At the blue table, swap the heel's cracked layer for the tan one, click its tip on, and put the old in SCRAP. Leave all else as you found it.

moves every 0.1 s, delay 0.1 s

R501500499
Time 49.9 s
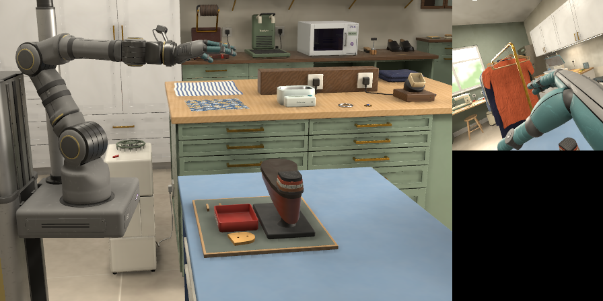C516 R498542622580531551559467427081t513490603i518589604m503590605e373546645

R501499499t500506501i500494501m500494500
R501497499t500508501i500491501
R501496499t500516503i500490502m500493500
Rt500503500i500499500m500498500
Rt500502500i500499500
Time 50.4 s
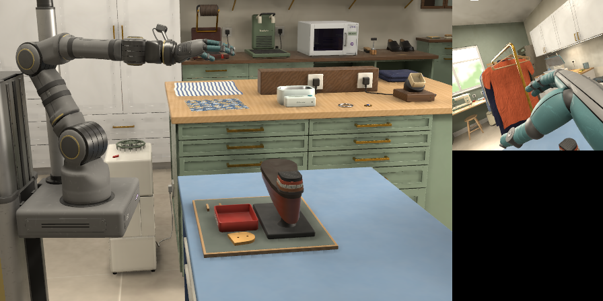C516 R498541622580531551559467427068t513501605i518580606m503583605e373546646

Rt501518500i500488500m500493500
Rt500499499i500500499m500497500
Rt500510500i500494500m500495500
Rt500491499i500506499m500501500
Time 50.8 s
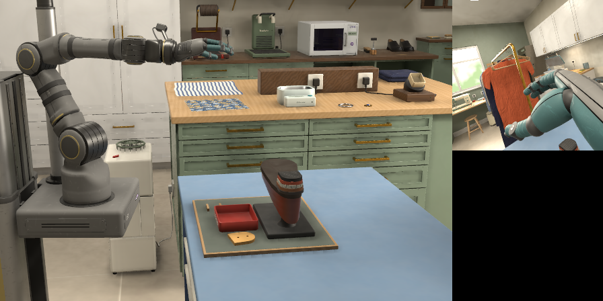C516 R498541621580531551559467427057t513507605i518575606m503579605e373546646

Rt500493499
R502500499m500501500
hold
hold
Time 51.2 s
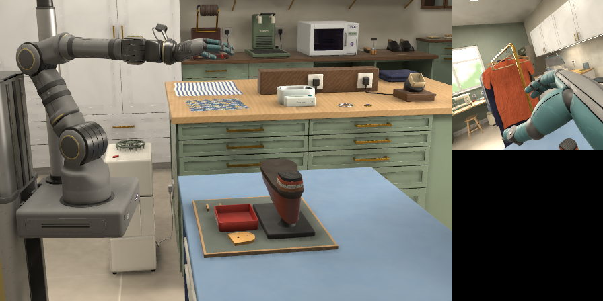C516 R498541621580531551559467427066t513501604i518579605m503579605e373546646

hold
B500499500
B497490500
B493476500
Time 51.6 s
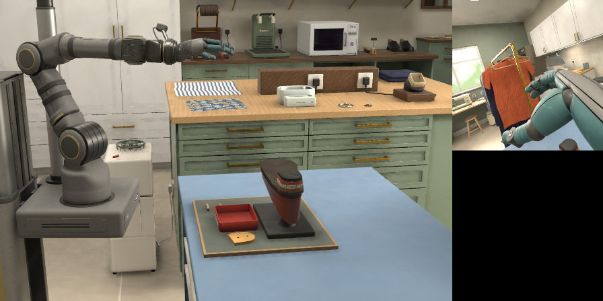C516 R498541620580532551559467427067t513500604i518579605m503579605e373546644

R500500495 B490462500
B487452500
B486446501
B486447501
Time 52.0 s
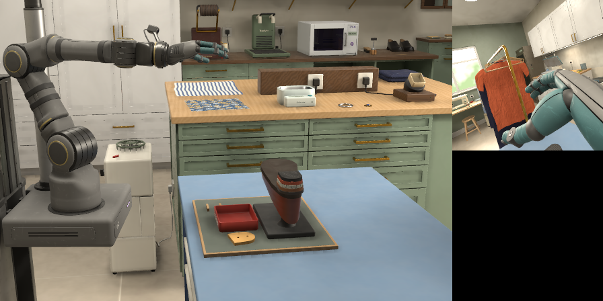C516 R492541601580531551559467427067t513500604i518579605m503579605e367546625

B488454500
B490466500
B495481500
hold
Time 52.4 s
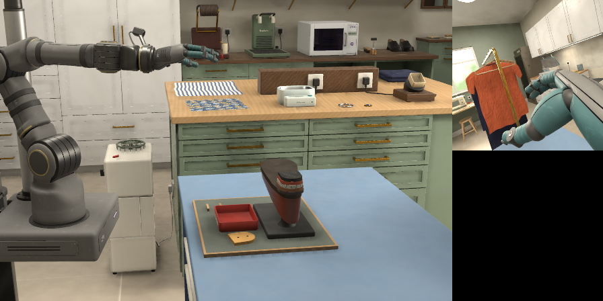C516 R488541585580531551559467427067t513500604i518579605m503579605e363546610

hold
hold
hold
hold
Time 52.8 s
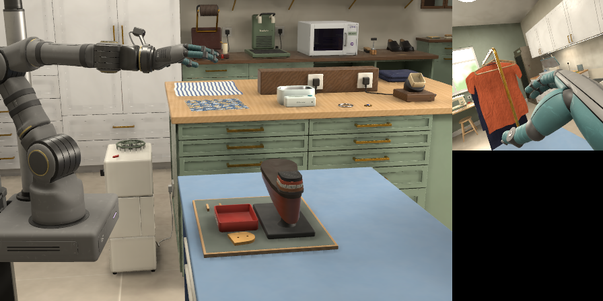C516 R488541586580531551559467427067t513500604i518579605m503579605e363546610

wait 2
R502500499
R506501499497499502500
R513504498492498504500
R521508497486496507500e519487486
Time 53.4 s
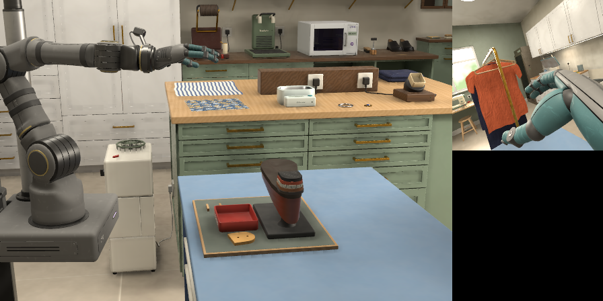C516 R490542586579535550561465429067t513500604i518579605m503579605e365545609

R531513496480493509500e527483479
R539520494475491511500e537481475
R546527492470489513500e546482474
R550534490466488515500e553485473
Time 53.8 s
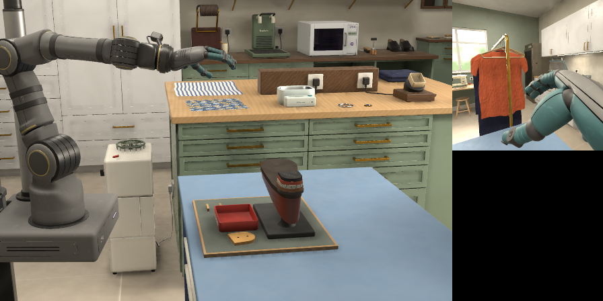C516 R502549584568558544572456447067t513500604i518579605m503579605e377538601

R552541488464486515500e558489473
R552547487464485515500
R549550487465485514500
R544550488467485513500
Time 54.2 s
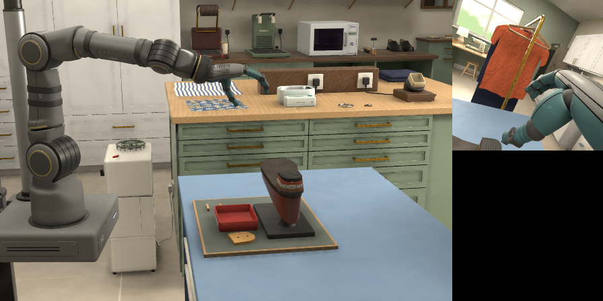C516 R519565579549584523587455482067t513500604i518579605m503579605e398536592

R538547489470486511500
R530541491475488509500
R522531494482491507500
R513520496489494504500
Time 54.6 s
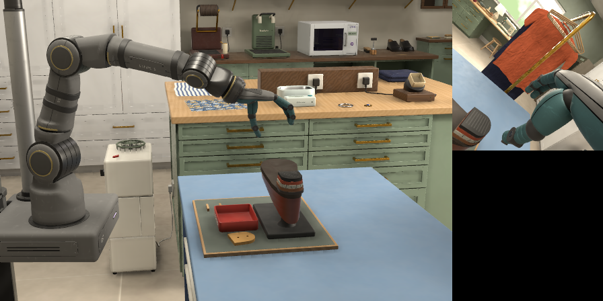C516 R531582575535594499593466511067t513500604i518579605m503579605e414539588

hold
R502503499
hold
R500499500500500500500
hold
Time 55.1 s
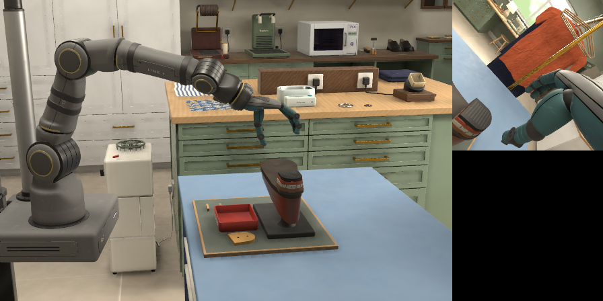C516 R532583575534594497593467514067t513500604i518579605m503579605e416539587

R501502500500500501500
R507513505500500505500
R513526511501500511500
R519538517502500519500e540519505
R522544518503500525500e552528507
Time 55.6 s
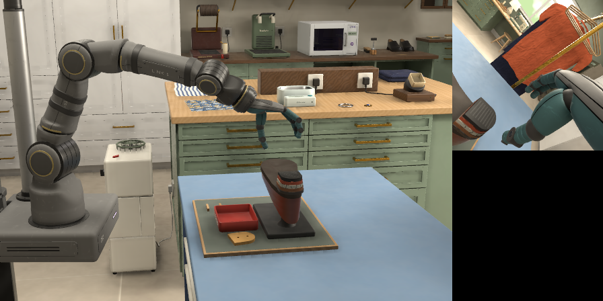C516 R535591578523597498596477513067t513500604i518579605m503579605e423543587

R519545515502500523500
R513543511501500516500
R506534506500500508500
R502524503
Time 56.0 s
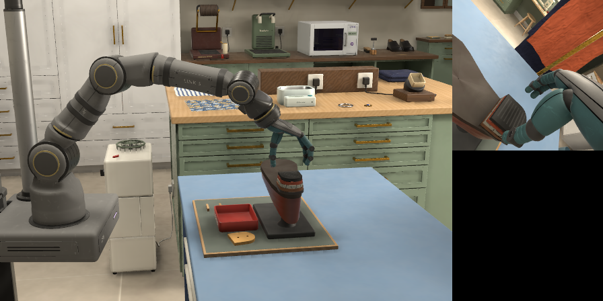C516 R540605583501600500599499513067t513500604i518579605m503579605e437551589

R500513500
hold
hold
hold
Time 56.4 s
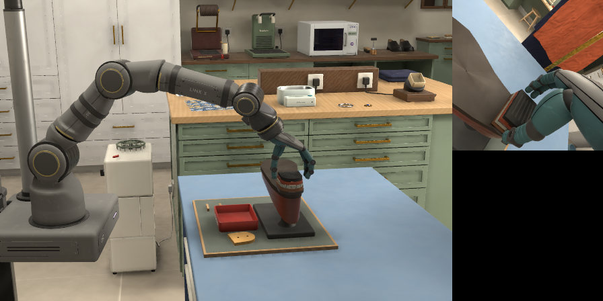C516 R540609583500600500599500513067t513500604i518579605m503579605e438552589

hold
hold
R500499500
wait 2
Rt500506500i500494500m500495500
hold
Rt500506500i500494500m500495500
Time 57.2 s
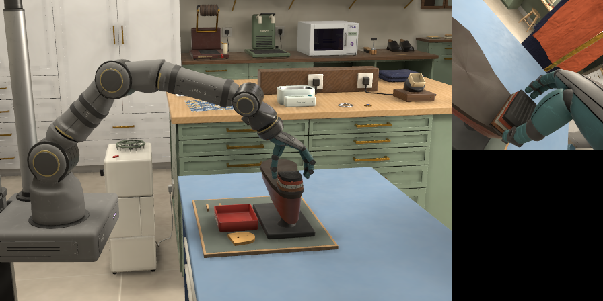C516 R540609583500600500599500513058t513504604i518574605m504575605e437552589

Rt500506500i500494500m500495500
Rt500505500i500494500m500495500
Rt500505500i500495500m500495500
Rt500499500i500495500m500495500
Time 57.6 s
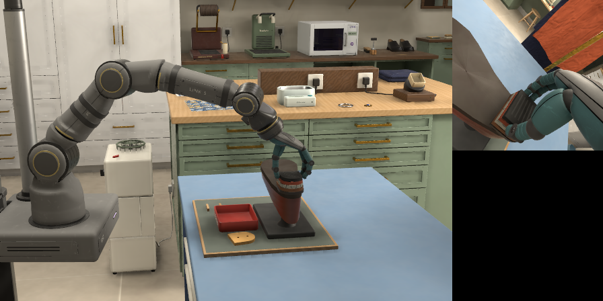C516 R540609583500600500599500513049t513508604i518569605m504570605e437552589

R500500500t500499500i500500501m500495500
Rt500508500i500496500m500498500
Rt501526496i500485498m500494498
Rt503540489i499475494m500488497
Rt504543485i499472492m500486496
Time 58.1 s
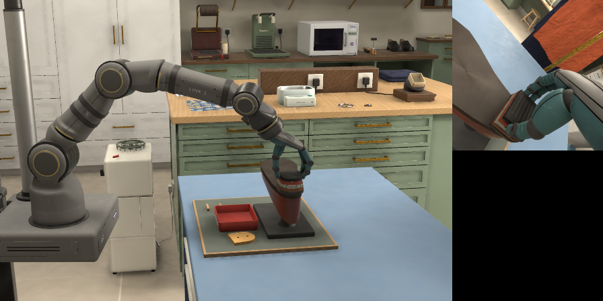C516 R539609583500600500599500513044t513511604i517567605m503568605e437552589

Rt504543484i499471491m500484496
Ri500470491
Rm501483496
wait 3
R500498500
R500495500
R500493500
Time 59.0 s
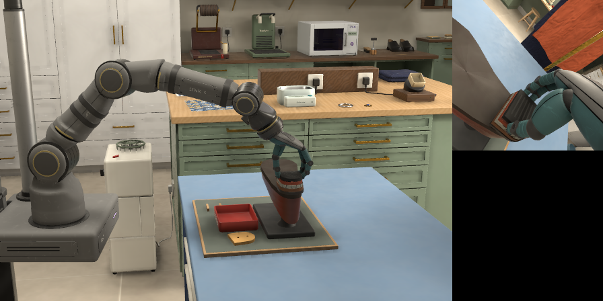C516 R540609583500600500599500513044t513511604i520567605m504568605e437552589

R500491500
R500488500
R500491500t505543484i497471491
R500491499
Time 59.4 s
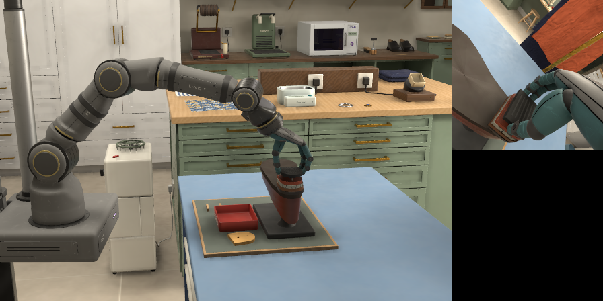C516 R540606583500600500599500513044t512510604i520567605m504568606e437551589

R500491499
R500490499
R500491500
R500493500t506543484
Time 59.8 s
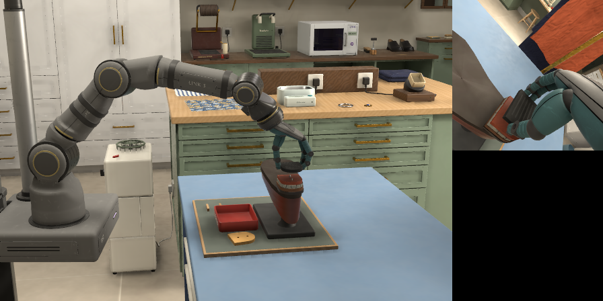C516 R540603583500600500599500513044t512510604i519567605m504568606e437551589

hold
hold
hold
R500493487500500497500t504541486i498473492m500485496
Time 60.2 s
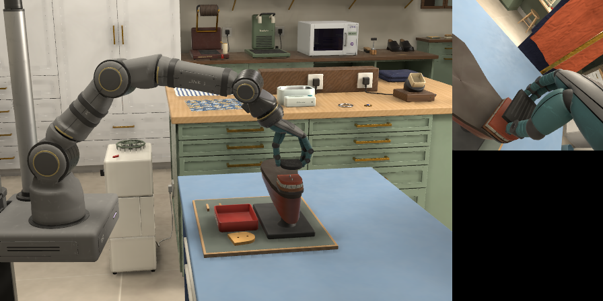C516 R540602583500600500599500513044t514510605i518567605m504567606e437551590

R501489473499500492500t503535490i498477494m500488497
R501495454498499484500t503530493i499480496m500490498
R500509443496499478500t502527494i500482497m500491498
R500526440494500479500t501525495i500484497m500492498
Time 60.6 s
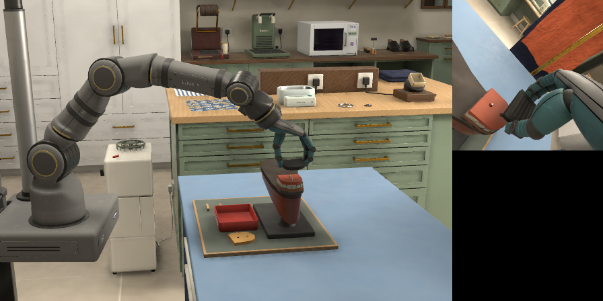C516 R541601570516599498598484515045t515510605i517567605m504567606e433549584

R500539444494501485500t500523495i500485497
R502551453496501494500t500522496m500493498
R502558462498501501500t499521497i500486498
R504563471502500511500t499520497
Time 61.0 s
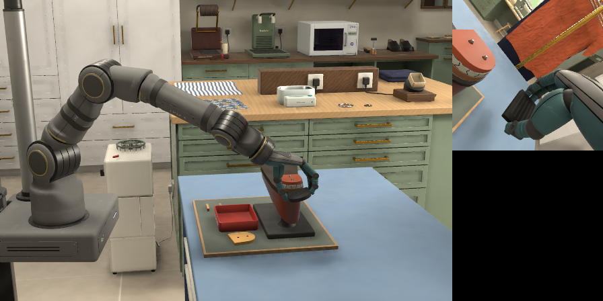C516 R542619551526596493596475515045t514509605i517567605m503567605e434553572

R504565479505500519500i500487498m501494499
R504565487506500522500
R503559493505500519500
R501546497503500512500t500520497i500488498m500494499
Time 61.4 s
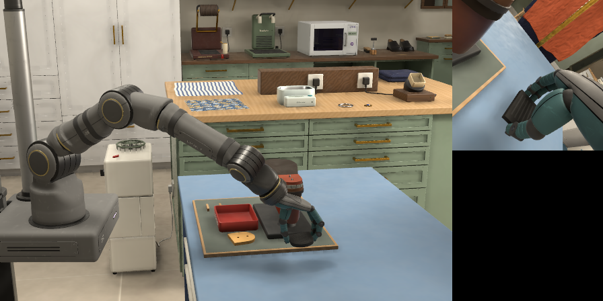C516 R542640546505600499599495514046t513509604i517567605m504567605e446569570

R500531499
R500516500
hold
hold
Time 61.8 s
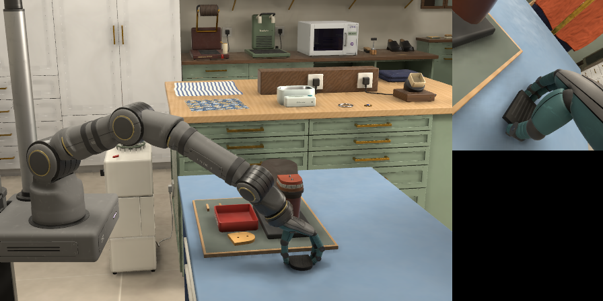C516 R542648546500600500599500514046t513509604i517567605m504567605e449574569

hold
R500500500t500510499i500494499m500497499
R500499500t500501500i500499500m500499500
Rt500499500i500501500m500501500
R500496500t500499500i500502500m500502500
R500486500t500499500i500502500m500503500
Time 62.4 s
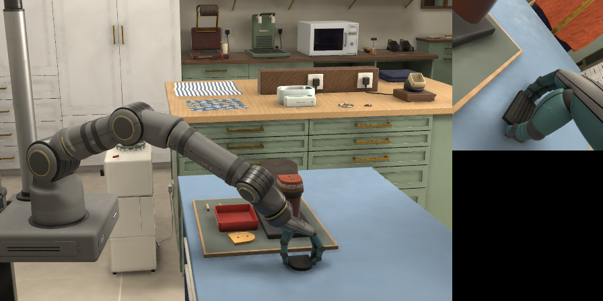C516 R542647546500600500599500514049t513507604i517569605m504569605e449574569

R499471501499500497500t500498500i500503500m500503500
R498451503497500489500t500493500i500508500m500508500
R497437507494500481500t500492500i500509500m500509500
R496428514493500478500t500494500i500507500
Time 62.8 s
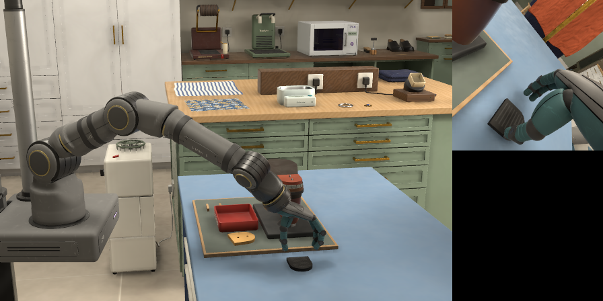C516 R542630548515599496598486514065t513500605i518577605m503577605e443564570

R495427522494500480500
R496431532498500488500
R497438542501499497500
R499451554505499510500t500501500
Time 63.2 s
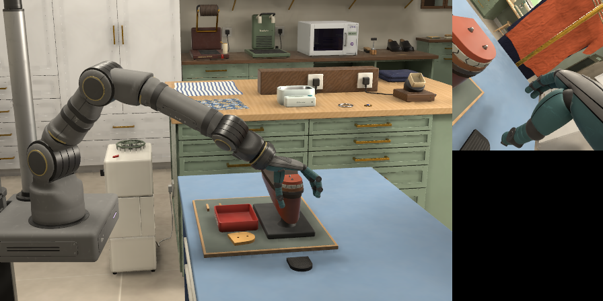C516 R541608557528596493595473515068t513498604i518579605m503579605e431550576

R499468561507500520500
R499497558506501523500
R499522548503501520500
R500535529502501513500
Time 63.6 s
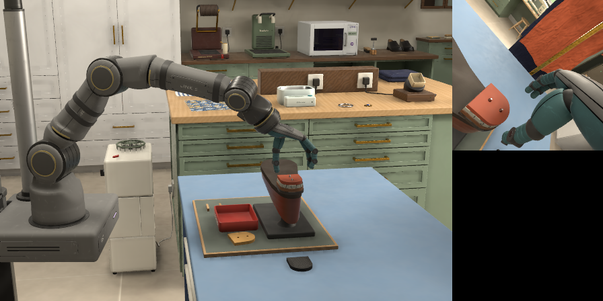C516 R540604578505600499599495514067t513499604i518579605m503579605e436551587

R500533513501500506500
R500521503
hold
hold
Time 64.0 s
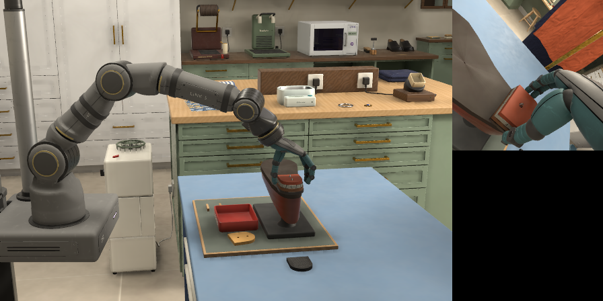C516 R540613581500600500599500514067t513499604i518579605m503579605e438553588

hold
R500500499
Rt500503500i500497500m500497500
Rt500505500i500495500m500495500
Rt500505500i500495500m500495500
Rt500505500i500495500m500495500
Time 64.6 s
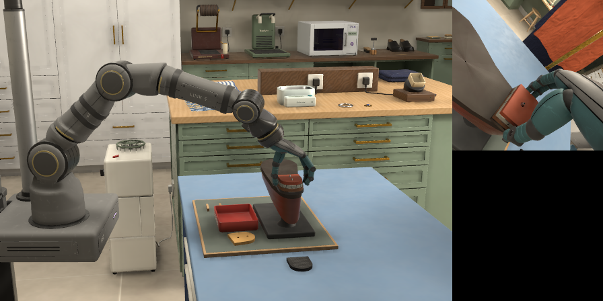C516 R540613581500600500599500514059t513503604i518575605m503575605e438553588

Rt500505500i500495500m500495500
Rt500505500i500495500m500495500
Rt500499500i500499500m500495500
Rt500504500i500498500m500499500
Rt500511500i500494500m500498500
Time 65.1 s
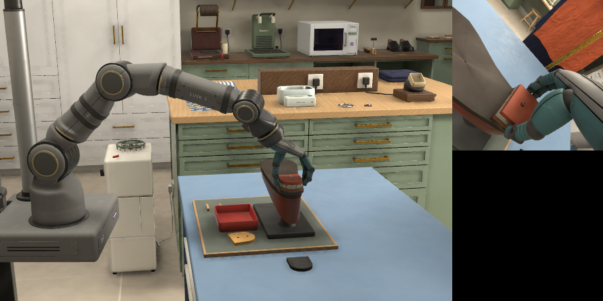C516 R540613581500600500599500514052t513507605i518571605m503571606e438553588

Rt501518498i500490499m500496499
R500499500t501518498i500489499m500495499
R500493500t501518498i500488499m500493499
R500486500
R500479500
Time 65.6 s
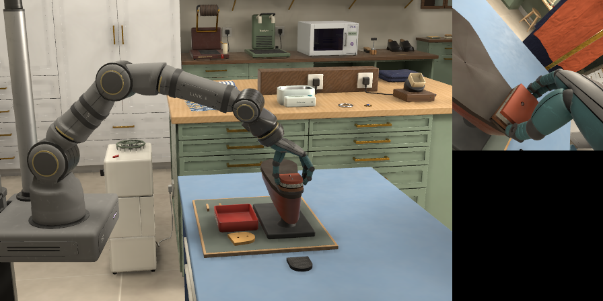C516 R540611581500600500599500514051t513508604i518570605m503571605e438552588

R499475499
R496470493
R491470484
R481482466500498500500
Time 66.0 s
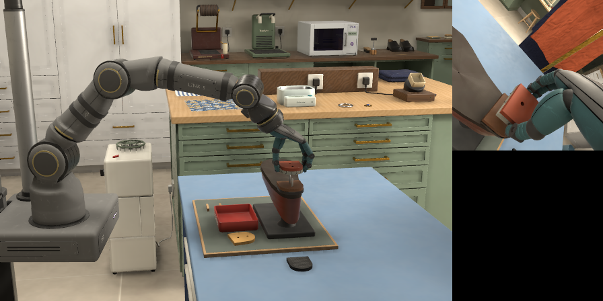C516 R538600578500600500599500514051t513508604i518570605m503571605e436551588

R471500451500496500500
R466520442500495500500
R466534443500494500500
R469545448500493501500
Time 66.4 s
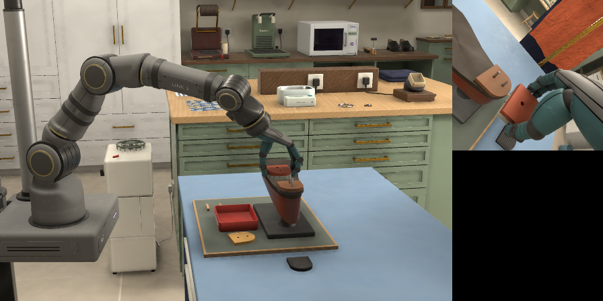C516 R528606561501600500598499519051t513508604i518570605m503571605e430548580

R473554454500493501500
R477561461500493501500e505512476
R482566469500494500500e509517476
R487567479500495500500
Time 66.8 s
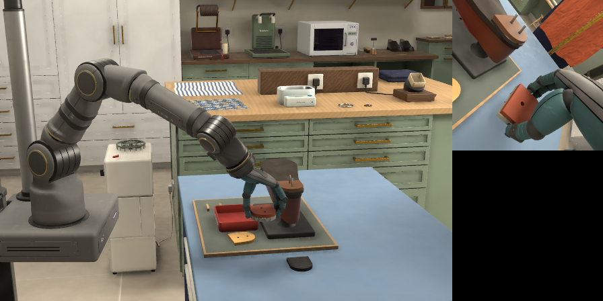C516 R519626546500600500596500528051t513508604i518570605m503571605e431551571

R492565486500497500500
R496552493500498500500
R498536497
R499519500
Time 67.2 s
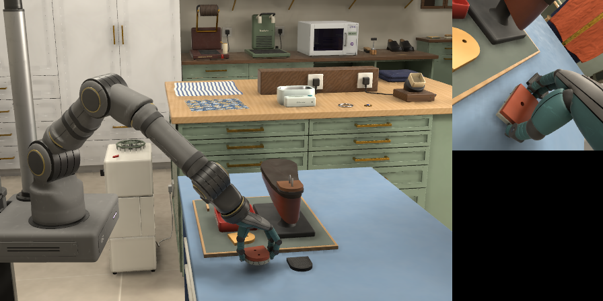C516 R517646543500600500595500531051t513508604i518570605m503571605e435559564

R500507501
hold
hold
Rt500509500i500494500m500497500
R500499500t500501500i500500501m500500501
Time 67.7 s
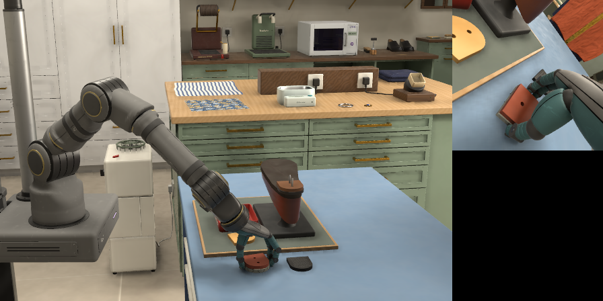C516 R517648543500600500595500531051t513507604i518570605m503571605e435559564

Rt500499500i500501500m500501500
R500497500t500499500i500502500m500502500
R500489500499500499500t500498500i500502500m500502500
R500479503498500497500t500498500i500503500m500503500
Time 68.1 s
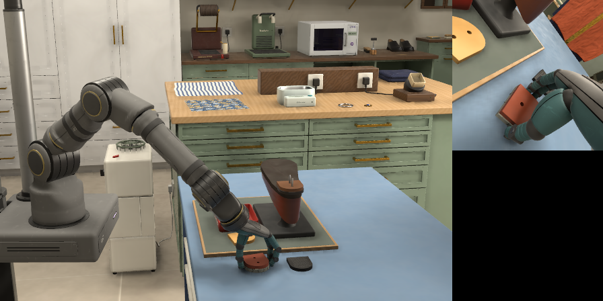C516 R517646543500600500595500531055t513505605i518573606m503573606e435559564

R497473512496500488500t500493500i500508500m500508500
R494473523493500479500t500492500i500508500m500508500
R490480534493500478500t500494500
R487488542495500482500e462483491
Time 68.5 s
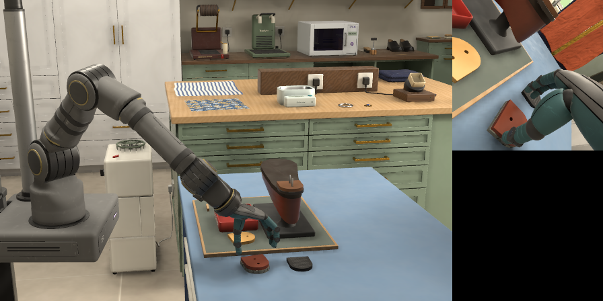C516 R516637549521598494593482531071t513497605i518581606m503581606e424550564

R488495544499499494500e478488500
R491499541503499506500e498489519
R495500538505499515500
R497502536506499520500
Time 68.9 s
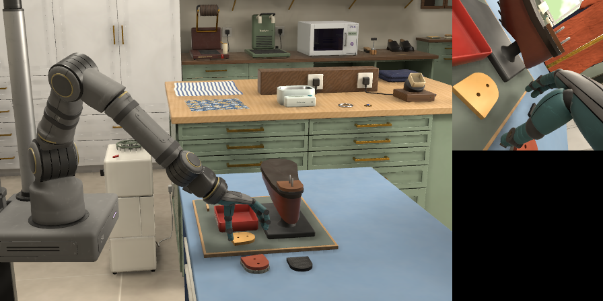C516 R513637564520598495593483531072t513497605i518582606m503581606e420546568

R496502533505500520500
R497502523504501515500
R498501512502501508500
hold
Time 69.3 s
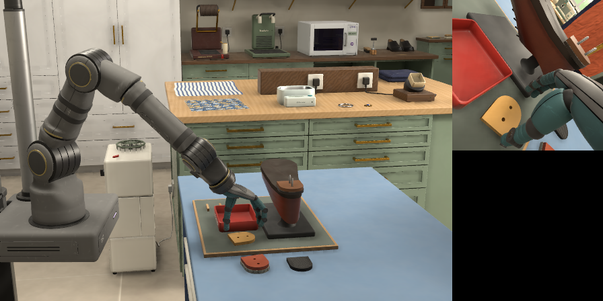C516 R511637574501600500595499531072t513497605i518582606m503581606e425545578

hold
hold
R500510500
R500519500
R499523500500499500500
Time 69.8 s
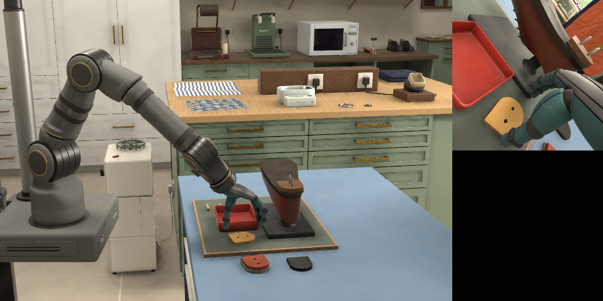C516 R511640574500600500595500531072t513497605i518582606m503581606e426546577

R500519500
R500511500
hold
hold
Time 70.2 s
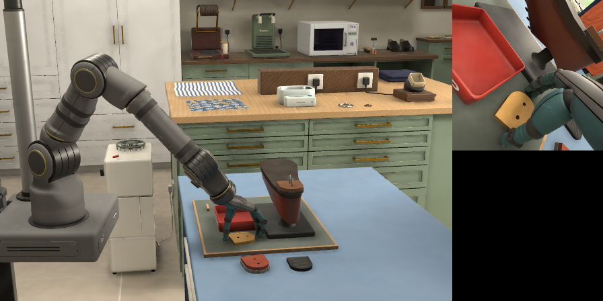C516 R511645574500600500595500532072t513497605i518582606m503581606e428548574

hold
Rt500505500i500496500m500496500
hold
Rm500496500
Rt500504500i500497500m500495500
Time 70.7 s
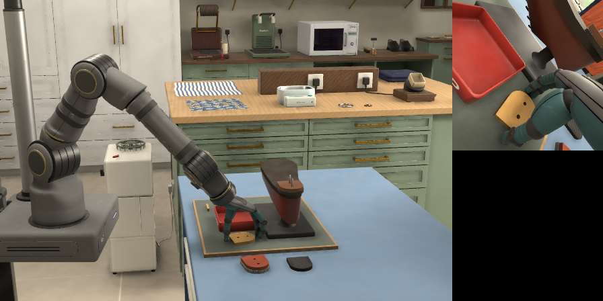C516 R511645574500600500595500532064t513502605i518578606m503579605e428548574

Rt500504500i500497500m500495500
Rt500504500i500497500m500495500
Rt500504500i500497500m500495500
Rt500504500i500497500m500495500
Rt500499500i500501500m500495500
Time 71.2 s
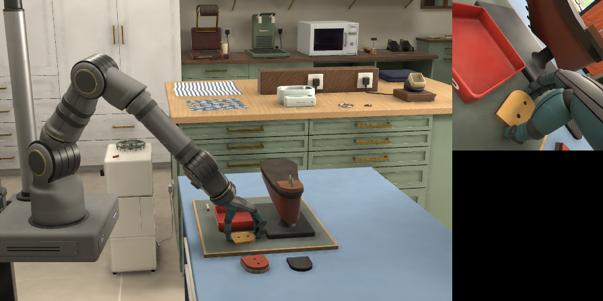C516 R511645574500600500595500532057t513505605i518574606m503574606e428548574

Rt500503500i500499500m500499500
Rt500510500i500495500m500498500
Rt501517499i499491500m500496499
R500495498500502500500t501517499i499490500m500495499
R500485496500505500500t501517498i499489499m500493499
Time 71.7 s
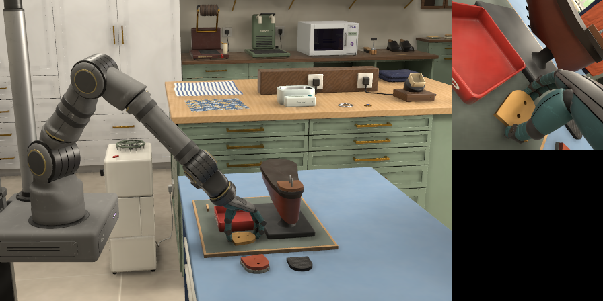C516 R511645574500600500595500531054t513507605i518574606m503574605e428548575

R499483491500509500500
R498493484500515501500
R498506483500515501500i500489500
R499513488
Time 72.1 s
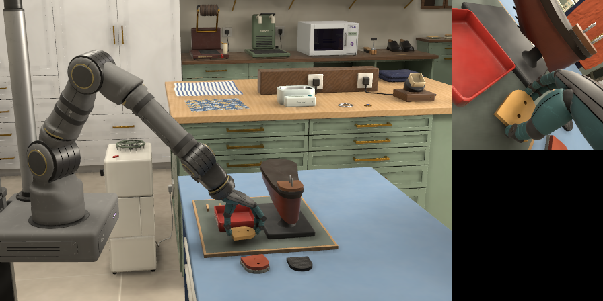C516 R510642569500600500599500517054t513507604i518574605m503573605e426546577

R499512495500504500500
hold
R500503500
hold
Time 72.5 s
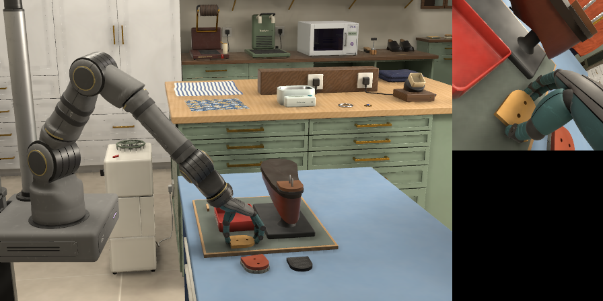C516 R510645568500600500599500513054t513507604i518574605m503573605e427547576

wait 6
Rt500508500i500495500m500497500
R501499500t500499500i500499500m500499500
Ri500501500m500501500
R501498500500499500500t500499500i500502500m500502500
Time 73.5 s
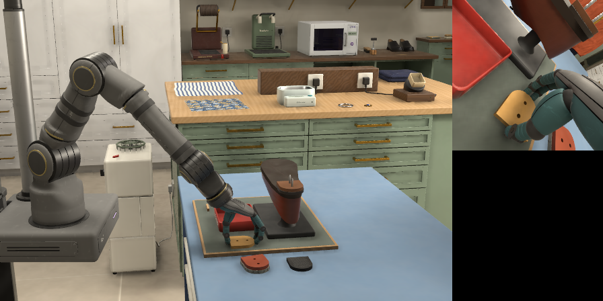C516 R510645568500600500599500514056t513505604i518574605m503573605e427547576

R500491500500495500500t500499500i500503500m500503500
R499484500500489500500t500498500i500503500m500503500
R499484499500477500500t500494500i500505500m500505500
R499490499500464500500t500495500i500502500m500503500
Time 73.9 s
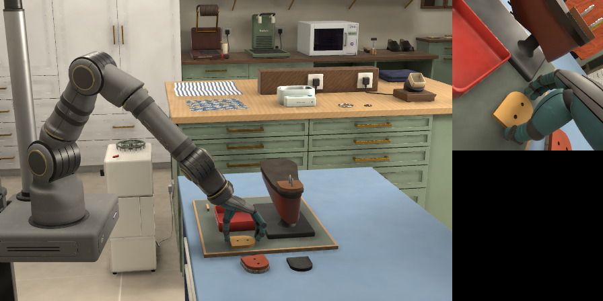C516 R510641569500600500597500526063t513502605i518578605m503577605e426546576

R500495499500456500500i500501500
R500497499500452500500t500499500
R500497499500452500500
R500497499501452500500m501500500
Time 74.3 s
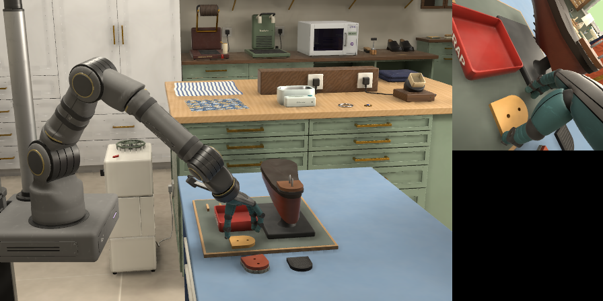C516 R510639568500600499573500569068t513499604i518579605m503579605e430553568

R499497499501452500500
R499497500500452501500
R499497500500452501500
R499496500500455501500
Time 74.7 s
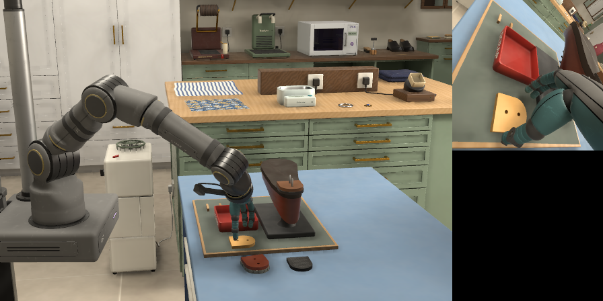C516 R510638568500600500522500598068t513499604i518579605m504579605e439564564

R499497500500469500500
hold
hold
R500499500
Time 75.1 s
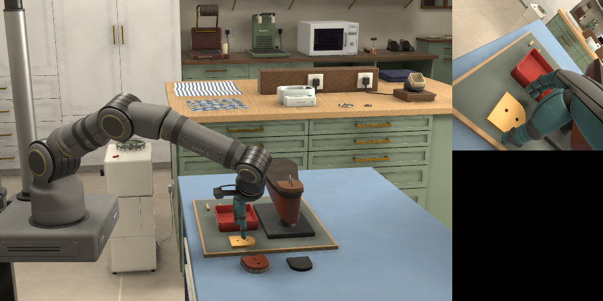C516 R509638568500600500487500599068t513499604i518579605m504579605e444570564

hold
R500501500
R500510500500499500500
R499519500500498500500
R499522500
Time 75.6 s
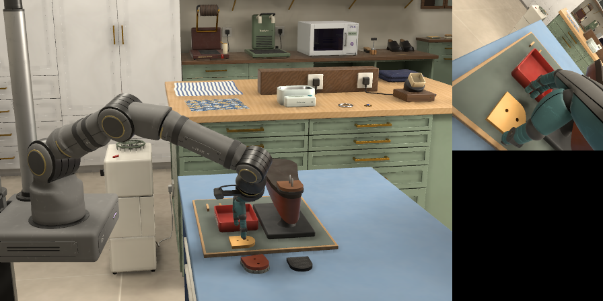C516 R509639568500600500486500599068t513499604i518579605m504579605e444571564

R499518500
R500511500
hold
hold
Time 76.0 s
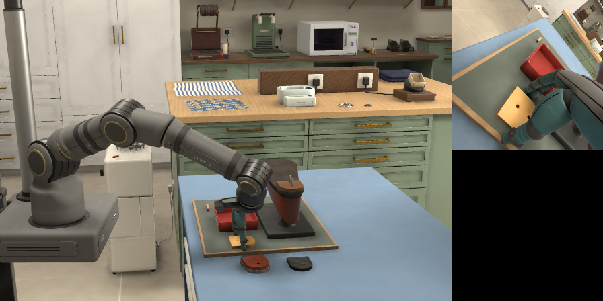C516 R509645568500600500485500599068t513499604i518579605m504579605e445573563

Rt500503500i500498500m500497500
Rt500505500i500495500m500495500
Rt500505500
Rt500505500i500495500m500494501
Rt500505500i500495500
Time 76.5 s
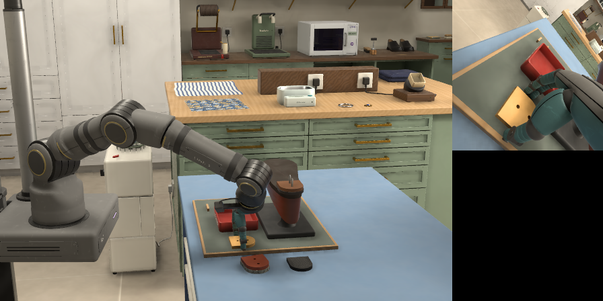C516 R509645569500600500485500599061t513503604i518576605m504577605e445573563

Rt500505500i500495500
Rt500505500i500495500
Rt500499500i499500500
Rt500499500
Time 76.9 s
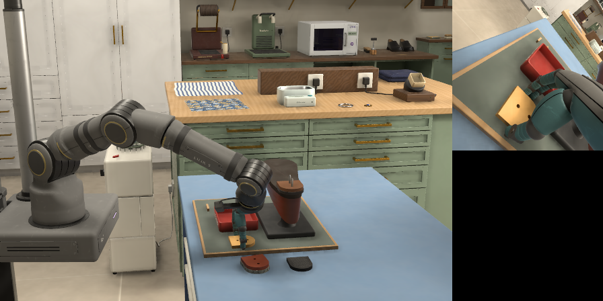C516 R509645569501600500485500599056t513506604i518572605m504577605e445573563

hold
Rt500501500m499500500
Rt500507500i500495500m500498500
Rt501514500i500491500m500495500
Rt501517499i500489500m500493500
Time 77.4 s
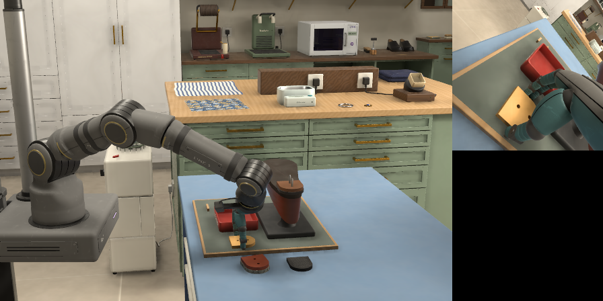C516 R509645568501600500485500599055t513507605i517572605m504578605e445573563

R500498499i500489499
R500485500499502499500t501516498i500488499m500494500
R501469500499505496500t501516498i500486499
R502453502499515488500e471455507
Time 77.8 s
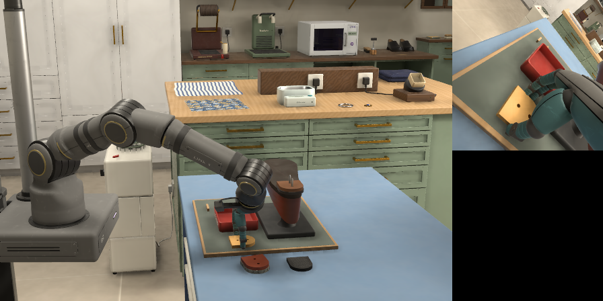C516 R509643568501600500487501599051t513509605i518572605m504573605e443570564

R502447502499526481500
R503448503501534478500
R505452504504539480500
R510456505508541486500
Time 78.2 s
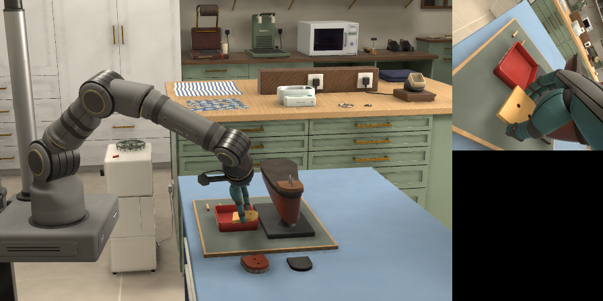C516 R511625569522597496518500598051t513509605i518572605m504573605e427550568

R515458506511542491500
R521460508513542496500
R526462510514542499500
R531468512514542504500
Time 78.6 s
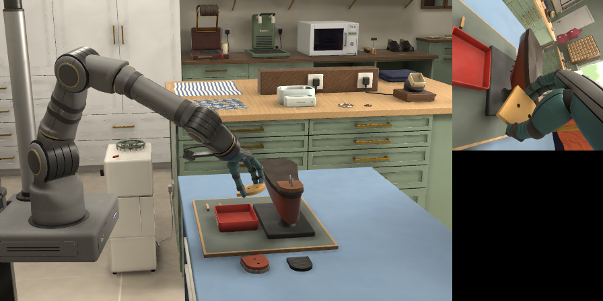C516 R517610572529595494564485575051t513509605i518572605m504573605e418542576

R536473514513541509500
R543482516512539516500
R548491518510535519500
R543506516505527517500
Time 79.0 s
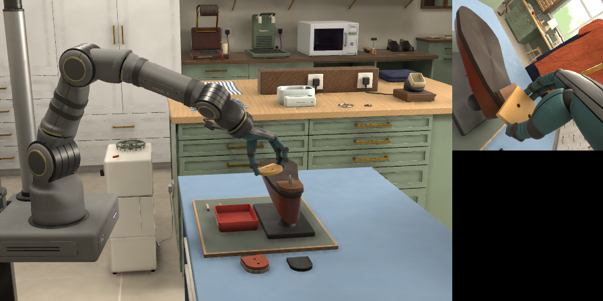C516 R530601577514599498593487533051t513509605i518572605m504573605e427545582

R533517512502517512500
R518517507500508506500
Rt502516498
hold
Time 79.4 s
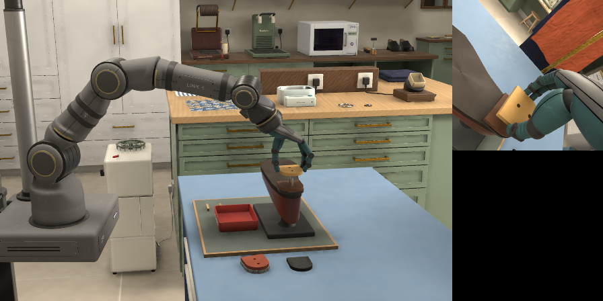C516 R540605581500600500599500514051t513509605i518572605m504573605e437552586

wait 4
R500499499
hold
hold
R500500499
hold
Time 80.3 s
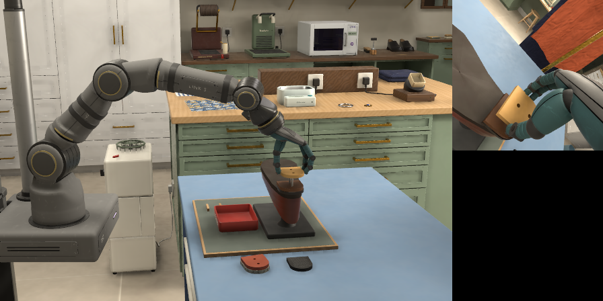C516 R540606581500600500599500514051t513509605i518572605m504573605e437552586

hold
R498501499
R497502499500501500500
R498503499
R499504500
R500505500
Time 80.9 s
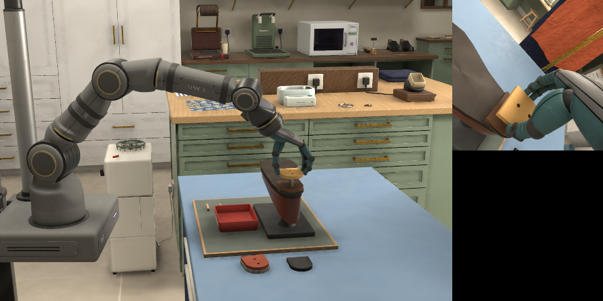C516 R539607581500600500599500513051t513509605i518572605m504573605e436551586

R500505500
hold
hold
hold
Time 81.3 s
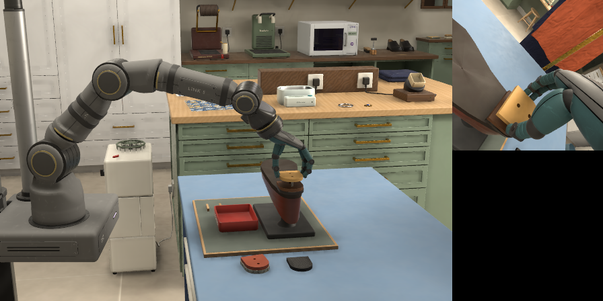C516 R539608581500600500599500513051t513509605i518572605m504573605e437552586

hold
R500503499
R500507499
R500509500t503516498i498486498
R500509500
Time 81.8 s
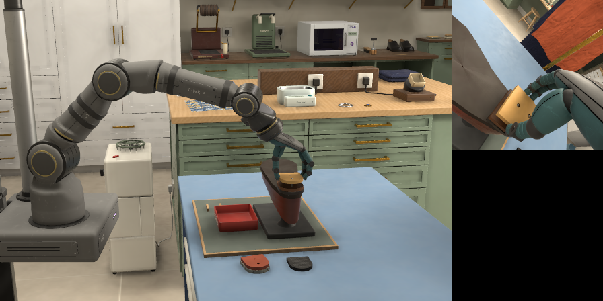C516 R539610581500600500599500513051t514509605i517572605m504573605e437552586

R500507500
R500505499
hold
Rt500516498i500486499
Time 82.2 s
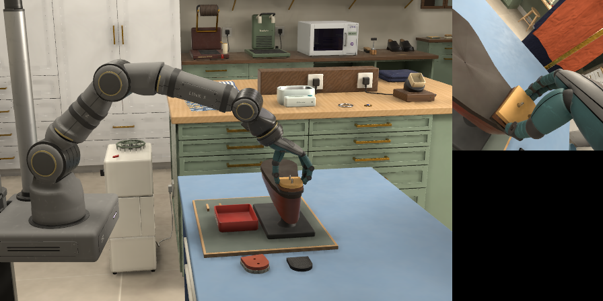C516 R539612581500600500599500513051t515509605i516572605m504573605e437552585

hold
hold
Rt500508500i500493500m500499500
R499498500t501500500i499500500m500499500
Rt501499500i500501500m500501500
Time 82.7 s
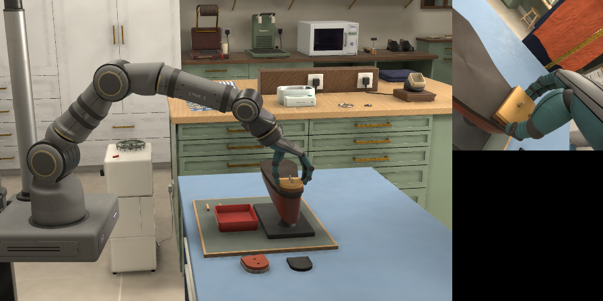C516 R539612581500600500599500513052t514508605i517572605m504573605e437552585

R499497499t501499500i500501500m500502500
R499489499t500498500i500502500m500502500
R498479496500500499500t500497500i500502500m500503500
R489473482499499492500t499493500i500505500m500505500
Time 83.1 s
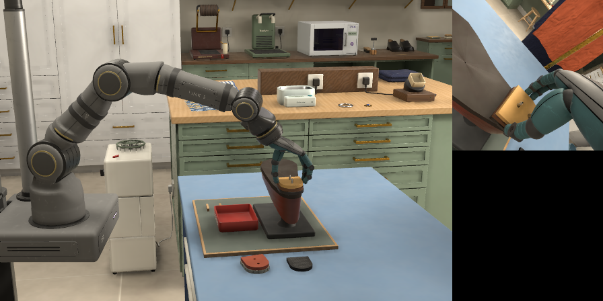C516 R539610581500600500599500513056t515507605i516575605m503575606e436551586

R479474467498498485500t499494500i501503500m500503500
R470485453495496479500t499496500
R466499447493495478500
R466516445492495484500
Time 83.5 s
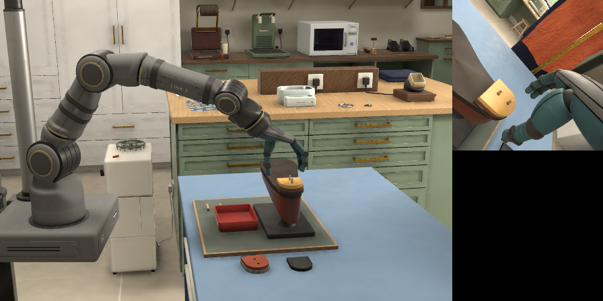C516 R532602569519598497597482517065t514501605i517578605m503579606e422543580

R468528447492495493500t499500500
R473539453495494502500
R478547459498493509500
R485554468503493517500
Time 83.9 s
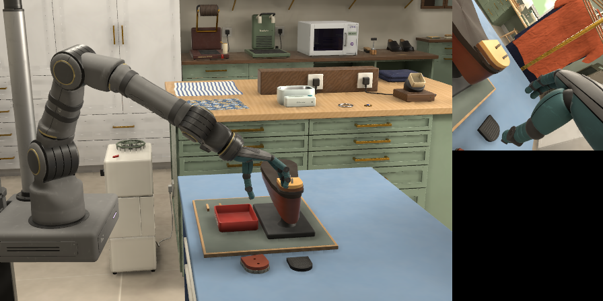C516 R521615550526596491594477526065t513500605i517578605m503579606e418545570

R490558475506494522500
R494556485506496521500
R497548491505498515500
R499530496
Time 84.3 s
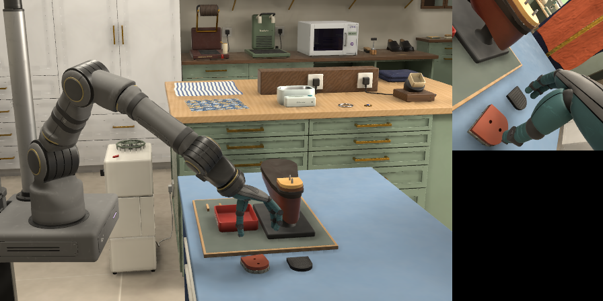C516 R518633543504600498595496530065t513500605i517578605m503579606e429554563

R500514499501500503500
R500503500
hold
hold
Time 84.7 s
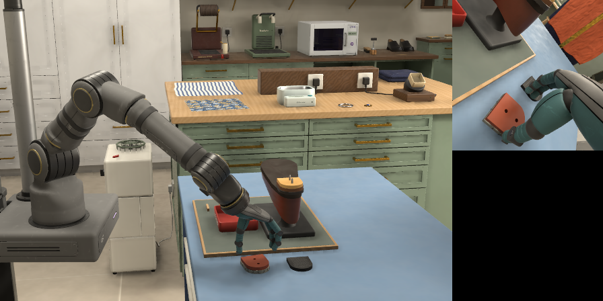C516 R517638543500600500595500531065t513500605i517578605m503579606e431556562

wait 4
R501499501
hold
hold
hold
R500510500500499500500
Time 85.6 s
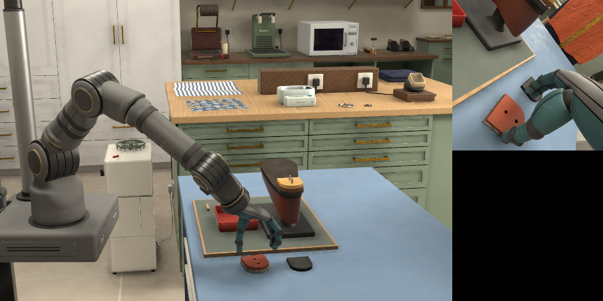C516 R518638543500600500595500531065t513500605i517578605m503579606e431556563

R499520500
R499523500
R500519500
R500511500
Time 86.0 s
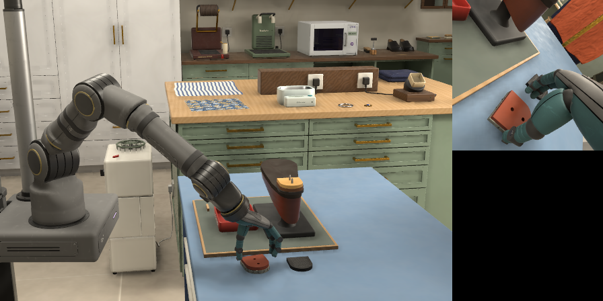C516 R517644543500600500595500531065t513500605i517578605m503579606e432559560

hold
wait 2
Rt500501500i500497500m500498500
Rt500503500i500494500m500495500
hold
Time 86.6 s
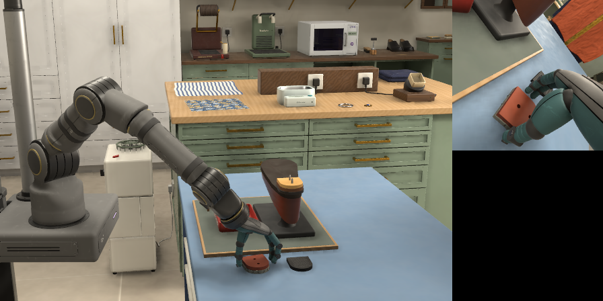C516 R517646543500600500595500531064t513501605i517577605m503578606e432559560

Rt500503500i500494500m500495500
Rt500503500i500494500m500495500
Rt500504500i500495500m500495500
Ri500495500m500495500
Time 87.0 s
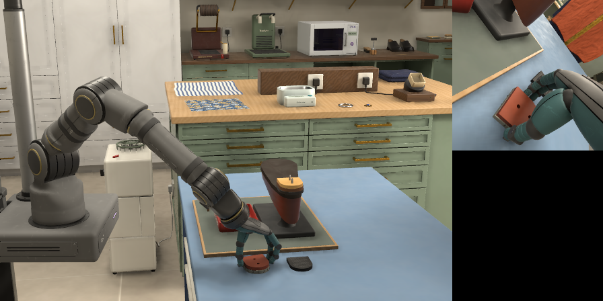C516 R517646543500600500595500531052t513505605i517569605m503570606e432559560

Rt500499500i501500500m500495500
Rm500495500
Rt500504500i500498500m500499500
Rt500513499i499493499m500499499
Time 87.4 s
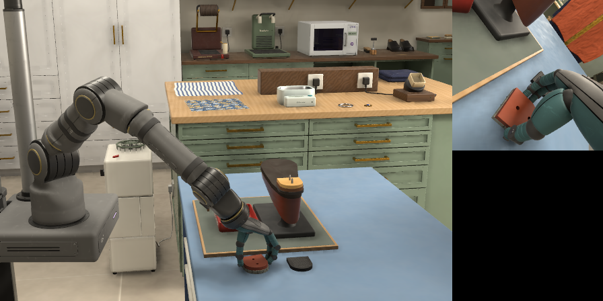C516 R517646543500600500595500531052t513503605i518568605m503567606e432559560

Rt501519499i499489499m500497499
R500497500m500495499
R501485500499500499500t501517499i500488499m500493499
R501469502498500496500
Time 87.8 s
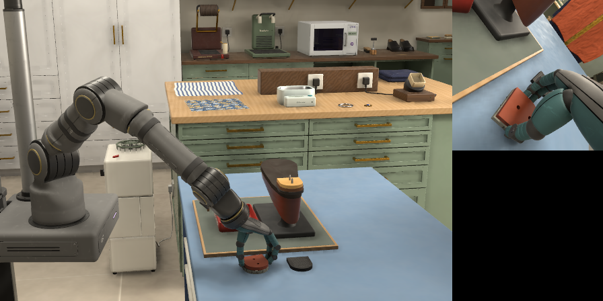C516 R517645543500600500595500531048t513507605i517567605m503568605e432558561

R502452506496501489500
R504441512494503482500t501518498
R507437519494505479500
R511439526495506480500
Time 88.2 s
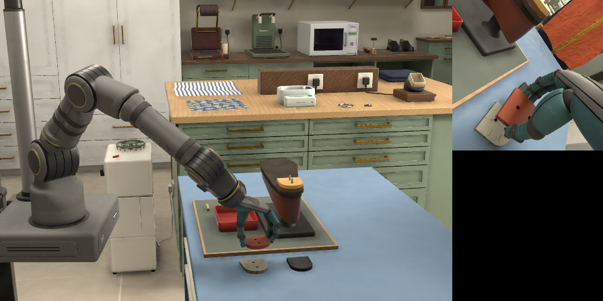C516 R519628545515599494595487530048t513506605i518567606m503567605e422549565

R517445533499506487500
R523450538502506494500
R529457545506505503500
R532464549508505511500
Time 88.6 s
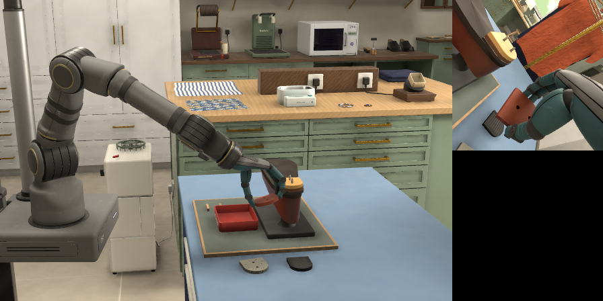C516 R527607559528596493594474522048t513506605i518567606m503567606e419543575

R535475553508505518500
R535487552506506522500
R528504542503505518500
R518517528501503512500
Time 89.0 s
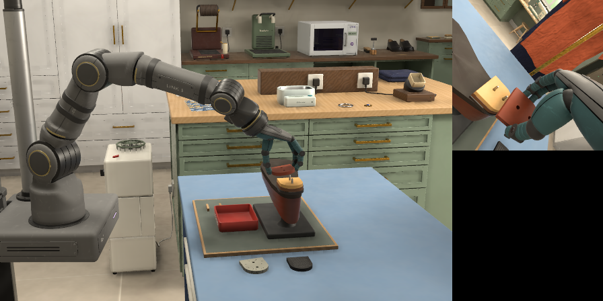C516 R537601576507600499598493516048t513506605i518567606m503567606e433549584

R509516514
hold
hold
hold
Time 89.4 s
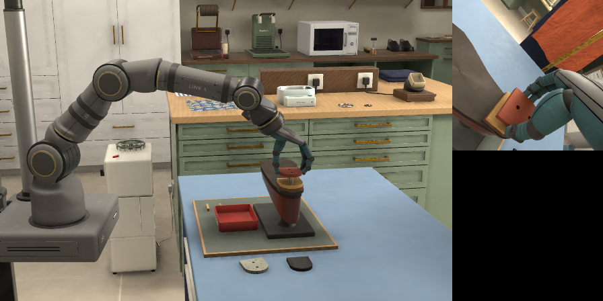C516 R540606581500600499599500514048t513506605i518567606m503567606e437552585

R500501501501501500500
R501503501
R501504501
R501505500500501500500
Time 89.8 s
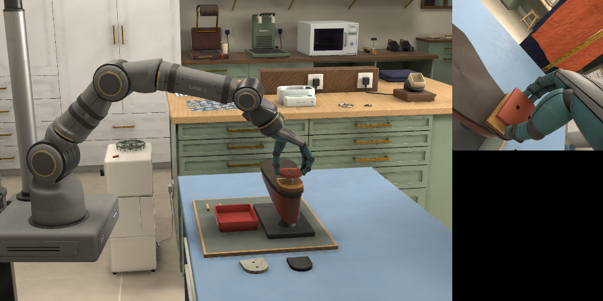C516 R540607581500600500599500513048t513506605i518567606m503567606e437552585

R500505500
R500504500
hold
R500501500
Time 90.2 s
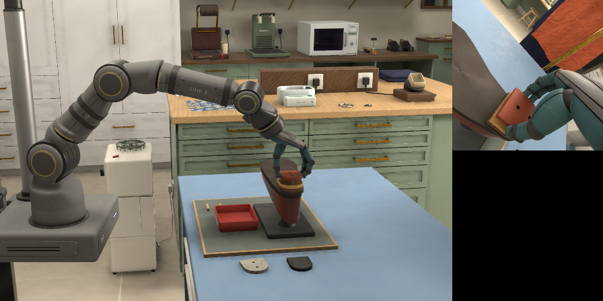C516 R540608582500600500599500512048t513506605i518567606m503567606e437552585

hold
hold
hold
R500503500
R500505500
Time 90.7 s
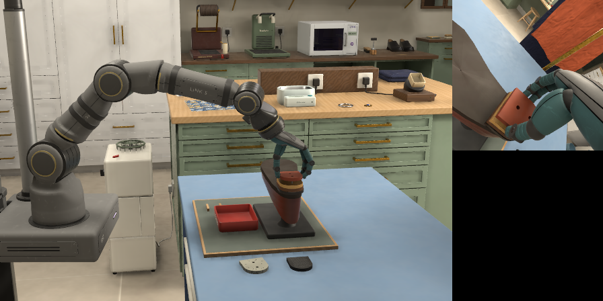C516 R540609582500600500599500512048t513506605i518567606m503567606e437552585

R500506500
R500505500
hold
hold
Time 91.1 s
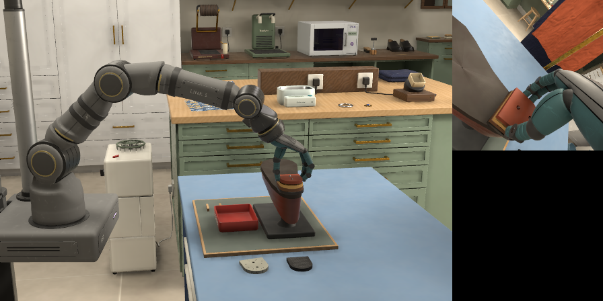C516 R540611582500600500599500512048t513506605i518567606m503567606e438553585

hold
Rt500513499i500491499m500495499
R500499500t500504500i500497500m500498500
Rt500499500i500501500m500501500
R500497499i500502500
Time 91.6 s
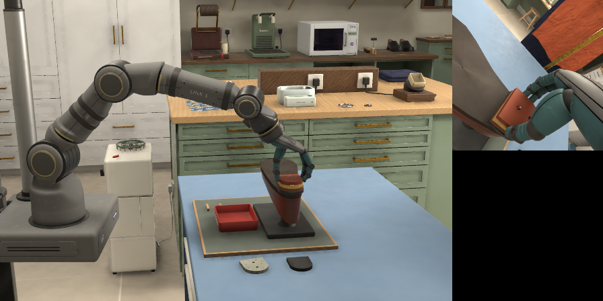C516 R540610582500600500599500512050t512505604i518567606m503568606e438553585

R500487496t501499500i500502500m500502500
R500476490500500497500t501498500i500502500m500503500
R500473471498500489500t500495500i500507500m500507500
R500479450496500480500i500508500m500507500
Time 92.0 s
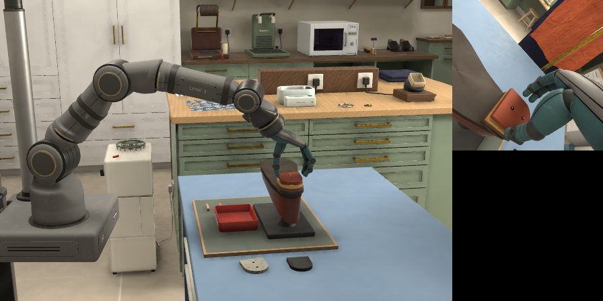C516 R541604578505600499599496513056t513503605i518571606m503572606e436551584

R499497435494500477500t500498500
R500516432493500480500t500501500
R501537439
R503553450497500499500
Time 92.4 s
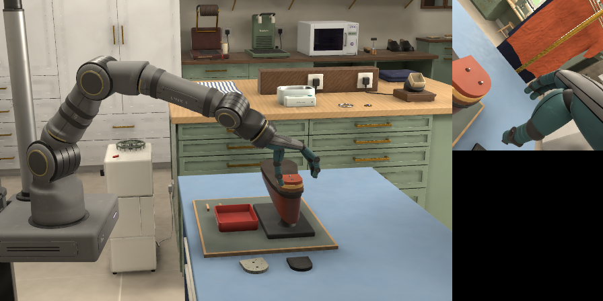C516 R542610553528596492595473514063t512501605i518577606m503577606e431551573

R504564463502500512500
R505569474506500521500
R504565485507500523500
R502556493505500518500
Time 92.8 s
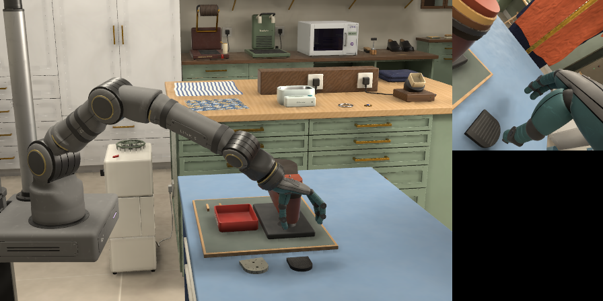C516 R543631545509600498599491513063t512501605i518577606m503577606e442565566

R500535498502500510500
R500516499501500504500
hold
hold
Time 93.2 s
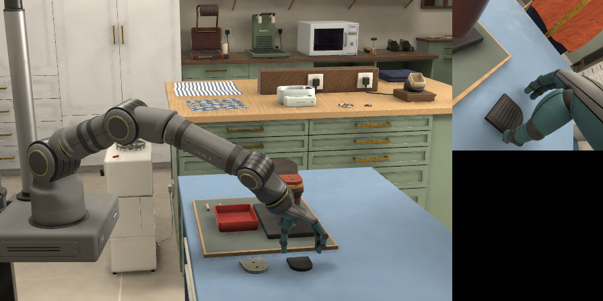C516 R542640544500600500599500513063t512501605i518577606m503577606e447573566

hold
R500510501
R499519502500499500500
R499523502
R500518501
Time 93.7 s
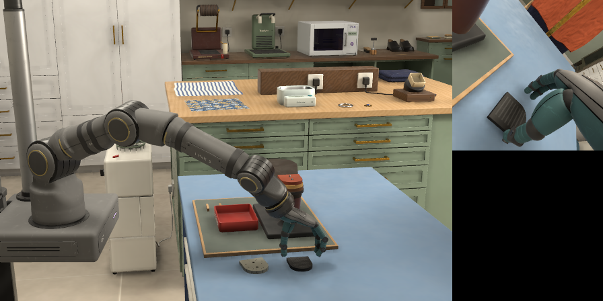C516 R542644544500600500599500514063t512501605i518577606m503577606e447574565

R500511501
hold
R500501500
hold
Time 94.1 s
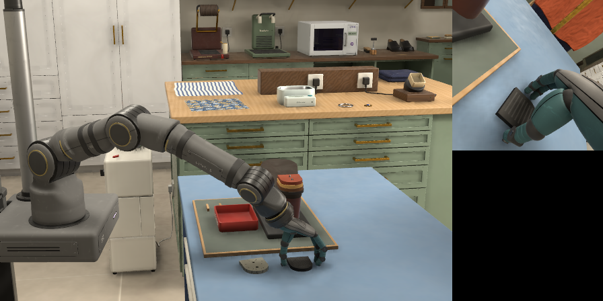C516 R542648545500600500599500514063t512501605i518577606m503577606e448576565

hold
Rt500502500i500499500m500498500
Rt500505500i500496500m500495500
hold
Rt500505500i500496500m500495500
Rt500504500i500496500m500495500
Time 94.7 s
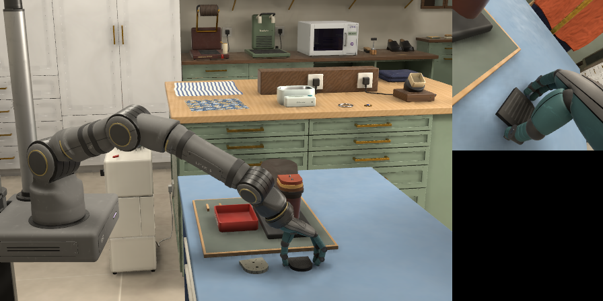C516 R542648545500600500599500514055t513506605i518573606m503573605e448576565

Rt500504500i500496500m500495500
Rt500504500i500496500m500495500
Rt500504500i500496500m500495500
Rt500499500i500501500m500495500
Rt500503500i500499500m500499500
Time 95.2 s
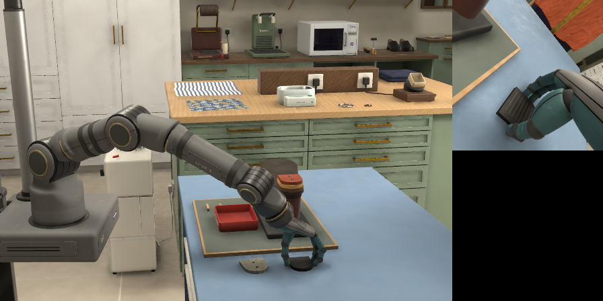C516 R542648545500600500599500514049t513508605i518570606m503569605e448576565

Rt501510499i500495499m500498499
Rt501517498i499490499m500496499
R500498500t501517498i499490499m500495499
R500485500499500499500t501517498i499489499m501493499
R499469501499500496500i500488499m501492499
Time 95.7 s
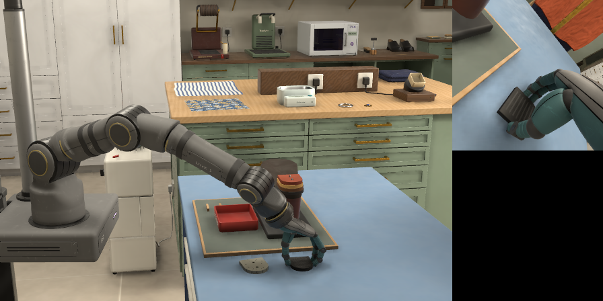C516 R542647545500600500599500514045t513511604i517568605m503569605e447575565

R498451504496500489500
R497440508494500482500
R496435513494500479500
R495435519495500480500
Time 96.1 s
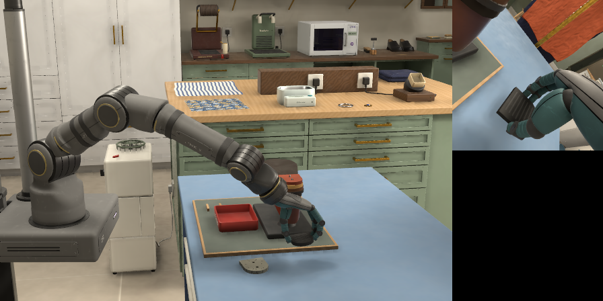C516 R542624548521597494597480515044t513511605i518567605m504568605e438561566

R496438526497500487500
R497442534500500494500
R499448543503499504500
R499457550505500512500
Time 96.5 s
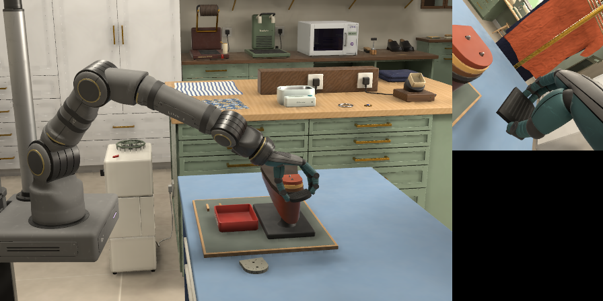C516 R541605560527596494596475515044t513511605i518567605m504567605e430550573

R500472556506500520500
R499488558505501523500
R499508546504500519500
R500519530502500512500
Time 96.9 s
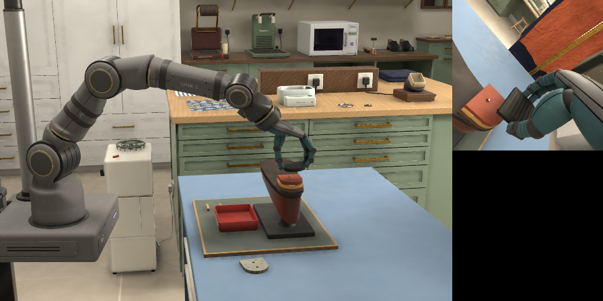C516 R540601578505600499599496514044t513511605i518567605m504567605e435551584

R500518513
R500510504
Rt500517497m500494499
hold
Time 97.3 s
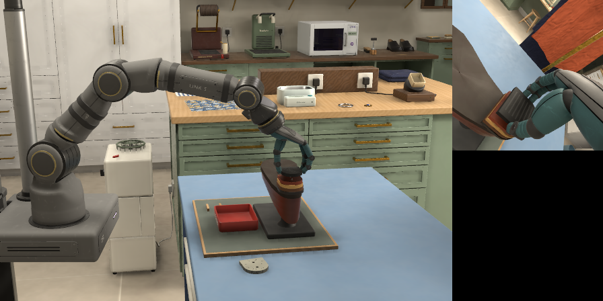C516 R540605581500600500599500514045t513510605i518568606m504568605e437552585

R500500500
hold
R500502499
R500503499
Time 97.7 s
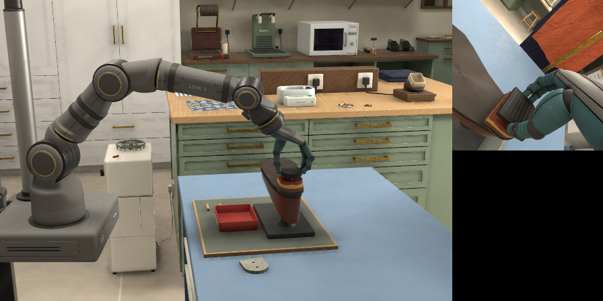C516 R540606581500600500599500514045t512510604i518568606m504568605e437552585

R500504499
R500504499
R500504499
R500504499
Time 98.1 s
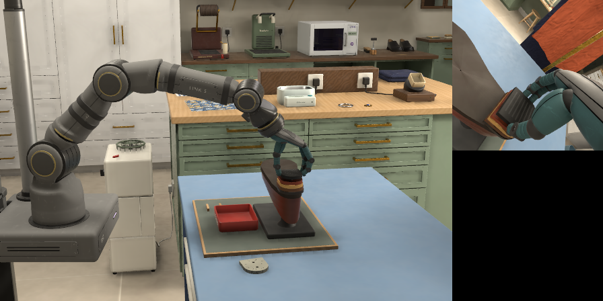C516 R540607581500600500599500514046t512510604i518568606m504568605e437552585

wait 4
Rt502519498i500490499
hold
R499500499
hold
hold
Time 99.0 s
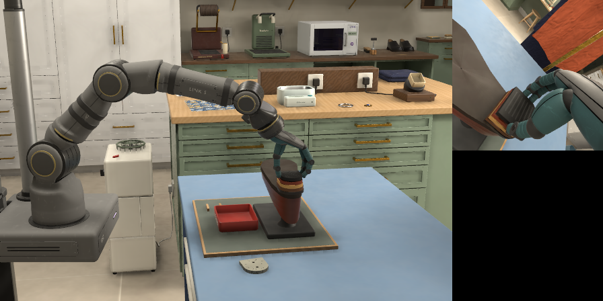C516 R540608581500600500599500514047t513509605i518569606m504569605e437552585

hold
Rt501514498i499492499m500495499
R500499500t500505500i500497500m500498500
Rt500499500i500501500m500501500
Rt500499500i500501500m500501500
R500496499t500498500i500502500m500502500
R499493499t500498500i500502500m500502500
R497491499t500495500i500505500m500505500
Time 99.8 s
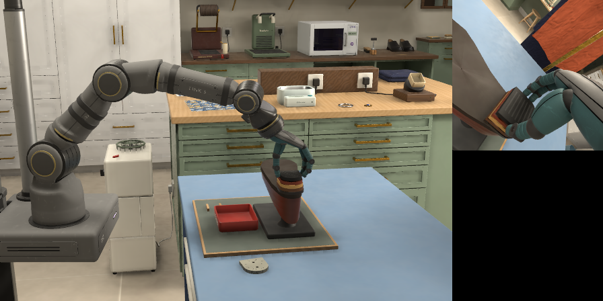C516 R540607581500600500599500514051t513507605i518571606m503571605e437552585

R494492499t500494500i500506500m500506500
R486494497t500496500
R480497496i499502500
R478499496
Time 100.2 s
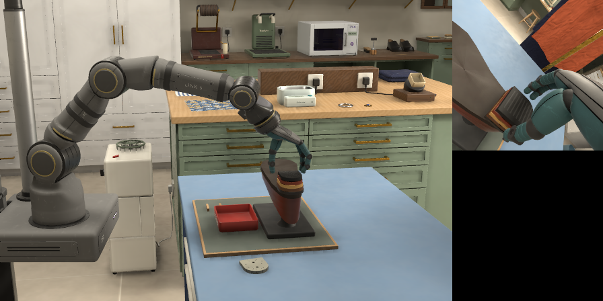C516 R536605580500600500599500514061t513502605i518576606m503576605e433549585

R482503497
R489507498
R495510499
R499511500
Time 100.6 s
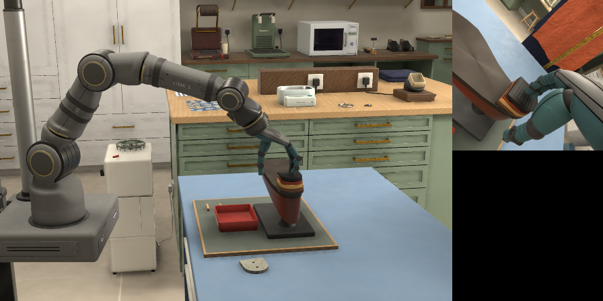C516 R531606579501600500599499514062t513502605i518576606m503577605e429546585

R500514500
R500517500
R500520500m500499501
R500521499i500499500
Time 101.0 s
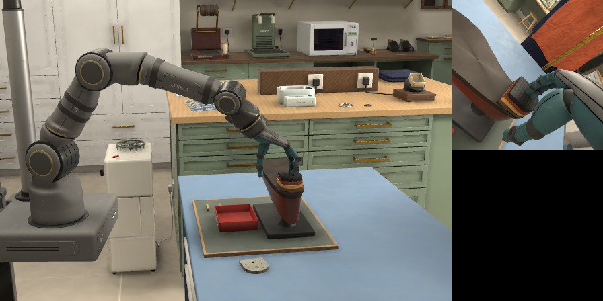C516 R531607579504600500599496514063t513502605i517577605m503577604e428546585

R501523499
Rm500498502
hold
Ri500499500
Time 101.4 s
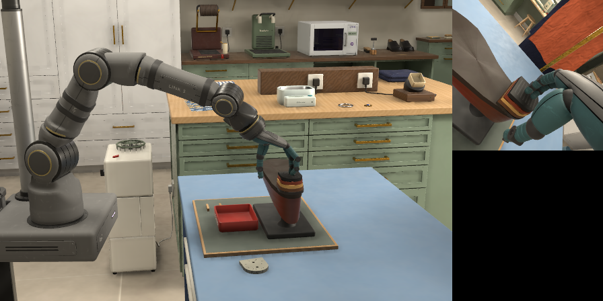C516 R531607579507600500599493514062t513502605i518576605m504577604e428546584

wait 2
R500516500t500497500i500503501m500503503
R499509499i500504501
R499495497500500507500i500505501m500504503
R497483492499500503500
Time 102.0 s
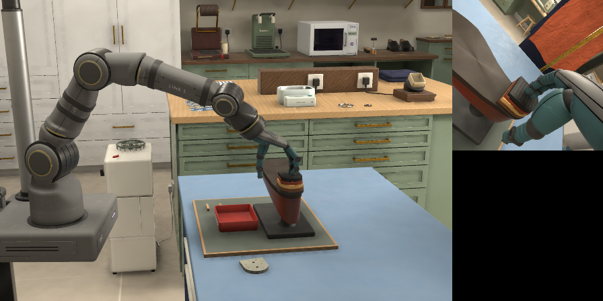C516 R531606579504600500599496514067t512499605i518580606m504577605e428546584

R490487475498498493500i500501500m499504502
R481499459495496482500i500499500m499501500
R476521448493495479500m500499499
R476535446492495482500m500498498
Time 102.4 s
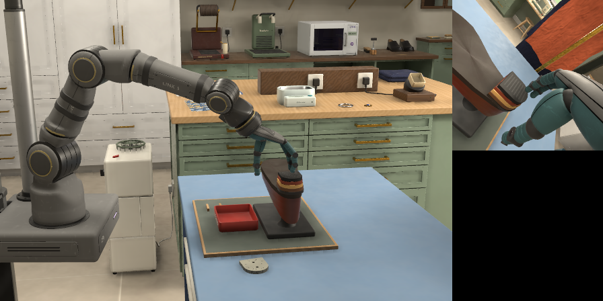C516 R526606568520598497596481519069t512499605i518580606m503580607e420542580

R479545448492494491500e493507466
R482549451495493501500m500500499
R487552457500492513500
R491554463505493522500
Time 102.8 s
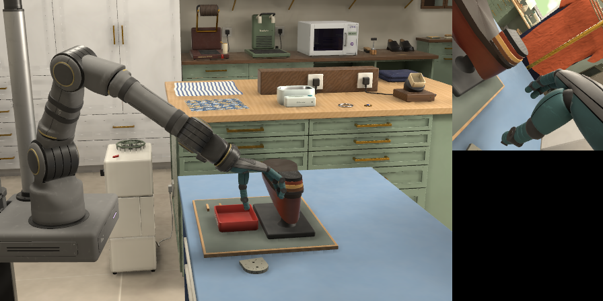C516 R520620552526596492594477526068t512499605i518580606m503579605e420546569

R493553473506495523500
R495547482505497518500
R497531492503499510500
R499515497
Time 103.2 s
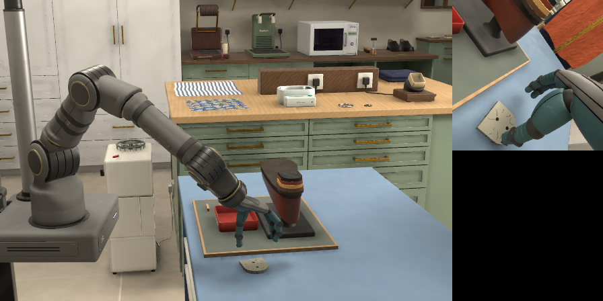C516 R517639543501600500595499532068t512499605i518580606m503579605e431556563

hold
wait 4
R501499500
hold
hold
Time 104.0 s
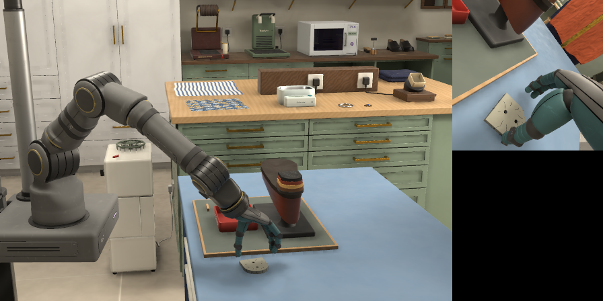C516 R517640543500600500595500531068t512499605i518580606m503579605e432556563

hold
R499510501
R498519501500501500500
R498523500
R499519500
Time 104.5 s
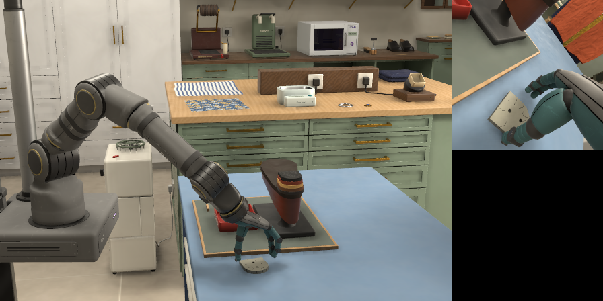C516 R517645543500600500595500531068t512499605i518580606m503579605e433558562

R500511500
hold
R500501500
hold
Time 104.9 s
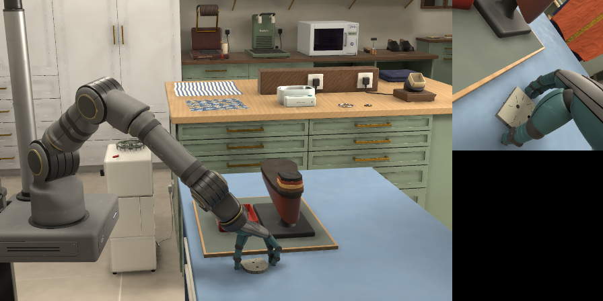C516 R517648543500600500595500530068t512499605i518580606m503580605e433559561

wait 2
Rt500501499i500499499m500497500
Rt500504499i500497499m500495500
Rt500504500i500496500m500495500
Rt500506500i500494500m500495500
Rt500506500i500494500m500495500
Rt500505500i500495500m500495500
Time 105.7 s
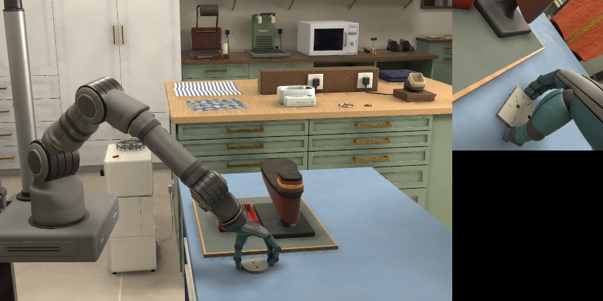C516 R517648543500600500595500531055t513505604i518573605m503574605e433559561

Rt500505500i500495500m500495500
Rt500500501i500499500m500498500
Rt500507500i500496500
Rt501514499i500493500m500497500
R500498501t501519498i500489500m500495500
R499487505499499498500i500489499
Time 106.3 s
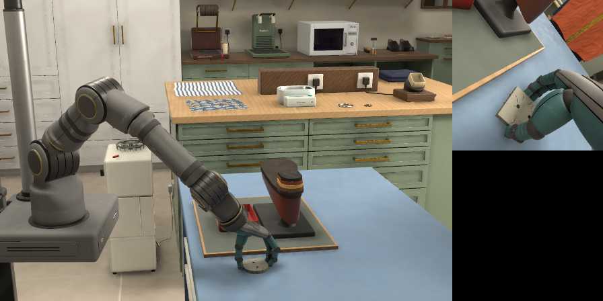C516 R517648543500600500595500531051t513508605i518571605m503572605e433559561

R498475512498496496500t501517498i499487499m500493499
R494469526495488489500
R490472540492478482500i499488499
R488479549489470480500
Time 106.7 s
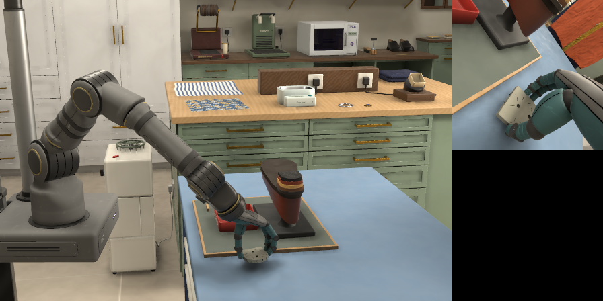C516 R516640549509600497592493539051t513508605i517571605m503571605e426552563

R488485551489464483500
R489489552490461490500
R490491553491459497500
R491492554493458504500
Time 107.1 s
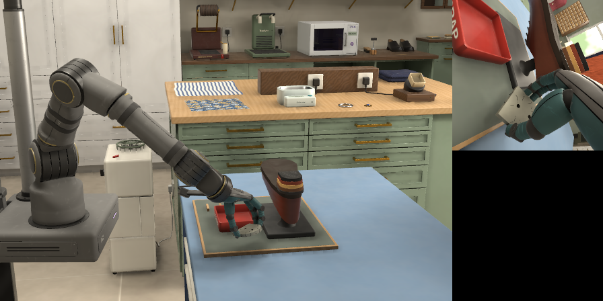C516 R512634567530595493565486575051t513508605i517571605m503571605e420549563

R492494554495459510500
R493496553497462518500
R494499551498466522500
R494502547498475521500
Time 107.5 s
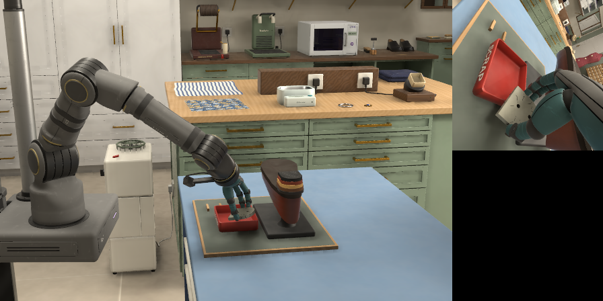C516 R508632589515599500517497598051t513508605i517571605m503571605e430552568

R494505541499485516500
R495504527500493509500
hold
hold
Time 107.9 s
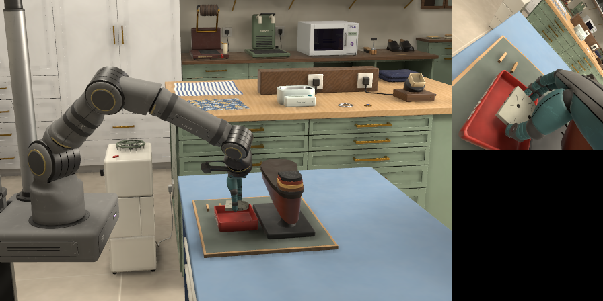C516 R506634599500600500504500600051t513508605i517571605m503571605e436556571

R500500500
R500500500500500500500
R500501500
R500508500
R499516500
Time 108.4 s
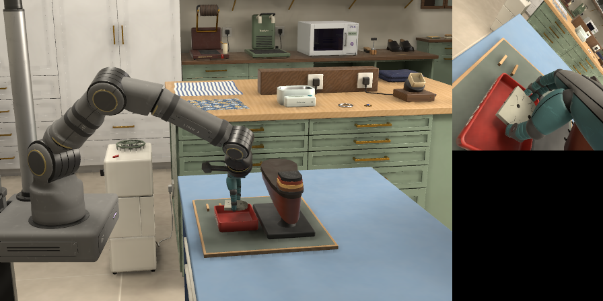C516 R506635600500600500503500600051t513508605i517571605m503571605e437556571

R499522500
R499522500
R500518500
R500514500
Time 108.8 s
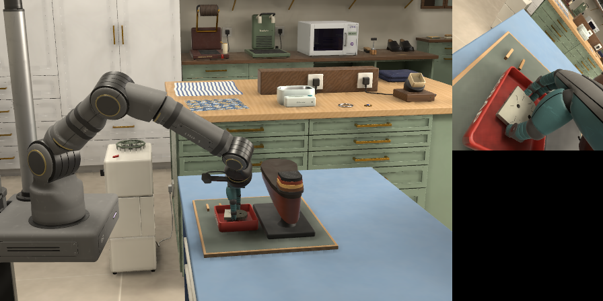C516 R506642600500600500503500600051t513508605i517571605m503571605e439559570

R500508500t500517498i500488499
hold
hold
hold
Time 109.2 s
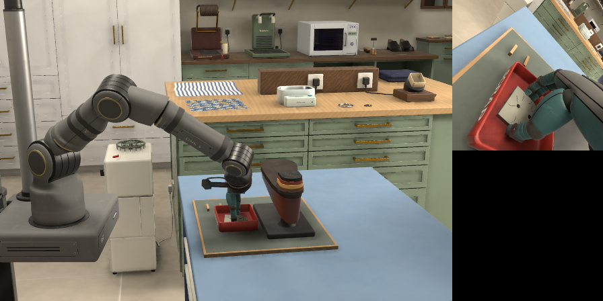C516 R506644600500600500503500600051t512508605i518571605m503571605e439560570

Rt500509500i500494500m500497500
R500499499t501500500i499500500m500499500
Rt500499500i500501500m500501500
R500496500t500499500i500502500m500502500
R501485500t500499500i500502500m500503500
R500470500t500498500i500503500m500503500
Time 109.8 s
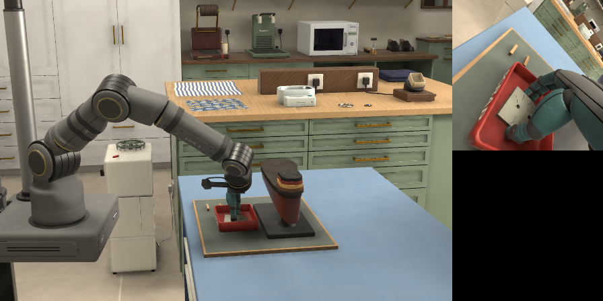C516 R506643600500600500503500600055t513505605i518573605m503573605e439559570

R500455499500500496500t500492500i500508500m500508500
R498445500500500490500t500487500i500513500m500513500
R497440500501500483500t500486498i500511499m500513500
R497439500501500479500i500508499
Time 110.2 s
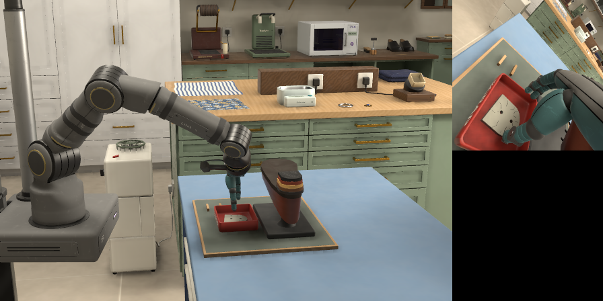C516 R506625600511599500504499600079t512494604i518585605m503586606e430550572

R497445499501500482500t500496499
R498454499501500487500
R500471500
hold
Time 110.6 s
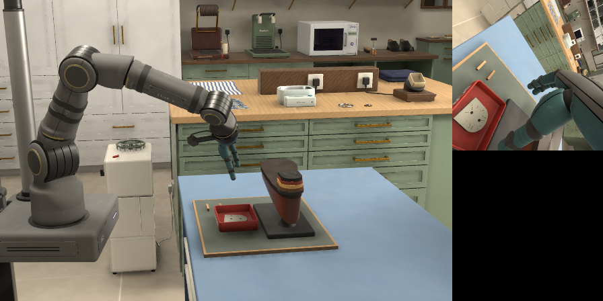C516 R505609600528596501503498600081t512490603i518589604m503589605e419543576

R501496500
hold
hold
hold
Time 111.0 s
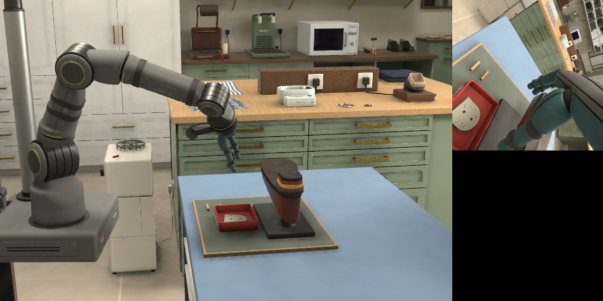C516 R506607600529596502503497600081t512490603i518589604m503589605e419543577

R500500499500500499500
hold
hold
R500500500
hold
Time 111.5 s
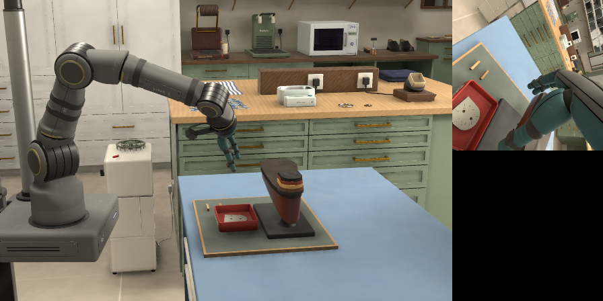C516 R506607600530596502503497600081t512490603i518589604m503589605e418542577

hold
hold
hold
hold
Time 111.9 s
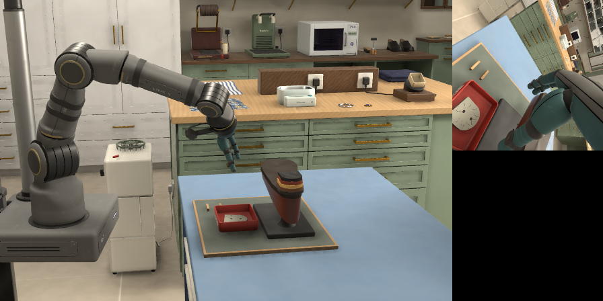C516 R505607600530596502503497600081t512490603i518589604m503589605e418542577

hold
hold
hold
hold
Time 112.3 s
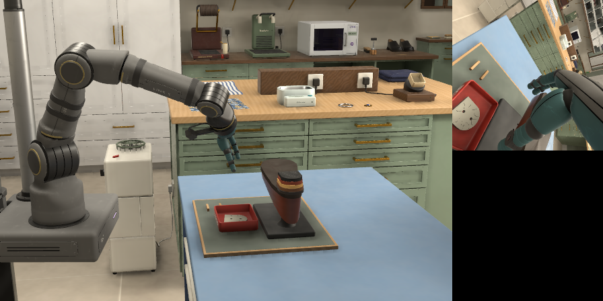C516 R505607600530596502503497600081t512490603i518589604m503589605e418542577

done
